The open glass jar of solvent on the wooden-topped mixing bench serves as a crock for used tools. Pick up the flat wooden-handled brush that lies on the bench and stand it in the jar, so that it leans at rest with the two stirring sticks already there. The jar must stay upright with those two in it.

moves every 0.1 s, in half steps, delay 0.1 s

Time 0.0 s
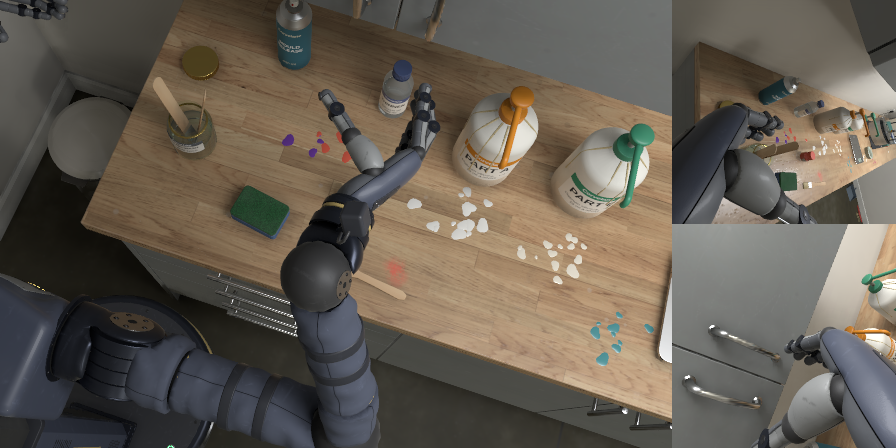C572 R521675340481500598596521519096t515488623i521606624m504606625r487607622l472604602e517740250 L401722393581515444453459422096t515512623i521394624m504394625r487393622l472396602e319778386

hold
Rm500498500
Ri498500500m500481499r500489501l500498501
Ri496500500m500456485r500458494l502476507
Ri495500500m502444462r502436467l506446496
Rm502457456r503447447l507438468
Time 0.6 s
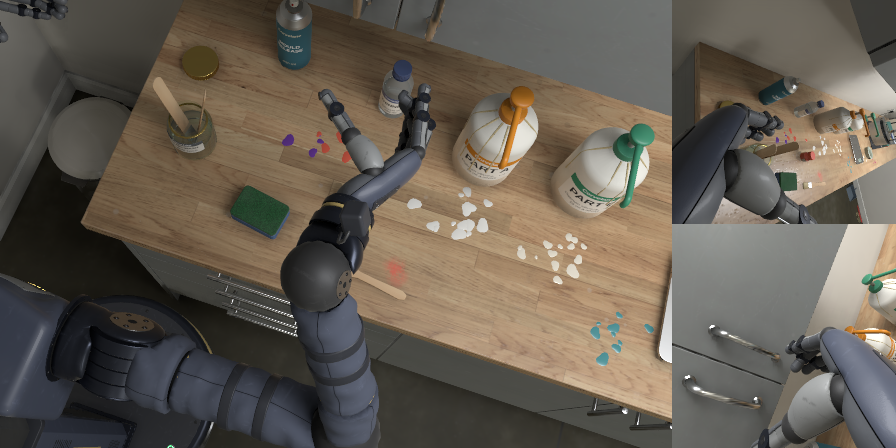C572 R521675340481500598596521519081t515488623i518606624m504563611r488565615l474579609e517740250 L401722393581515444453459422096t515512623i521394624m504394625r487393622l472396602e319778386

Ri498500500m502481467r502475452l504460454
Rm501495486
R500500500m500498493l501500485 L500500500
Rt500501500i499499500m500500495r500500498l501500494
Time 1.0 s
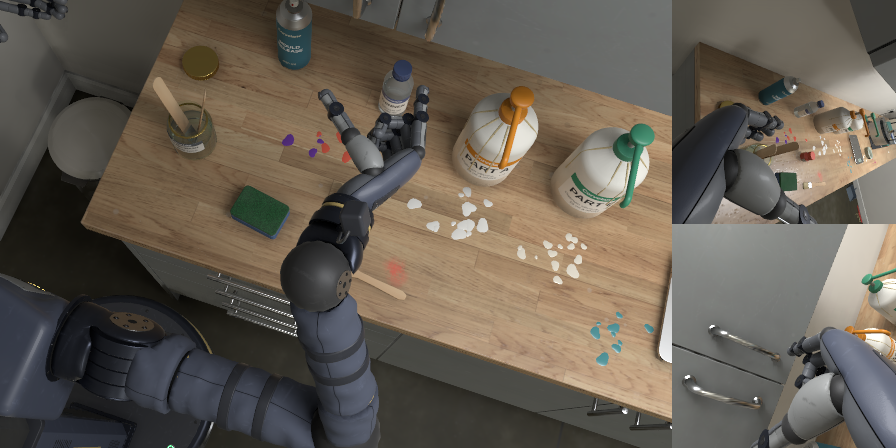C572 R521675340481500598596521519071t515488623i516605624m506543578r490540567l478539563e517740250 L401722393581515444453459422096t515512623i521394624m504394625r487393622l472396602e319778386

R502506496499498498500t500509501i499491501l501500496
R507516491498496497500t500512501i500489501
R514534485494492494500t500514500i500485497
R523556477488488488500t500512494i500487490
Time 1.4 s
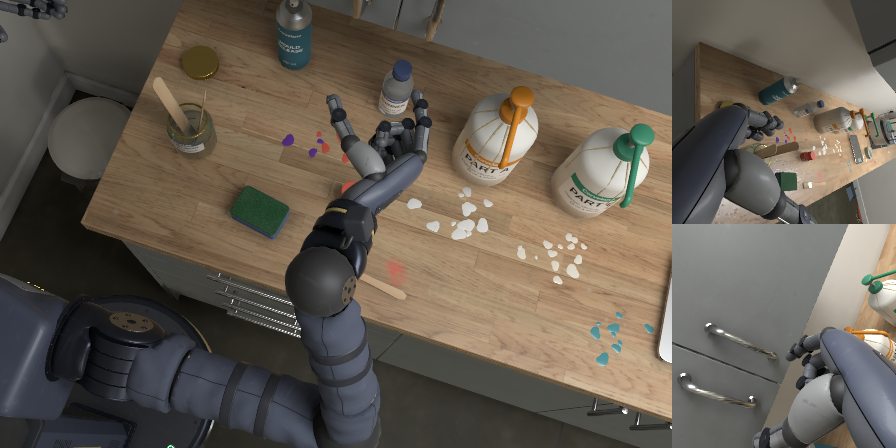C572 R522679338478502597596519521054t515499624i515593625m506544574r490540567l479539560e518746253 L400722393581515444453459422096t515512623i521394624m504394625r487393622l472396602e319778386

R530572473486484485500t500513487i501485483
R534582470485482483500t500512484i501489486
R533588469484480481500t501510487i501491492
R531588470484480481500i500497498
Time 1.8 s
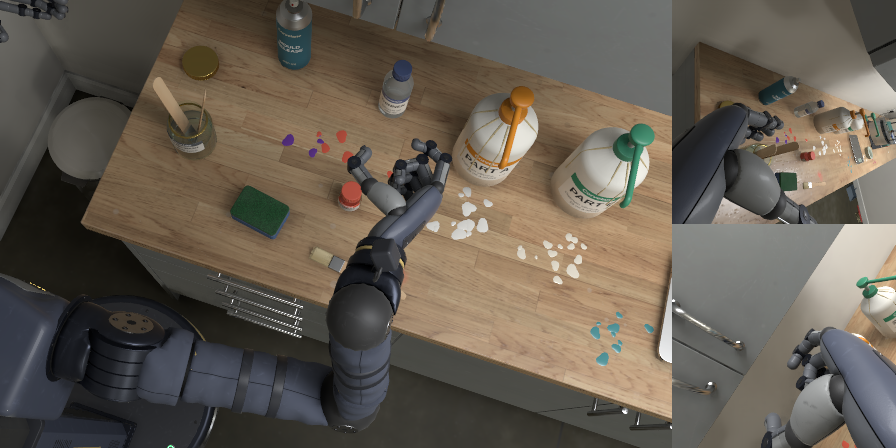C572 R529697332466516593594510533030t516515609i516576608m506544574r490540566l479539560e519767264 L401722393581515444453459422096t515512623i521394624m504394625r487393622l472396602e319778386

R529588471484480481500i500497500
R527590472481480481500t500502500i500499500
R528590474481480481500t500503500i501497499r500501499l500500499e483548503
R527590475482480483500t500503500i500499500l501500500e480544475
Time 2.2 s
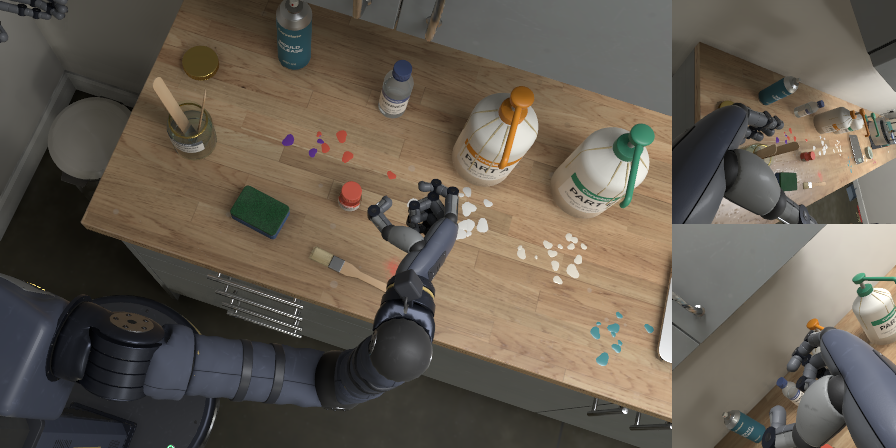C572 R535717325456532584589502546025t516519607i517573608m506544574r490540566l479539560e515780269 L401722393581515444453459422096t515512623i521394624m504394625r487393622l472396602e319778386

R525590476484480481500i500497499r500500499e480538459
R525590476483480480500t500505499i500494499m500500497r500500497l500501498e478534455
R523592477483480480500t500499500i500499500m500499500r500499500l499500500e479528457
R522592478482480483500t500499500i499502500m500500501r500500501l500500501e479524457
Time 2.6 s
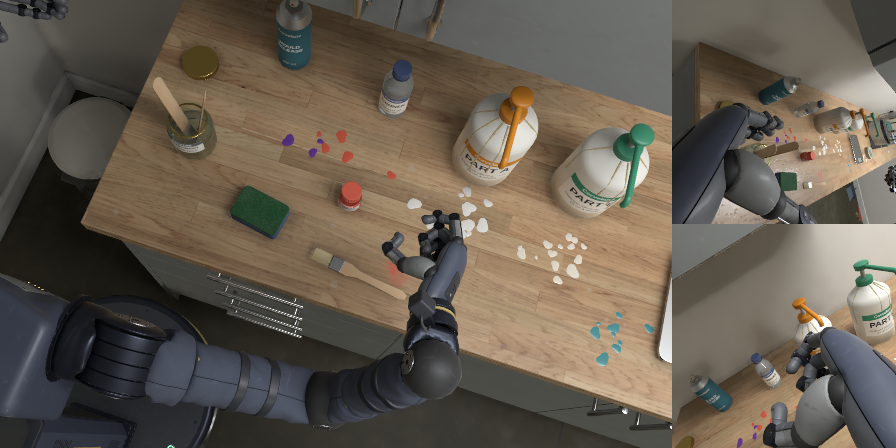C572 R540738319450548572581496559018t516523606i517569607m506544572r490540564l478540558e510788260 L401722393581515444453459422096t515512623i521394624m504394625r487393622l472396602e319778386

R521592480482480483500i499504501m500500502l500500501e478520452
R521592480483480480500e480516459
R519594481484480481500e479518468
R516594484484478481500e479512466
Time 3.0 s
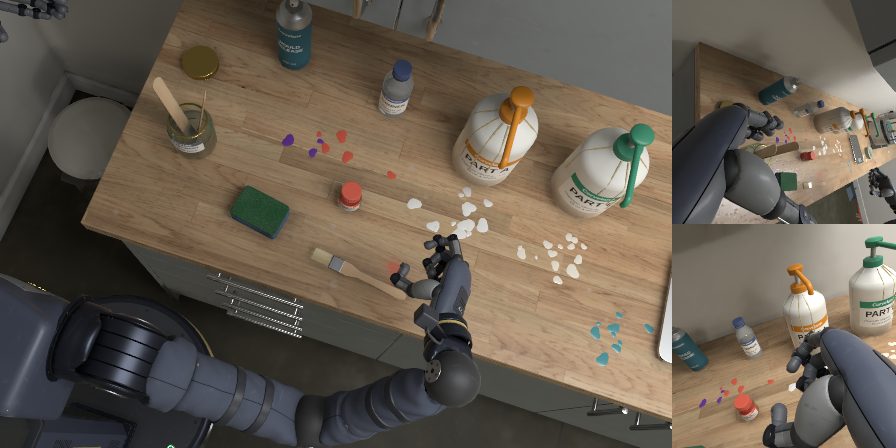C572 R544759314447563557570494571022t516521606i517572608m506544574r490540566l478539559e506792252 L401722393581515444453459422096t515512623i521394624m504394625r487393622l472396602e319778386

R512596486483480480500e481510469
R511596487483480480500e481516481
R507596491484480481500t500501500e484518489
R503598493482480483500
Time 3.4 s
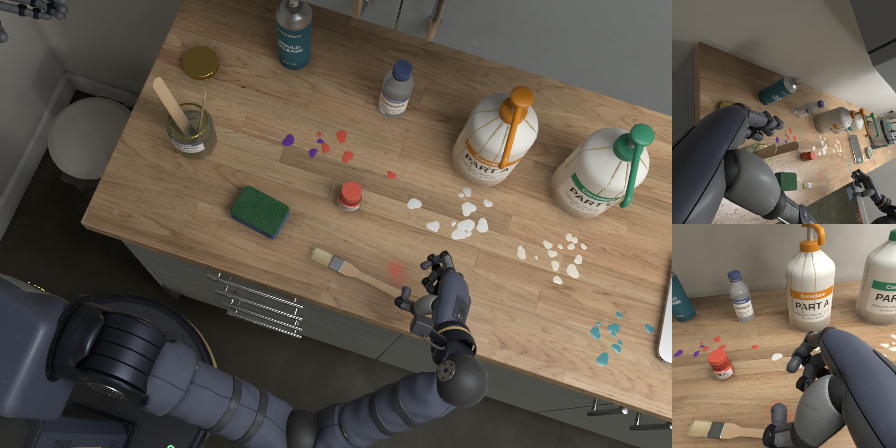C572 R547780311450576541557494582022t516521606i517572608m506544574r490540566l478539559e502795247 L401722393581515444453459422096t515512623i521394624m504394625r487393622l472396602e319778386

R498592497484482481500
R496584500485482483500
R492566502490486487500
R492544502493492492500
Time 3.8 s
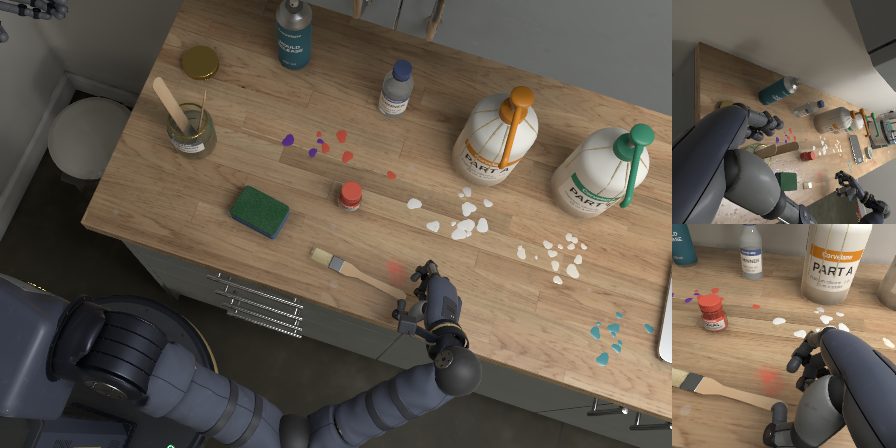C572 R546799310454585526545497589022t516521606i517572608m506544574r490540566l478539559e498799245 L401722393581515444453459422096t515512623i521394624m504394625r487393622l472396602e319778386

R496524500497496495500
R498508501
hold
hold
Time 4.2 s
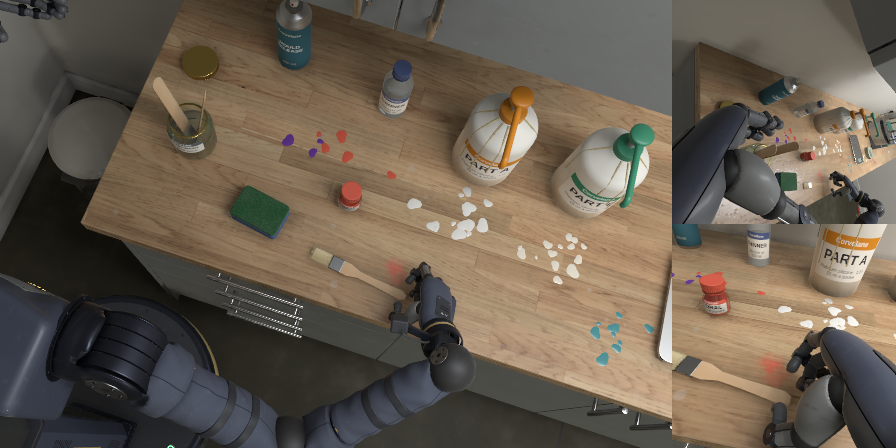C572 R545802311456586524544497590021t516521606i517572608m506544574r490540566l478539559e497800245 L401722393581515444453459422096t515512623i521394624m504394625r487393622l472396602e319778386

Ri500499500
R500502500t500501500
R497506502t501505499i501495498m500500498r500500498l501500499
R496508505498498501500t500502500i500498499m500499500r500500499l501500500
R496508505t501505499i501495498m500500498r500500498l501500499
R497508502t500499500i500499500m500500501r500500501l500500501
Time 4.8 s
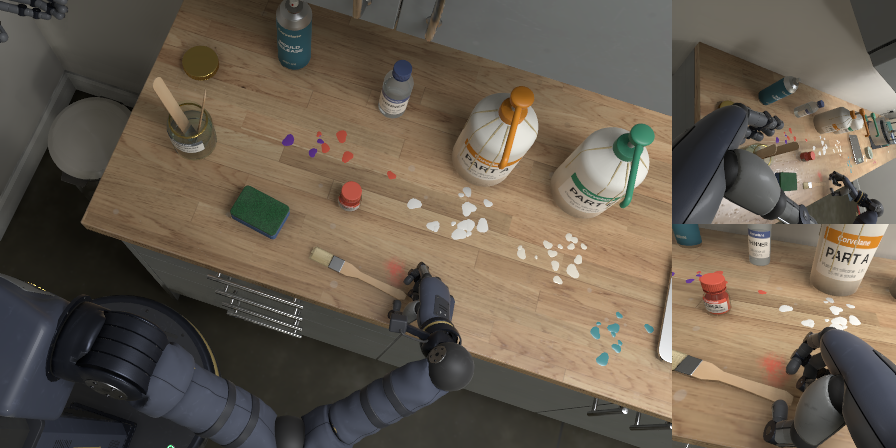C572 R545803311455586523543498590017t517524606i517569607m506543573r490540565l479539559e497801245 L401722393581515444453459422096t515512623i521394624m504394625r487393622l472396602e319778386

R495510503t500503499i500496499m500500498r500500499l500500499
R495508503t500498501i500502502m500500502r500500501l500500501
R495508503t500499501r500500501
R497510502499498498500
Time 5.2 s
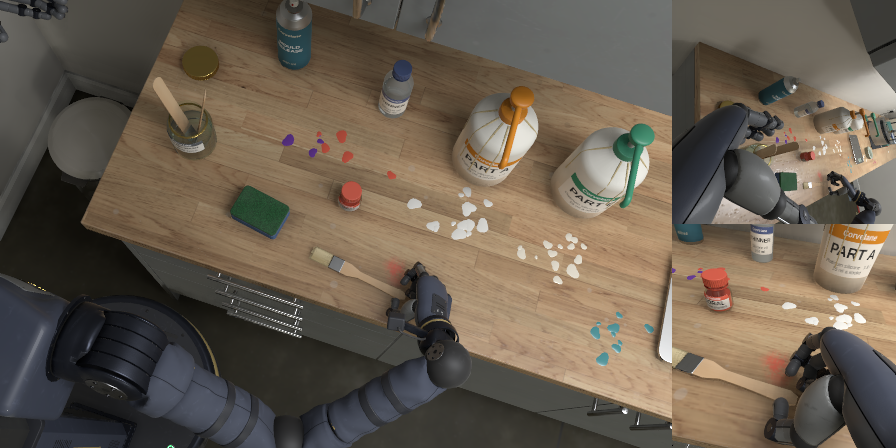C572 R544805312455586523543498590015t517526606i517568607m506543573r490540565l479539559e496802245 L401722393581515444453459422096t515512623i521394624m504394625r487393622l472396602e319778386

R498510504
R496508505
R495508503
R497510502
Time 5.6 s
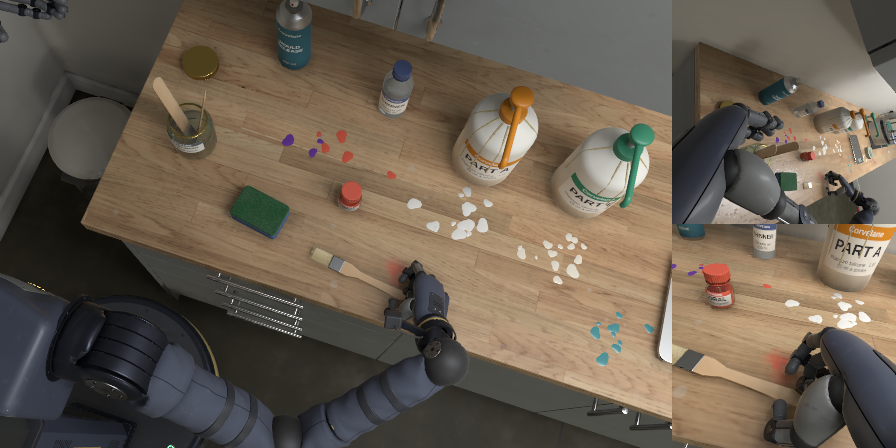C572 R543807313456587523542498591017t517524606i517569608m506543575r490540566l479539559e495803245 L401722393581515444453459422096t515512623i521394624m504394625r487393622l472396602e319778386

R498510501
R500510500
R500510500
R500510500
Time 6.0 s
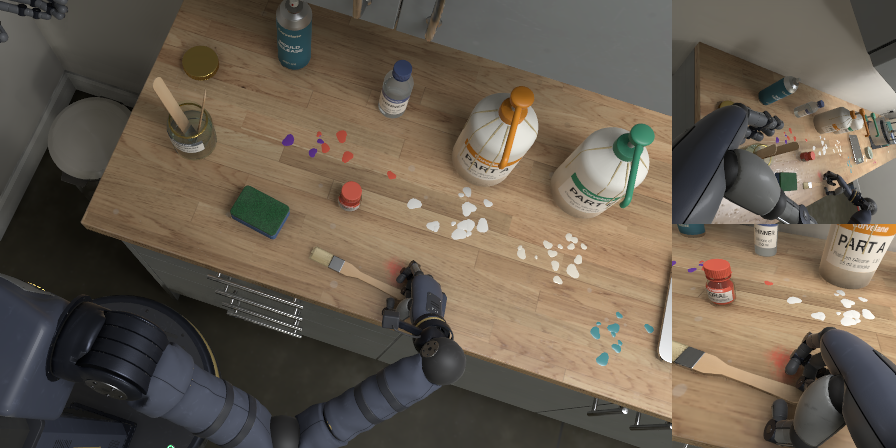C572 R543809313456587523542498591017t517524606i517569608m506543575r490540566l479539559e494804245 L401722393581515444453459422096t515512623i521394624m504394625r487393622l472396602e319778386

R500510500
R500512500
R499512498
R500498500
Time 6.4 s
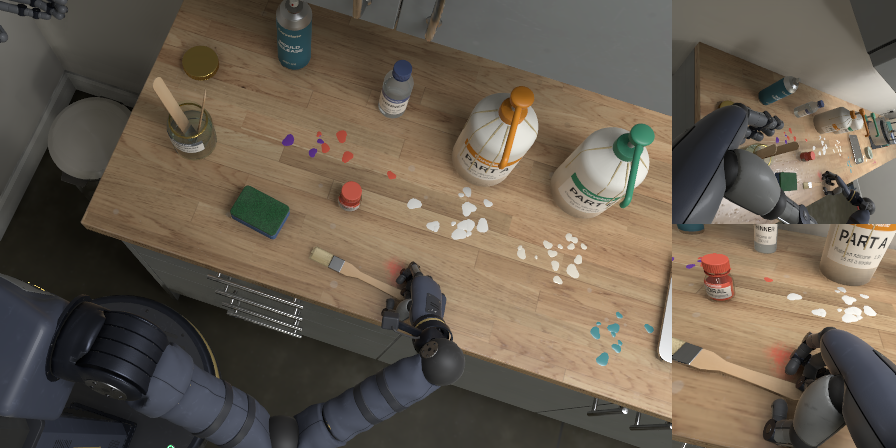C572 R543811313456587523542498591017t518525606i517569608m506543575r490540566l479539559e493804245 L400722393581515444453459422096t515512623i521394624m504394625r487393622l472396602e319778386

Ri499500500
Rt499499501
hold
hold
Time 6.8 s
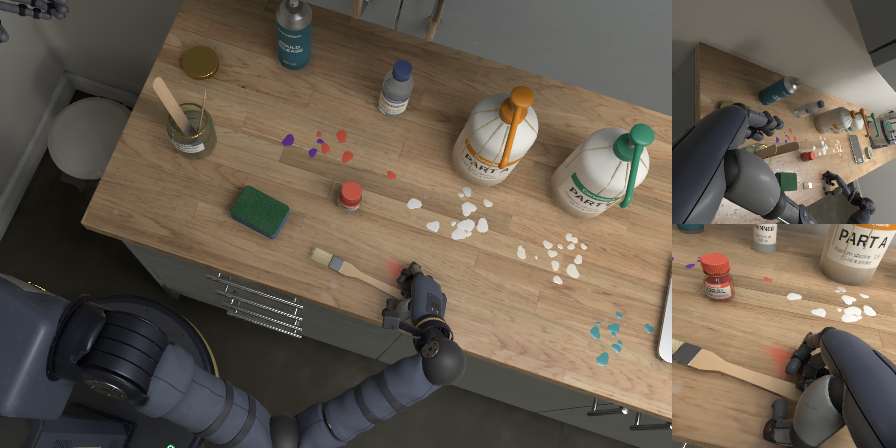C572 R543811313456587522542498591017t517524606i517569608m506543575r490540566l479539559e494804245 L401722393581515444453459422096t515512623i521394624m504394625r487393622l472396602e319778386

hold
R500502500t501505500i501495500
hold
Ri501495500
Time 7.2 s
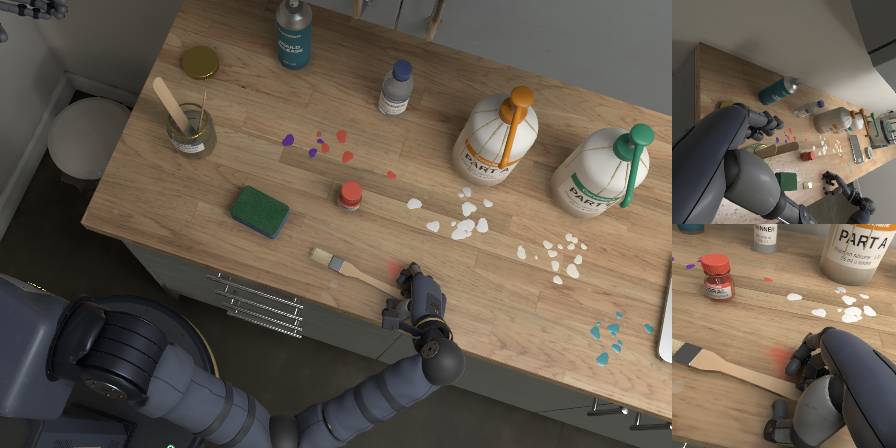C572 R543811313456587523542498591012t518527607i518566608m506543575r490540566l479539559e494804245 L400722393581515444453459422096t515512623i521394624m504394625r487393622l472396602e319778386

R500502500i501495500
Ri500495500
R500502500t499502500i500495500
Rt499503500i500495500
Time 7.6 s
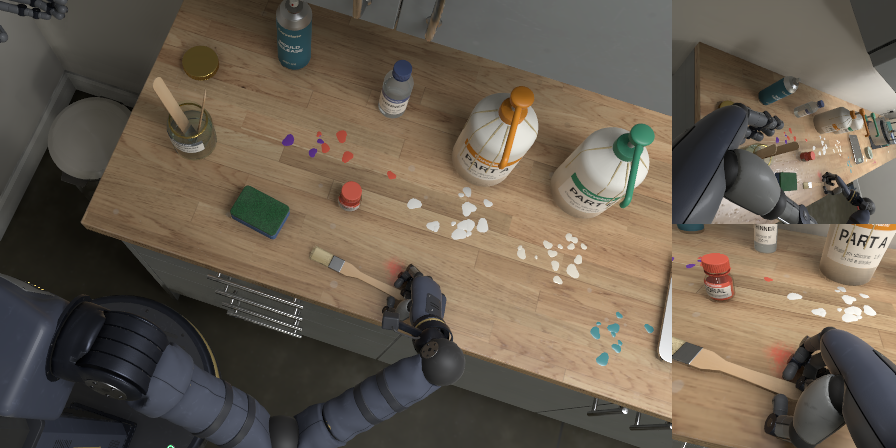C572 R543811313456587523542498591008t518529606i518561608m506543575r490540566l479539559e494804245 L400722393581515444453459422096t515512623i521394624m504394625r487393622l472396602e319778386

Rt499501500i500498499
Rt500505497i501494496m500500498r500500498l500500498
Rt500510495i502490493m500500497r500500497
Rt500511495i502489494m500500497l501500497
R498502501t501512494i503487493m500500497r500500497
Rm500500497r500500497l501501498
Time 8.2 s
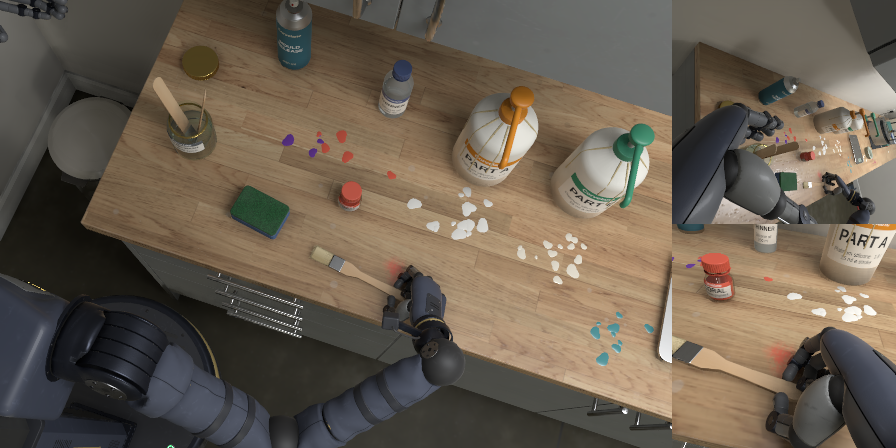C572 R543811313456587523542498591006t518531606i518561608m506543572r490540563l479539557e494804245 L400722393581515444453459422096t515512623i521394624m504394625r487393622l472396602e319778386

R500498500m500500497l501500498
R500488500500498500500m500500497r500500497l500500498
R498470501498494497500t500510495i499488494m500500497l500500498
R495452503498490492500t499506497i498492496m500500497r500501497l500500498
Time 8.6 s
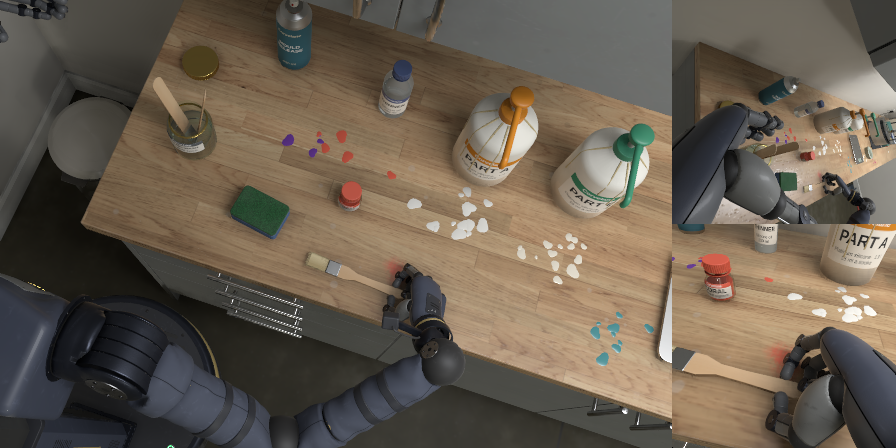C572 R543809313456587522541498591005t519532606i521561608m506544568r490540560l479540554e495803245 L401722393581515444453459422096t515512623i521394624m504394625r487393622l472396602e319778386

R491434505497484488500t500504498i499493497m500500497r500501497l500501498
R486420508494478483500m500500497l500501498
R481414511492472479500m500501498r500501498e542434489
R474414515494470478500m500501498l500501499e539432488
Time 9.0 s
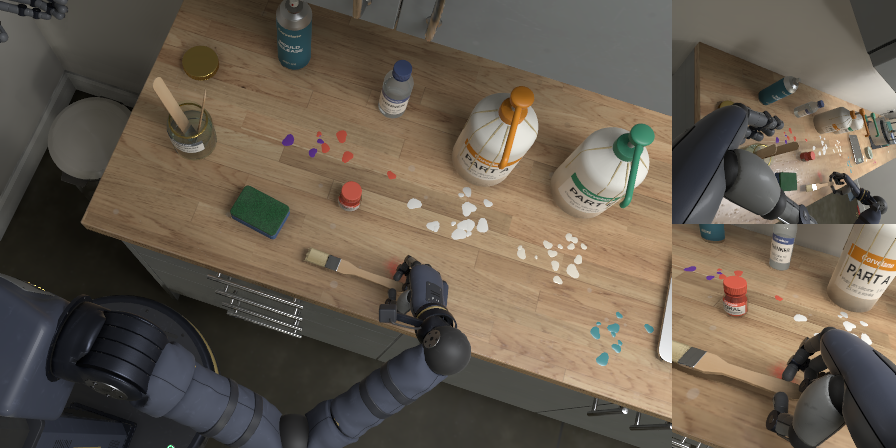C572 R541794314463592513528497596006t519531607i518561609m506544564r490541557l478541552e502793245 L401722393581515444453459422096t515512623i521394624m504394625r487393622l472396602e319778386

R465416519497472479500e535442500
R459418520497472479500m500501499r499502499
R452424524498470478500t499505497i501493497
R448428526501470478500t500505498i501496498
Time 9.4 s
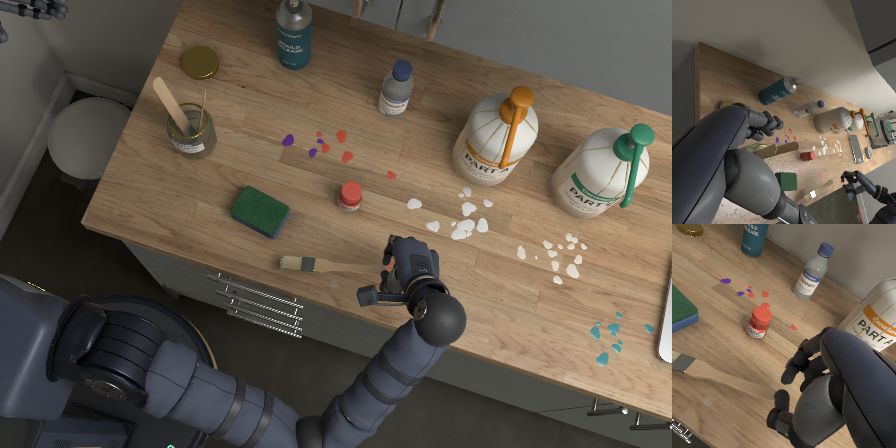C572 R534777318478598503506498600000t519535605i519554606m506545563r490542556l478542551e509781246 L401722393581515444453459422096t515512623i521394624m504394625r487393622l472396602e320778386

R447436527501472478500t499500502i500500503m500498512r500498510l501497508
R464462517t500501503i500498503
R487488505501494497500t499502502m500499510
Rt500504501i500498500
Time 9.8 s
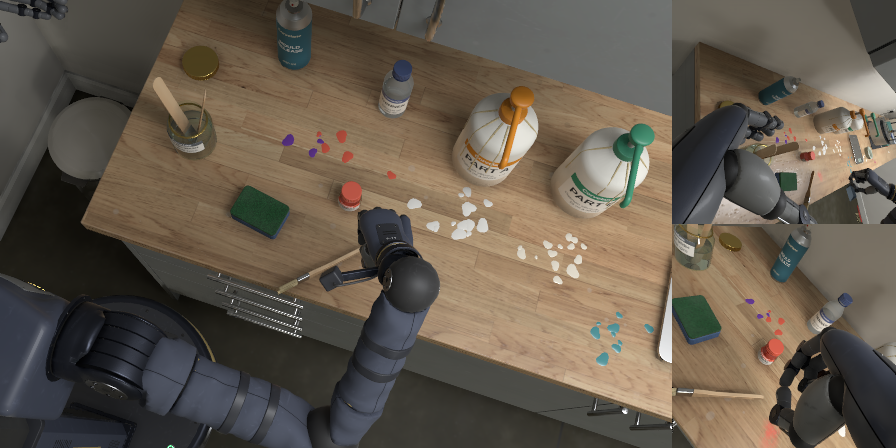C572 R525766322490600501490498599000t518537606i519552608m506543573r490540564l479539558e513775248 L400722393581515444453459422096t515512623i521394624m504394625r487393622l472396602e320778386

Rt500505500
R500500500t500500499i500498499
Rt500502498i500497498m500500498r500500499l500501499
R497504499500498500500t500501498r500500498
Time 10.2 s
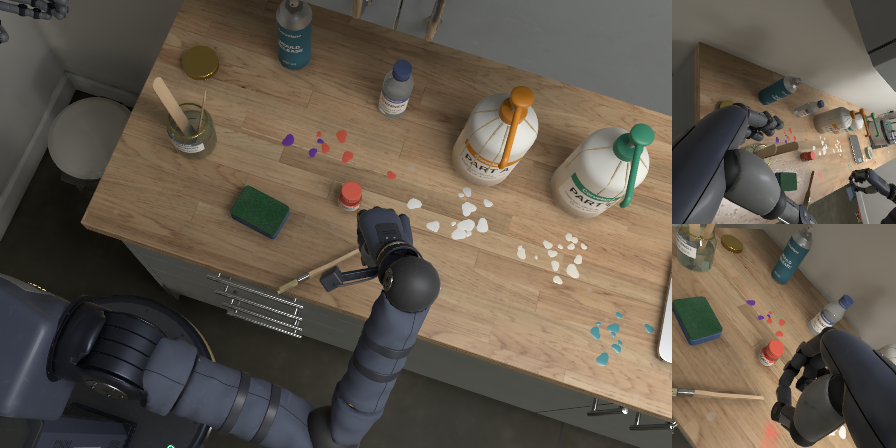C572 R525766322490599501490498599000t518539607i519552608m506543574r490541566l479539559e513775248 L401722393581515444453459422096t515512623i521394624m504394625r487393622l472396602e320778386

R492516498499494503500t500496501i500505500m500500499r500500499
R482536497498488508500t499488501i498516500m500500501r500500501l500500501
R466558495497478514500t499483501i498520500m500500502
R456576494494472517500t499486500i498516500e480536486
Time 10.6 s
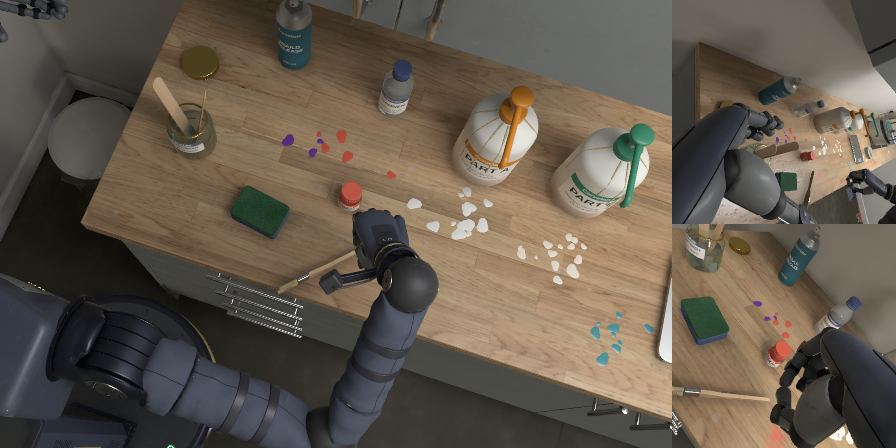C572 R522771322486599499483498598004t517533607i518560608m506543573r490541565l478539559e511780247 L401722393581515444453459422096t515512623i521394624m504394625r487393622l472396602e320778386

R454582493494470517500t500491501e479522473
R454582493494470517500t500497500e480518475
R456582494494470517500
R462580495496474516500t500500499
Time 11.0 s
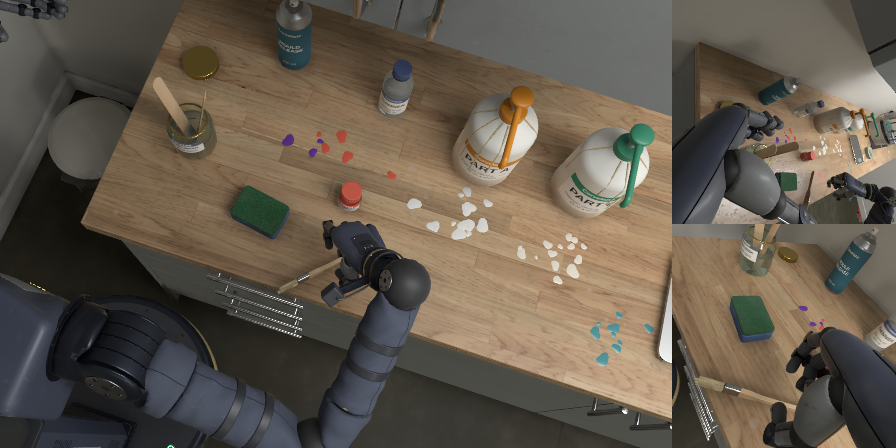C572 R512789320474596490461499592021t517521607i517572608m506543574r490541566l478539559e506785243 L401722393581515444453459422096t515512623i521394624m504394625r487393622l472396602e319778386

R476574496497484511500
R490562495499492505500
R501546490
R507532484
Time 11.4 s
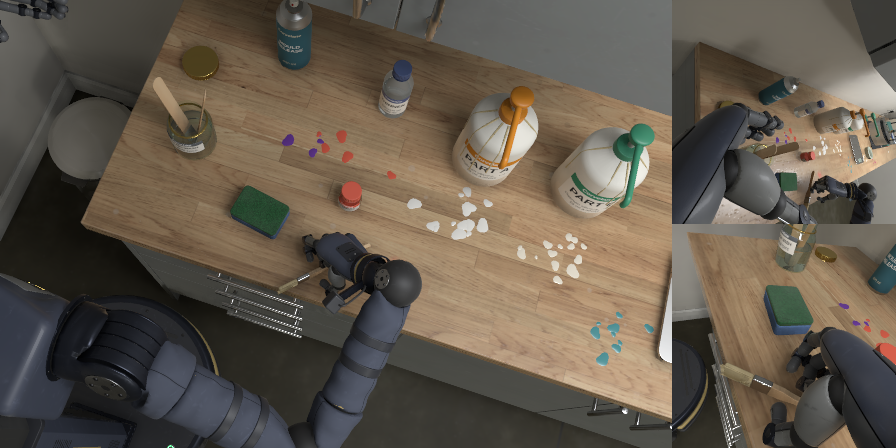C572 R507804318469594485451498587021t517522606i517572608m506543574r490541566l478539559e503790241 L401722393581515444453459422096t515512623i521394624m504394625r487393622l472396602e319778386

R512516477e490504483
R518504475e497488479
R524494486e508474486
R531490500e517470501
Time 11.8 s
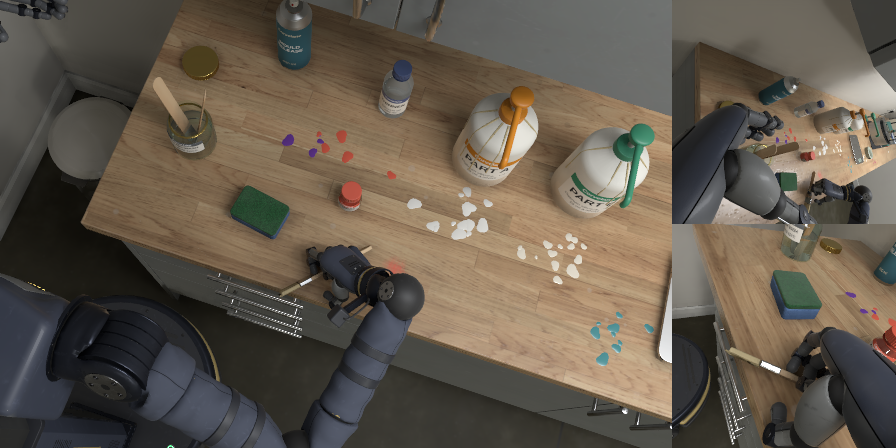C572 R510807314469594485452497587021t517522606i517572608m506543574r490541566l478539559e502788238 L401722393581515444453459422096t515512623i521394624m504394625r487393622l472396602e319778386

R542492524e531464521
R554492542
R560496553
R557498552
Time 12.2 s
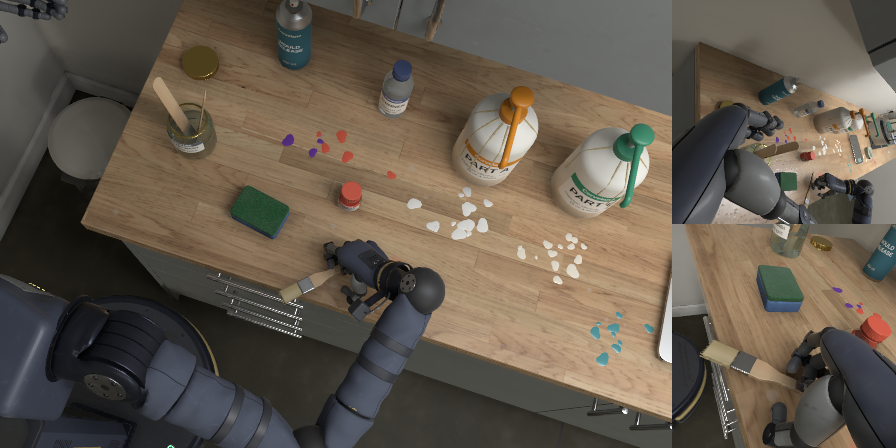C572 R520805320468594485451498587021t517521606i517572608m506543574r490541566l478539559e510778245 L401722393581515444454459422096t515512623i521394624m504394625r487393622l472396602e319778386

R543500540502500499500
R526500524
R511500510
R504500502
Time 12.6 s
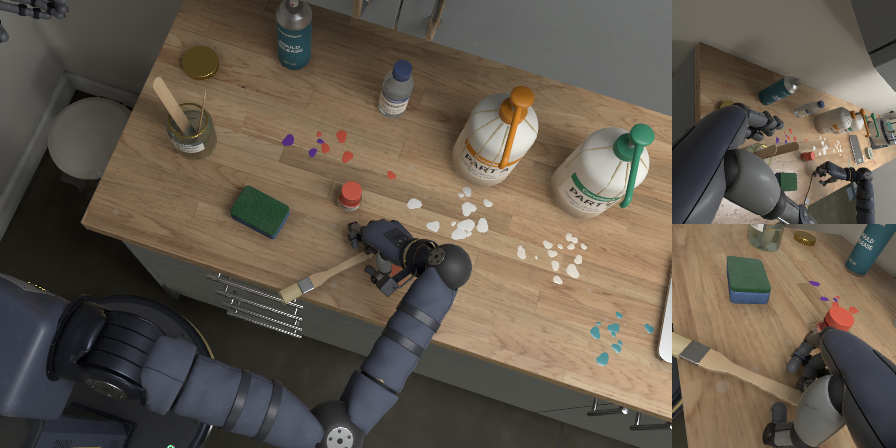C572 R528805327469594485451497587021t517521606i517572608m506543574r490541566l478539559e515771251 L401722393581515444453459422096t515512623i521394624m504394625r487393622l472396602e320778386

hold
hold
R497506502i500499500
R496514505t500503499i500497499m500500499
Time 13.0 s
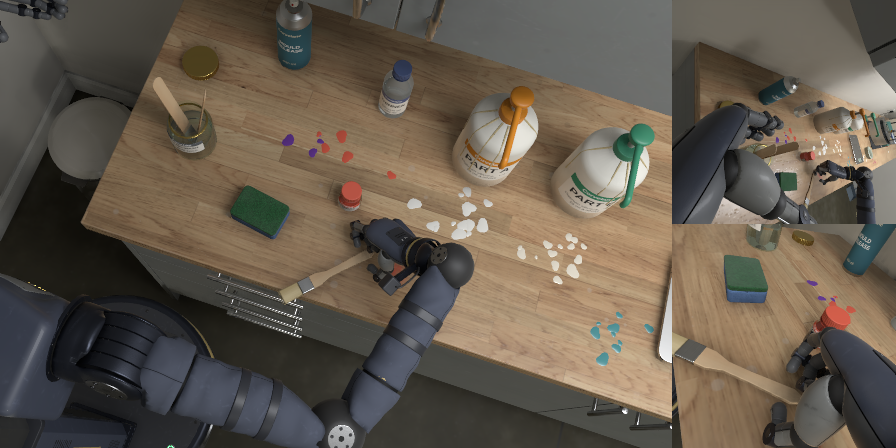C572 R529805327469594486451497587021t517521606i517572608m506543574r490541566l478539559e515771251 L401722393581515444453459422096t515512623i521394624m504394625r487393622l472396602e320778386

R498522504t500503500i500497500m500501500
R499522503t500503499i500497499m500500499
R498516501t500501500i500500501m500500501
R498508501t500501499i500498499m500500499
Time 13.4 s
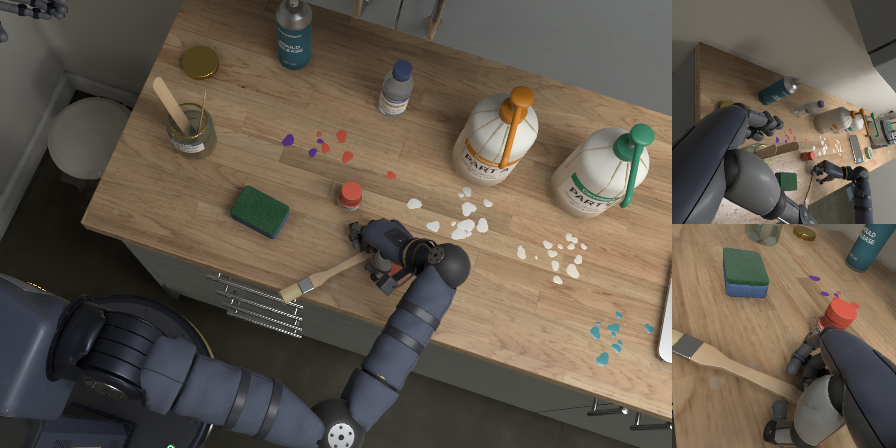C572 R528810328469594485451497587017t517524606i517569607m506544574r490541566l478539559e514772251 L401722393581515444453459422096t515512623i521394624m504394625r487393622l472396602e320778386

R500504500t500500501i500501501m500500501
hold
Rt500499501
hold
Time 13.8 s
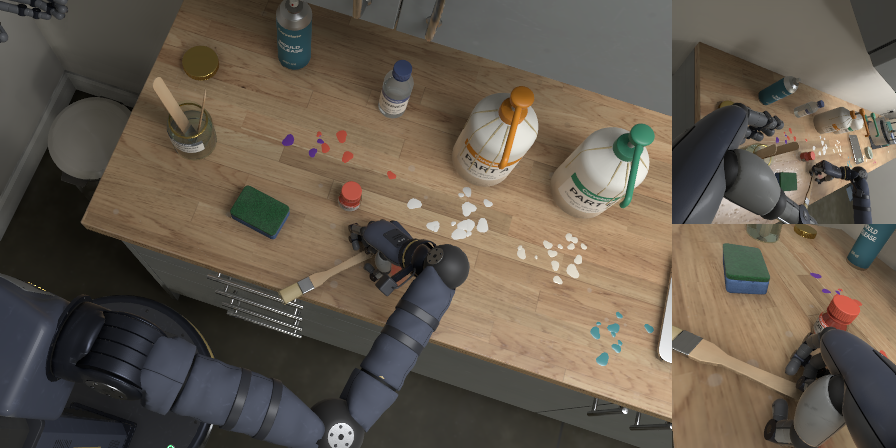C572 R528811328469594486451497587017t517525606i517570608m506543575r490541566l478539559e514772251 L401722393581515444453459422096t515512623i521394624m504394625r487393622l472396602e320778386

Rt501504500i501495500
Rt501505500
R499502498i501494500
Ri500494500
Ri500495500
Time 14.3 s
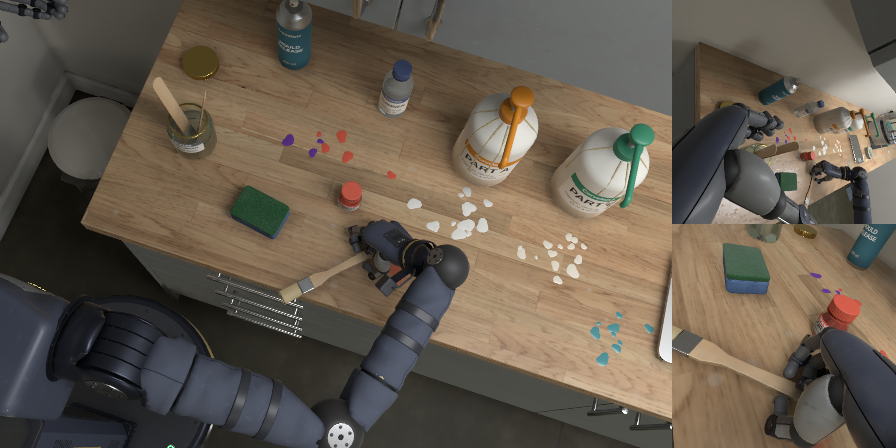C572 R528811328469594486451497587009t518529606i518563608m506543575r490541566l478539559e514773251 L401722393581515444453459422096t515512623i521394624m504394625r487393622l472396602e320778386

Rt500501500i500494499
Rt499498500i500499499
Rt500503498i501495497m500500498r500500499l501500499
Rt501508496i502492495m500500497r500500497l501500497
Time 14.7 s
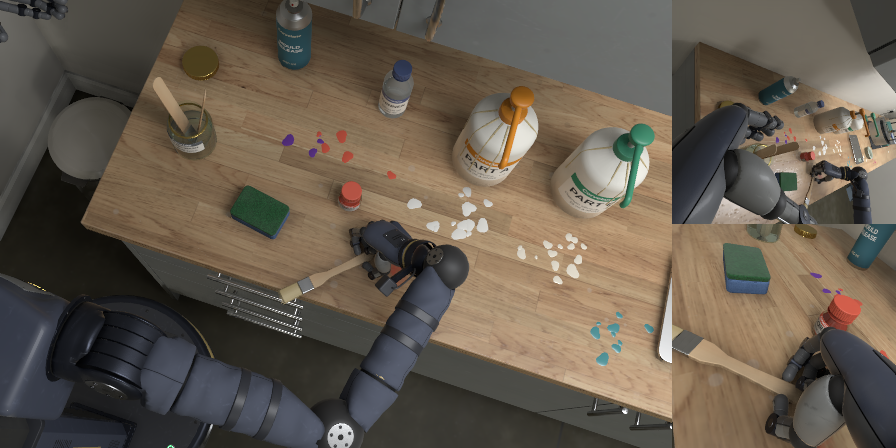C572 R528811328469594486451497587008t518529606i518560608m506543574r490541566l478539559e514773251 L400722393581515444453459422096t515512623i521394624m504394625r487393622l472396602e320778386

R500500500t501512495i502489494m500500497
Rt501508496i502491495m500500497r500500497
Rt500504498i501494497m500500497r500500497l501500498
Rt500502498i501495497m500500497l501501498
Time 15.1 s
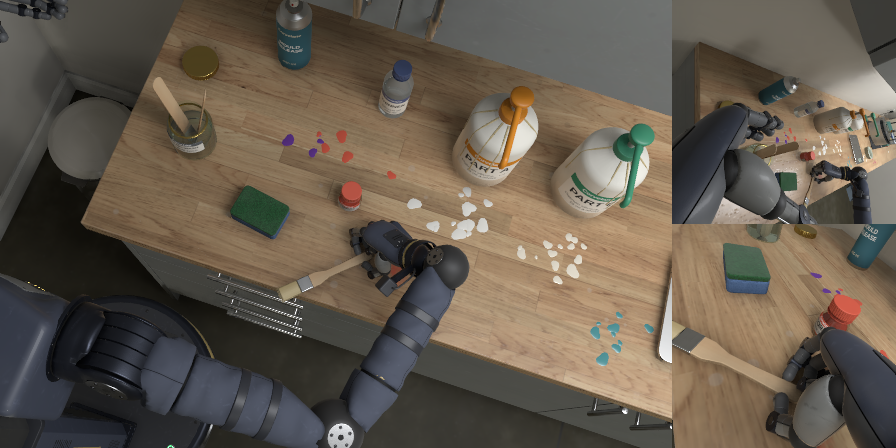C572 R528811328469594486451497587006t518531606i519561608m506544570r490541562l479539556e514773251 L401722393581515444453459422096t515512623i521394624m504394625r487393622l472396602e320778386

Rt499502498m500500497r500500497l500500498
Rm500500497l500500498
Rm500500497r500501497l500500498
hold
Ri501494498m500500497r500501498l500501498
hold
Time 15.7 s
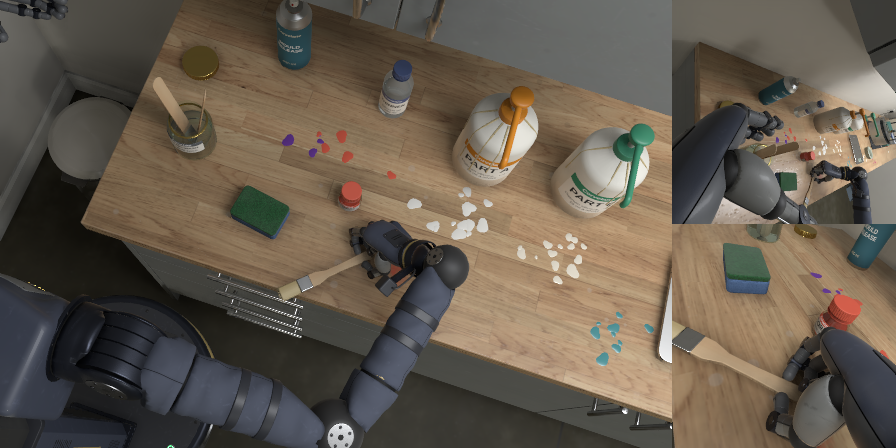C572 R528811328469594486451497587006t518531606i518561608m506544566r490541558l479540553e514773251 L401722393581515444453459422096t515512623i521394624m504394625r487393622l472396602e320778386

Rm500501498r500501498
hold
Rt500501500i501496498l500501499
R498502501497500499500i500499500r500500501l500501500
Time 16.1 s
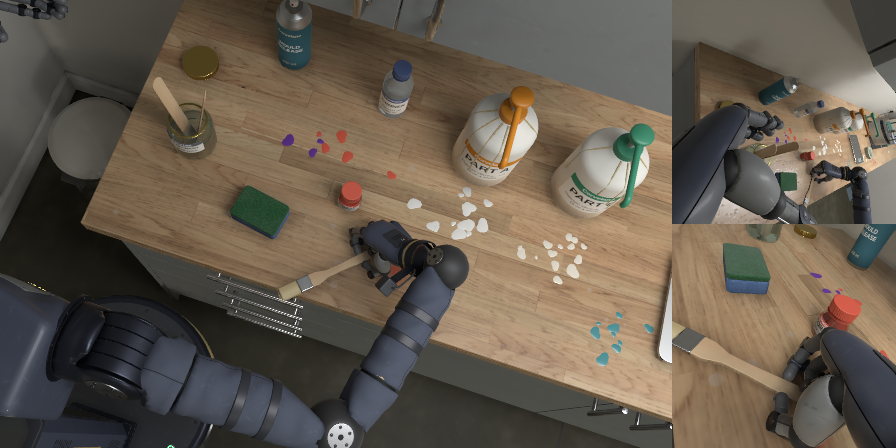C572 R528811328469594486451497587006t518531606i518561608m506544563r490542556l478541551e514773251 L401722393581515444453459422096t515512623i521394624m504394625r487393622l472396602e320778386

R498504501496500498500t500499500i500501500m500499501r500499501l500500501
Rt500497501i500502500l500499501
R500504500i500503500
Rt500498500
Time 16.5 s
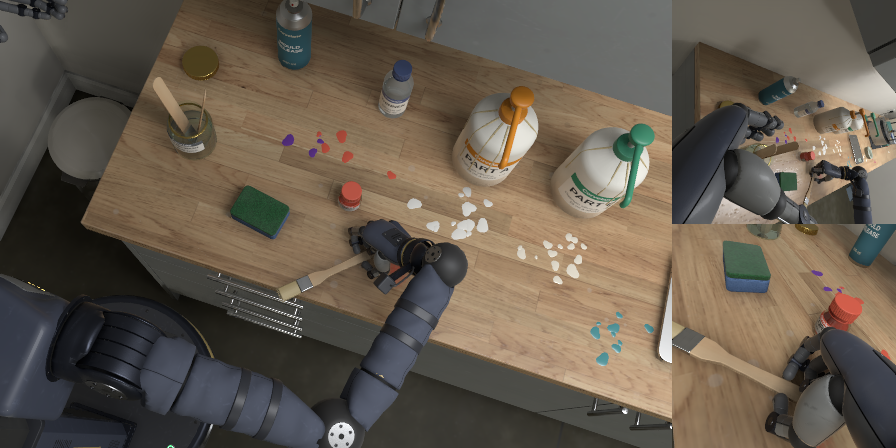C572 R528811328470594484451499587008t518530606i518563608m506544564r490541557l478541552e514772251 L400722393581515444453459422096t515512623i521394624m504394625r487393622l472396602e320778386

hold
Rt499498500
Rt499498500i499501500
Rt499503500i500496500m500500510r500499509l501499508
Rt499504501i500495500
hold
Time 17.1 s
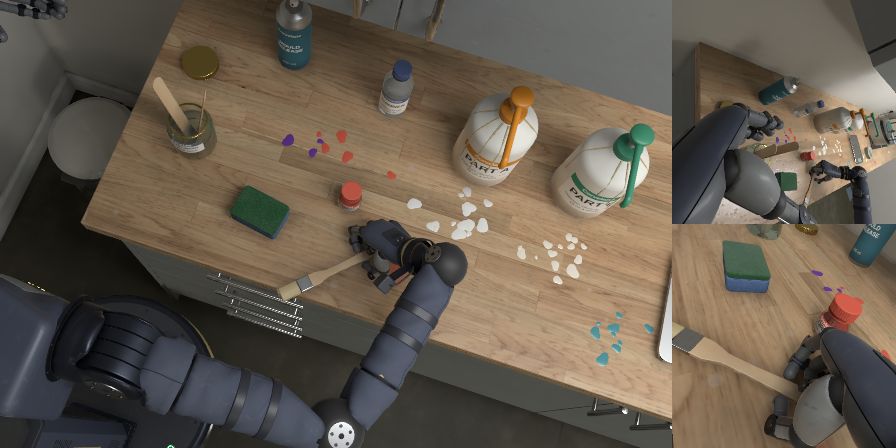C572 R528811328470594484451499587007t518530606i518562608m507543571r490540564l479539558e514772251 L400722393581515444453459422096t515512623i521394624m504394625r487393622l472396602e319778386

Rt499499500i500499500
Rt500504498i501496497m500500499r500500499l500500499
Rt501509496i502491495m500500497r500500497l500500497
Rt501512495i502489494l501500497
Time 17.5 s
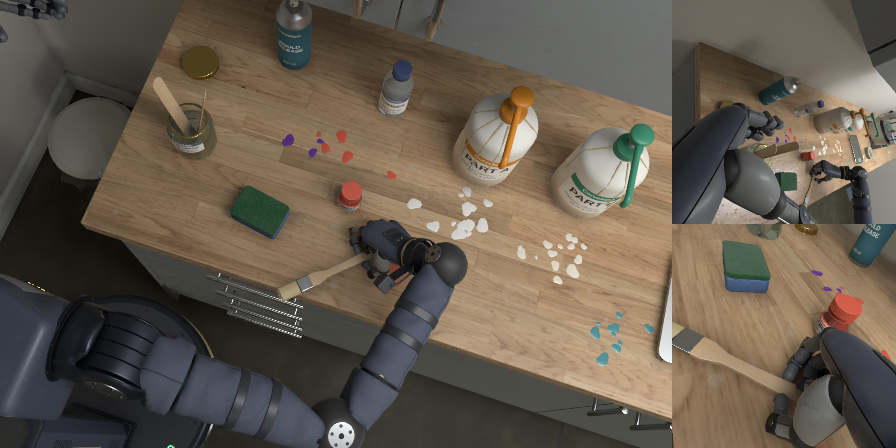C572 R528811328470594484451499587006t518531606i518561607m507543573r490540565l479539559e514772251 L400722393581515444453459422096t515512623i521394624m504394625r487393622l472396602e320778386

Rm500500497r500500497
Rt500512495i502488494m500500497r500500497l501501498
R500504500t501512495m500500497l500500498
Rm500500497r500500497l500500498
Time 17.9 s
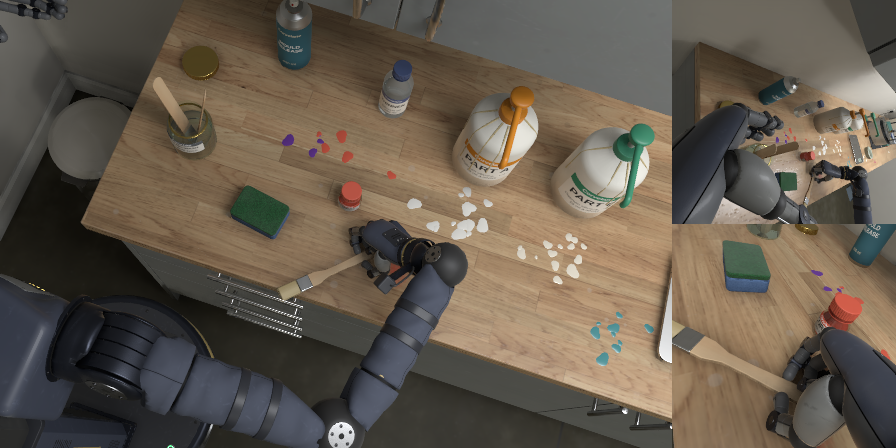C572 R528811328470594484451499587006t518531606i518561608m507543569r490540561l479540556e514772251 L400722393581515444453459422096t515512623i521394624m504394625r487393622l472396602e320778386

Rm500500497r500500497l500500498
hold
Rm500500497r500501497l500501498
hold
hold
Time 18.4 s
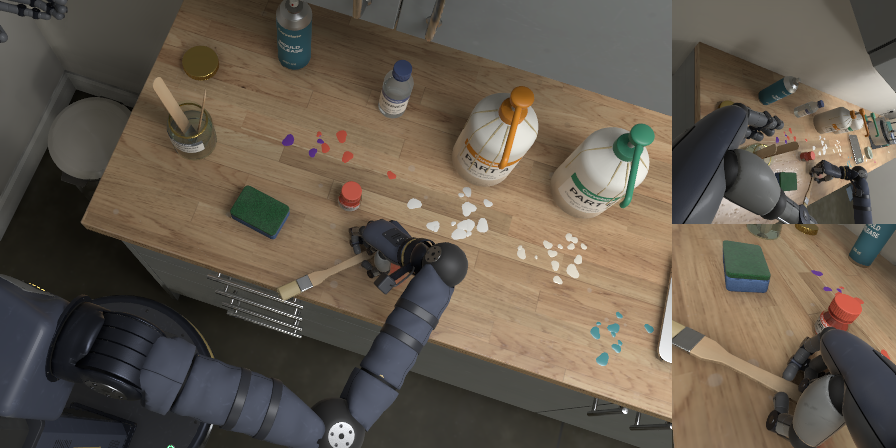C572 R528811328470594484451499587006t518532606i518561608m507543564r491541557l479541553e515772251 L400722393581515444453459422096t515512623i521394624m504394625r487393622l472396602e320778386

R500500500m500501498r499501499l500501498
R500492500e501492497
R497470499502498496500t500510495i502489494r499501499e501490495
R494446501505494490500t500506497i501493497m500501499r500501499e499490491
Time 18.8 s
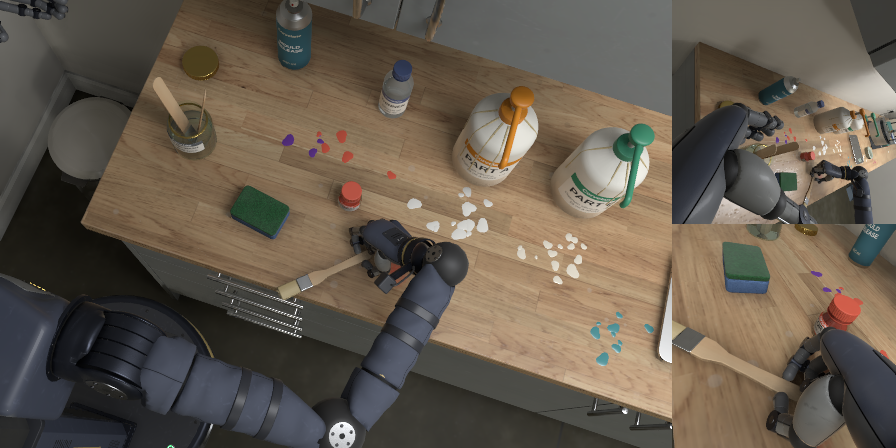C572 R528808328471594485451499587006t518531607i518561608m507544563r490542556l478542551e515771250 L401722393581515444453459422096t515512623i521394624m504394625r487393622l472396602e319778386

R488422503510490482500t500505497i501494497m500501500r500502499
R483406503513486478500
R475402506516484476500i501493497
R468402510518482475500t500507497i501492496
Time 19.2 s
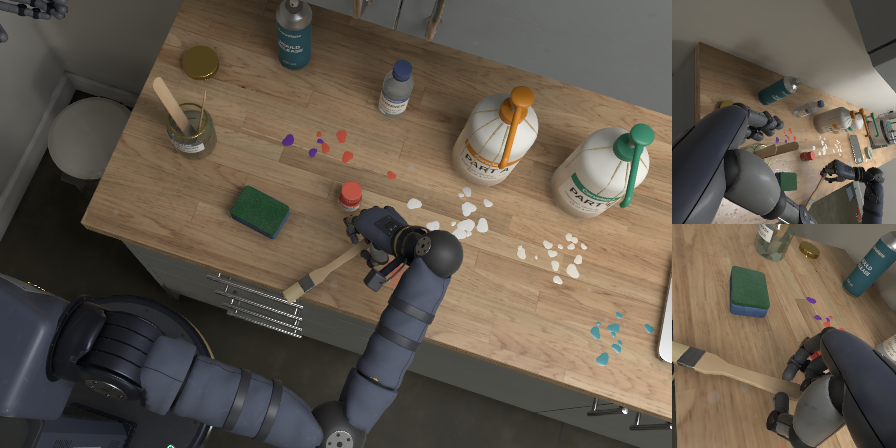C572 R525790329487599492443499582006t518532606i518561608m507545563r490543556l478542551e515770250 L401722393581515444453459422096t515512623i521394624m504394625r487393622l472396602e320778386

R460404515519482477500t500505497i501493497
R452406517519482477500i501494497
R442412521520482479500
R437418524520484479500
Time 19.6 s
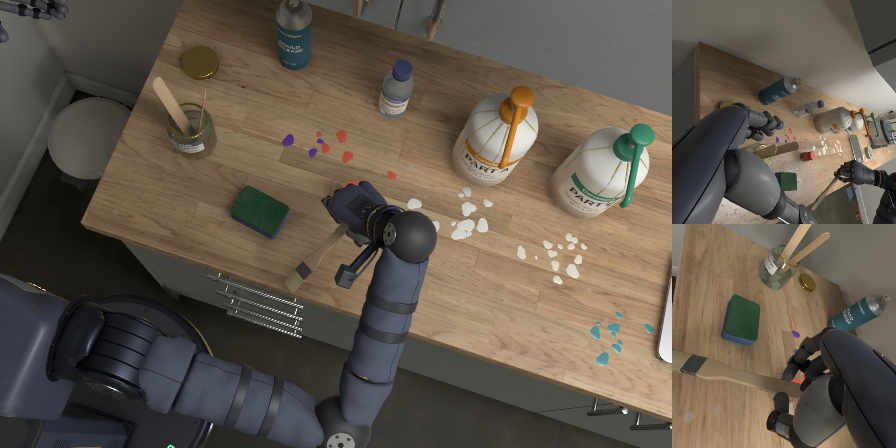C572 R516769334506600506432499573006t518532606i518561608m507545563r490543556l478542551e517764252 L401722393581515444453459422096t515512623i521394624m504394625r487393622l472396602e320778386

R433426529523484479500i501493496
R430432531523482479500t501507497i502492496
R424438532524482481500t501508496i502490495
R421442536525482483500t501509495
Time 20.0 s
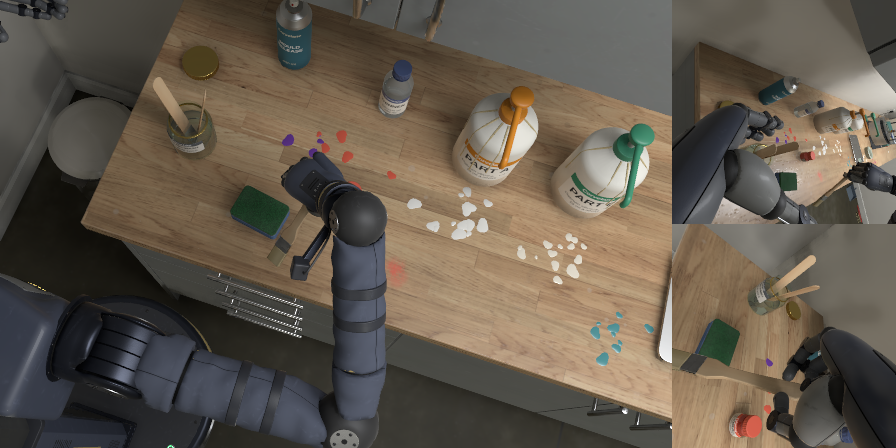C572 R501754341520595524423500564006t518532606i518561608m507545563r490543556l478542551e518753254 L401722393581515444453459422096t515512623i521394624m504394625r487393622l472396602e320778386

R419448540525482483500t501511495i502488494
R417454541525482483500t500512494i502487493
R416460543527482484500
R416466546528482485500e495442515
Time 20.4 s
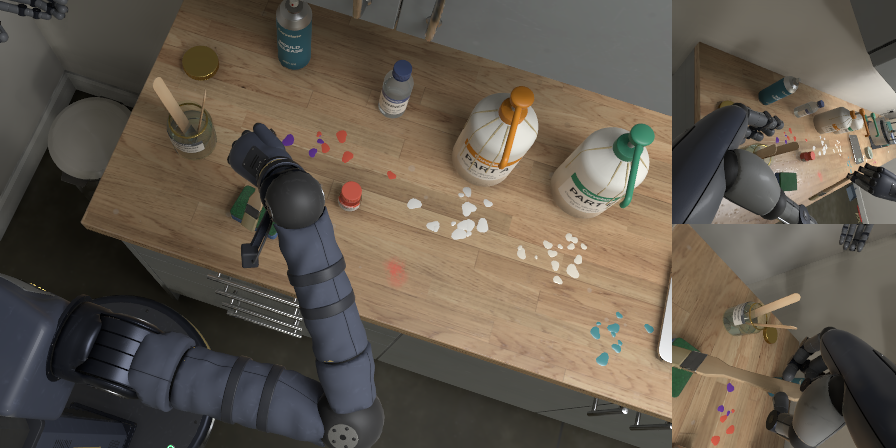C572 R483743351528585544415501553006t518532607i518561608m507545563r490543556l478542551e517737255 L401722393581515444453459422096t515512623i521394624m504394625r487393622l472396602e320778386

R416472550529482487500e492440521
R416476555528482488500
R418480558528482488500
R421486559531482489500
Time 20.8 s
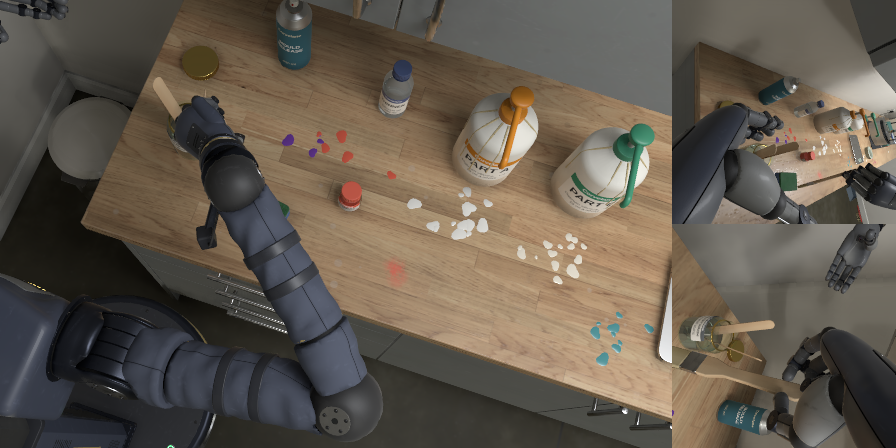C572 R465737363530572563409501542006t518532607i518561608m507545563r490543556l478542551e515722260 L401722393581515444453459422096t515512623i521394624m504394625r487393622l472396602e320778386

R429492561530484491500
R439498558526484493500
R457502545520488495500
R474502530514492496500
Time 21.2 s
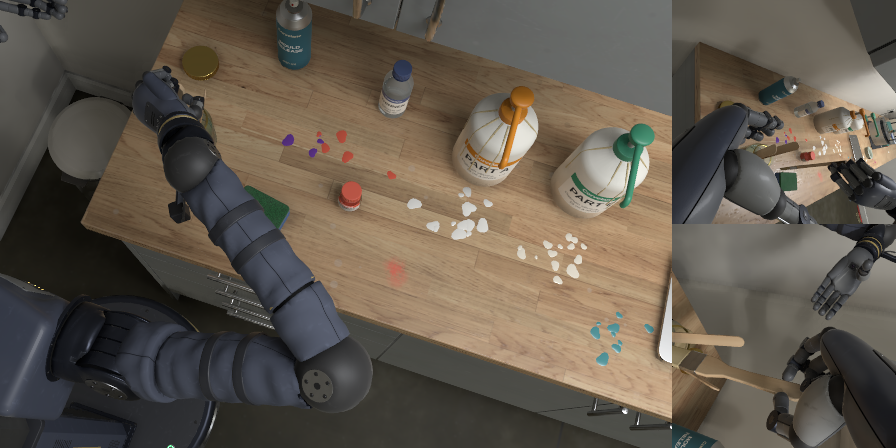C572 R452736375526557578405500532006t518532607i518561608m507545563r490543556l478542551e510710268 L400722393581515444453459422096t515512623i521394624m504394625r487393622l472396602e319778386

R489500513
Rt501508495i502491495
Rt500505497i501494497
R501500502
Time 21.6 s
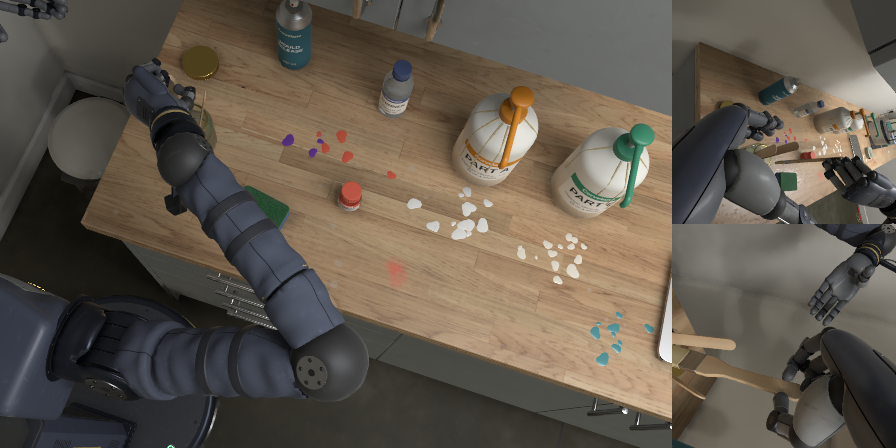C572 R450736377526554580405500530006t518532607i518561608m507545563r490543556l478542551e510709270 L401722393581515444453459422096t515512623i521394624m504394625r487393622l472396602e319778386

hold
R500500507497500502500
R500502516492500502500
R500508531488500503500
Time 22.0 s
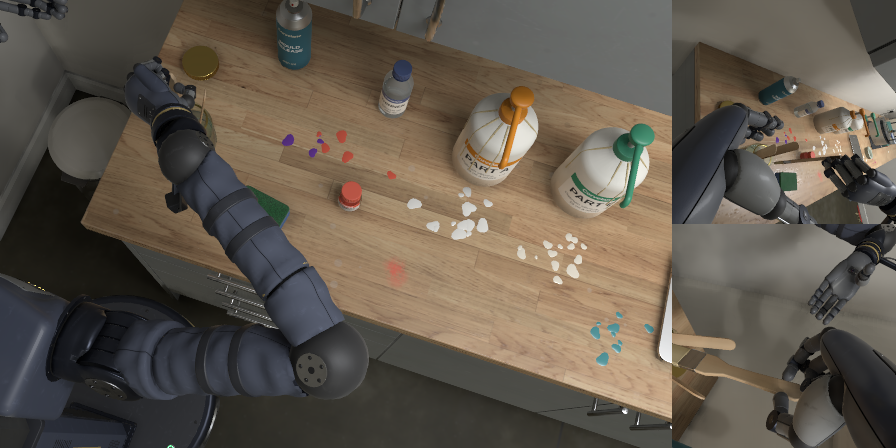C572 R450736379525557578405500530006t518532607i518561608m507545563r490543556l478542551e509708272 L401722393581515444453459422096t515512623i521394624m504394625r487393622l472396602e320778386

R499516540483500503500
R498526539481500504500
R499536529486498504500
R498546513492498502500
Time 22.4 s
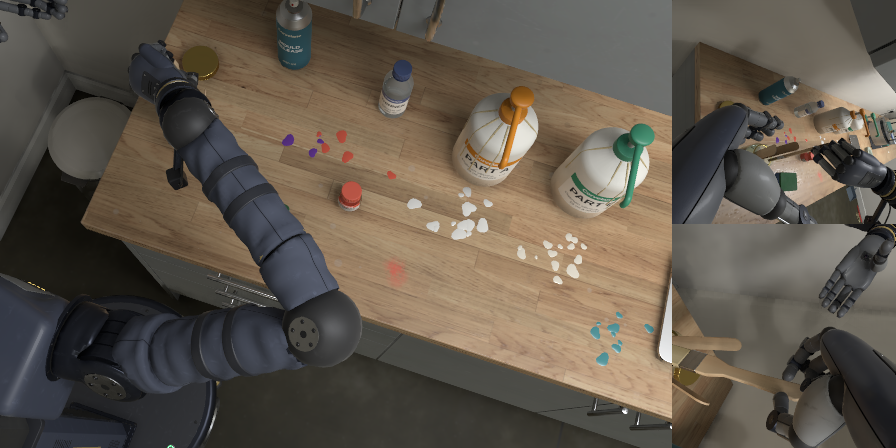C572 R450742386523567571405501530006t518532607i518561608m507545563r490543556l478542551e507705281 L400722393581515444453459422096t515512623i521394624m504394625r487393622l472396602e319778386

R499552498
R498556492
R498558492
R497558495e500502507
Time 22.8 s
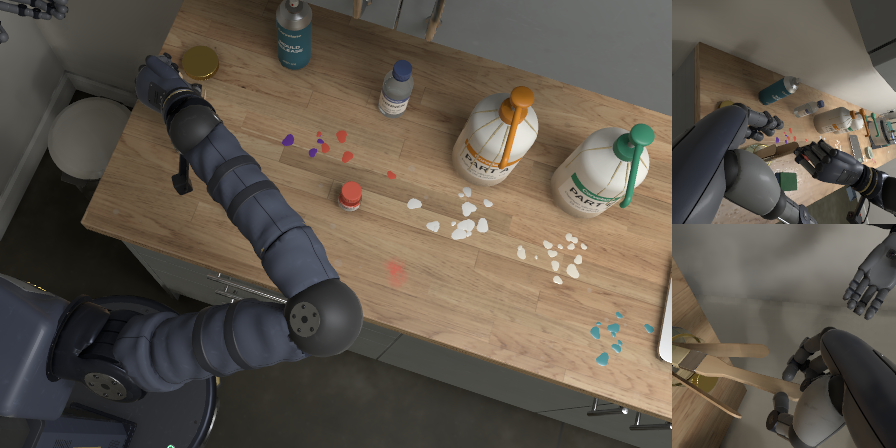C572 R450754385522568570405501530006t518532607i518561608m507545563r490543556l478542551e507705283 L401722393581515444453459422096t515512623i521394624m504394625r487393622l472396602e319778386

R497556495e501502509
R498550492e502504511
R498540492
R499528494
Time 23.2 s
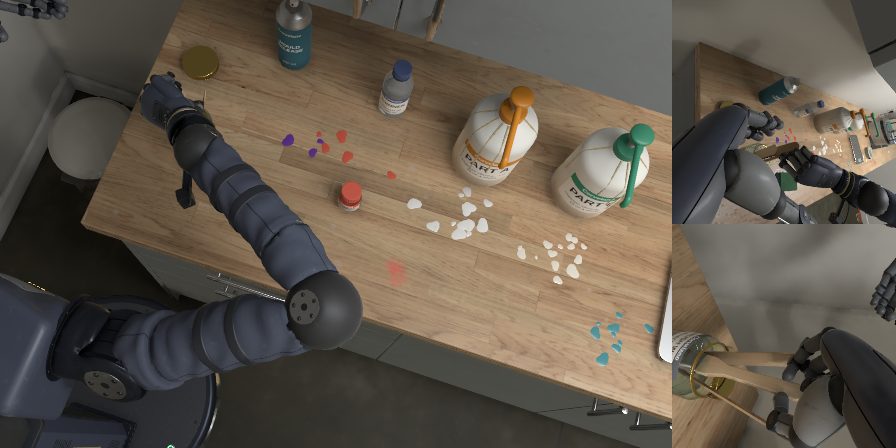C572 R449765384522567570405501530006t518532607i518561608m507545563r490543556l478542551e508706285 L401722393581515444453459422096t515512623i521394624m504394625r487393622l472396602e319778386

R498522497
R500514500
R500508500
hold
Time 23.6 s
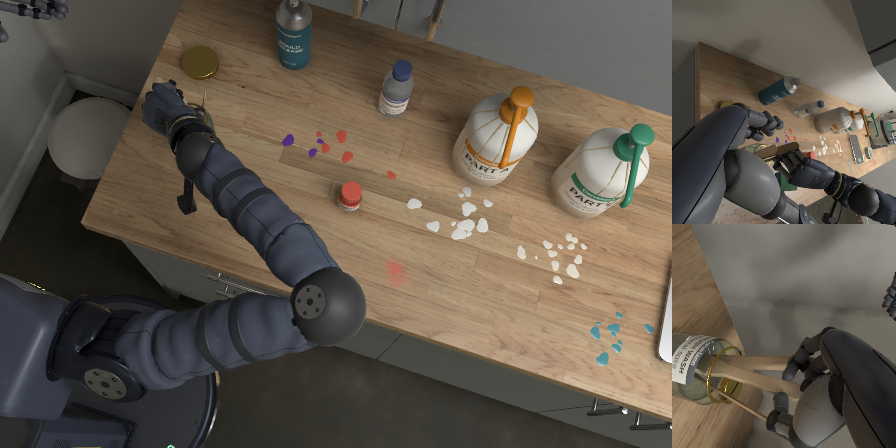C572 R449769384522568570405501530006t518532607i518561608m507545563r490543556l478542551e509709286 L401722393581515444453459422096t515512623i521394624m504394625r487393622l472396602e319778386

hold
R500500500
R500500500
Rt500504498i501495498
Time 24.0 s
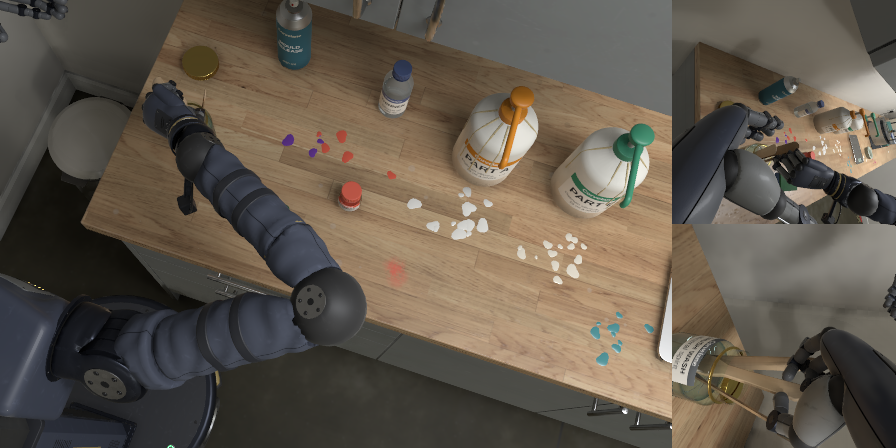C572 R449769384522568570404501530006t518532607i518561608m507545563r490543556l478542551e509709286 L401722393581515444453459422096t515512623i521394624m504394625r487393622l472396602e319778386

Rt500501499i500498499
Rt500499500i500501500
Rt500497501i500502500
Rt500496500i500504500
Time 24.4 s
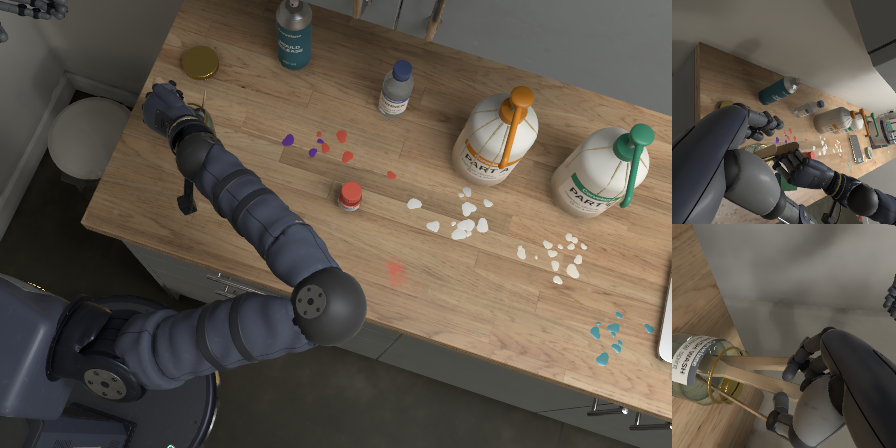C572 R449769384522568570405501530008t518531607i518562608m507545563r490543556l478542551e509709286 L401722393581515444453459422096t515512623i521394624m504394625r487393622l472396602e319778386

Rt500494501i499506500m500500501r500499501l500500501
Rt498489500i498513499m500499505r500498504l500499504
Rt497490501i498513499m500498507l500499503
Rt497491501m500498507r500498506l501498505
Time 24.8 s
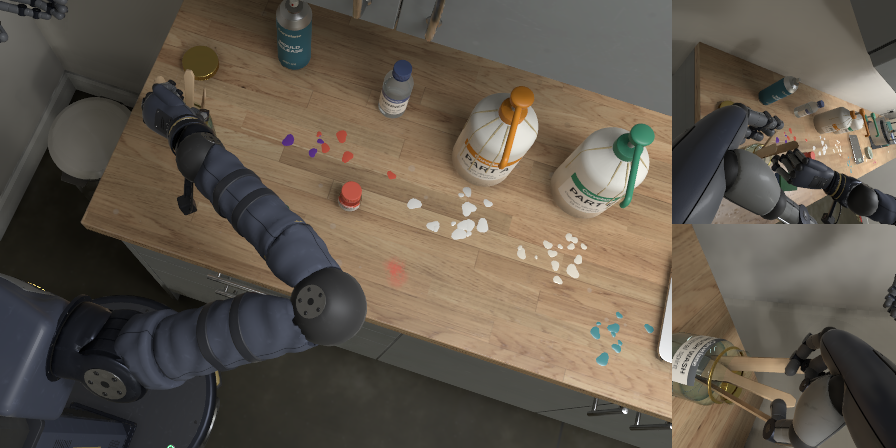C572 R449769384522568570405501530024t517520607i516574608m507544567r490541559l478541554e509709286 L401722393581515444453459422096t515512623i521394624m504394625r487393622l472396602e319778386

Rt499496500m500500506r500500504l500499503
Rm500500505r500500504l500500503
Rr500500503l500500502
Rr500500502
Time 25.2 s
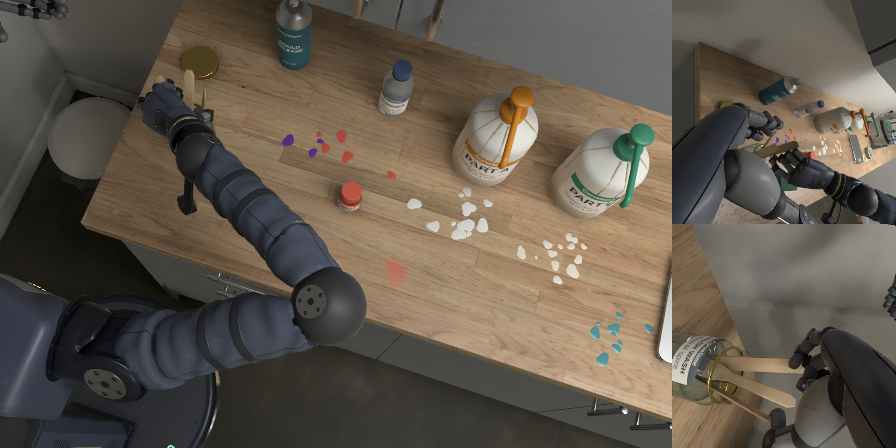C572 R449769384522568570405501530029t516516607i516578608m507543574r490541564l478540557e509709286 L401722393581515444453459422096t515512623i521394624m504394625r487393622l472396602e319778386

Rr500500502l501500501
Rr500500502l501500501
R499496494
R496490489
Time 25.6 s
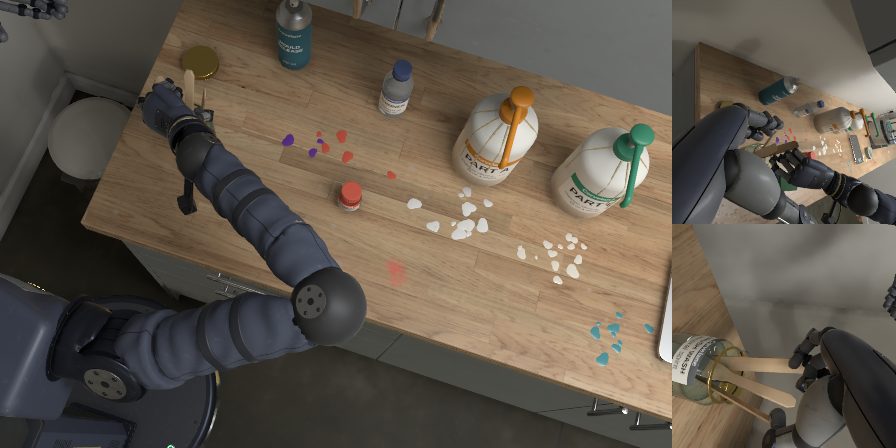C572 R449769383522568570405501530029t516516607i516578608m507543574r490541566l479540559e509709286 L401722393581515444453459422096t515512623i521394624m504394625r487393622l472396602e319778386

R492474479l500499501
R490456468
R488434461
R486422457e497494448
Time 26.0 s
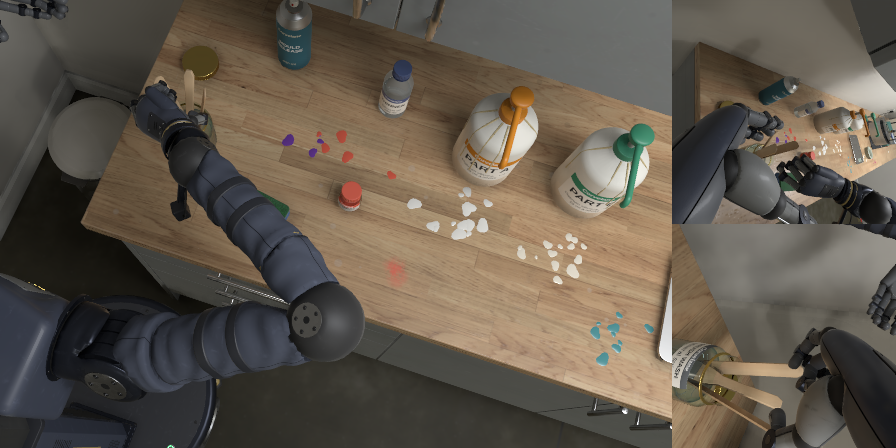C572 R447759377522567570405501530029t516516607i516578608m507543574r490541566l479539560e508705278 L401722393581515443453459422096t515512623i521394624m504394625r487393622l472396602e319778386

R487418459
R489422462
R493440474
R494464483
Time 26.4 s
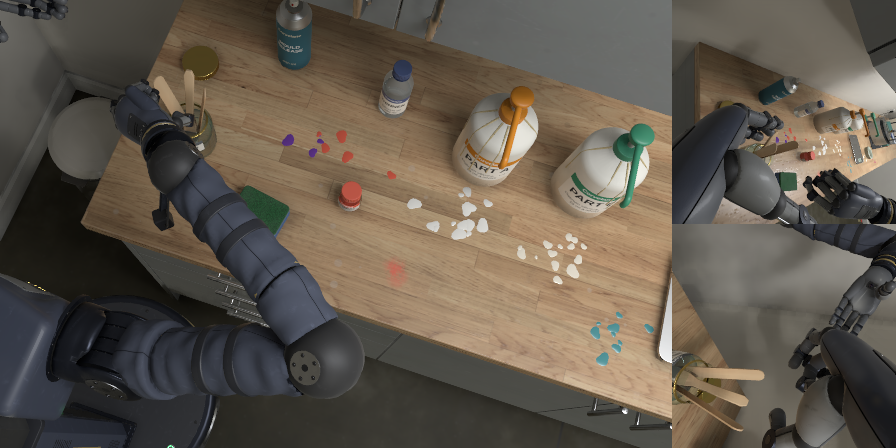C572 R445743369522567570404501530029t516516607i516578608m507543574r490541566l479539560e508706269 L401722393581515444453459422096t515512623i521394624m504394625r487393622l472396602e320778386

R496484493
hold
hold
R500500500
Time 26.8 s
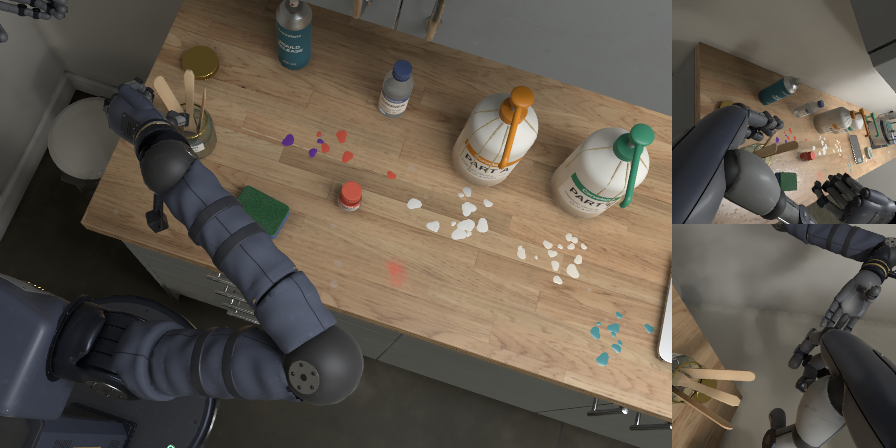C572 R444741368522568570404501530029t516516607i516578608m507543574r490541566l479539560e508706269 L401722393581515444453459422096t515512623i521394624m504394625r487393622l472396602e320778386

hold
hold
hold
hold
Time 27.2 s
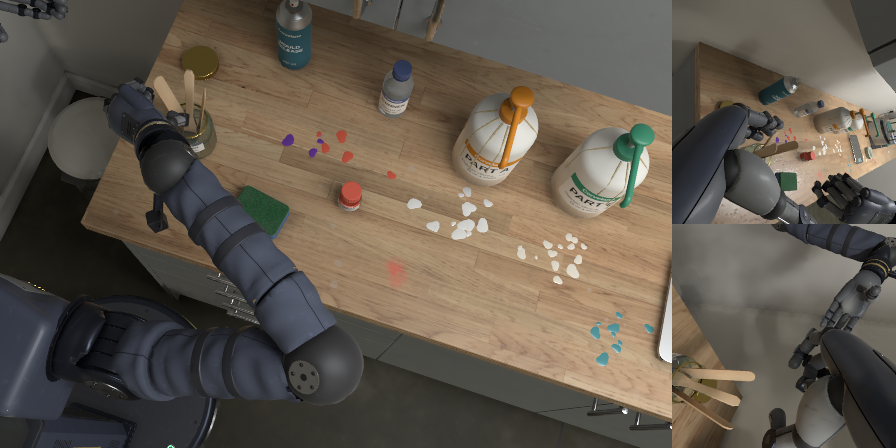C572 R444741368522568570404501530029t516516607i516578608m507543574r490541566l479539560e508706269 L401722393581515444453459422096t515512623i521394624m504394625r487393622l472396602e320778386

hold
hold
hold
hold
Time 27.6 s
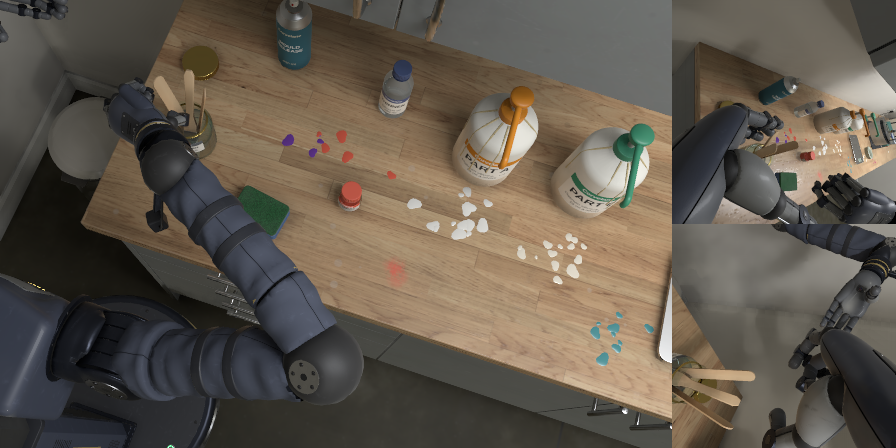C572 R444741368522568570404501530029t516516607i516578608m507543574r490541566l479539560e508706269 L401722393581515444453459422096t515512623i521394624m504394625r487393622l472396602e320778386

done
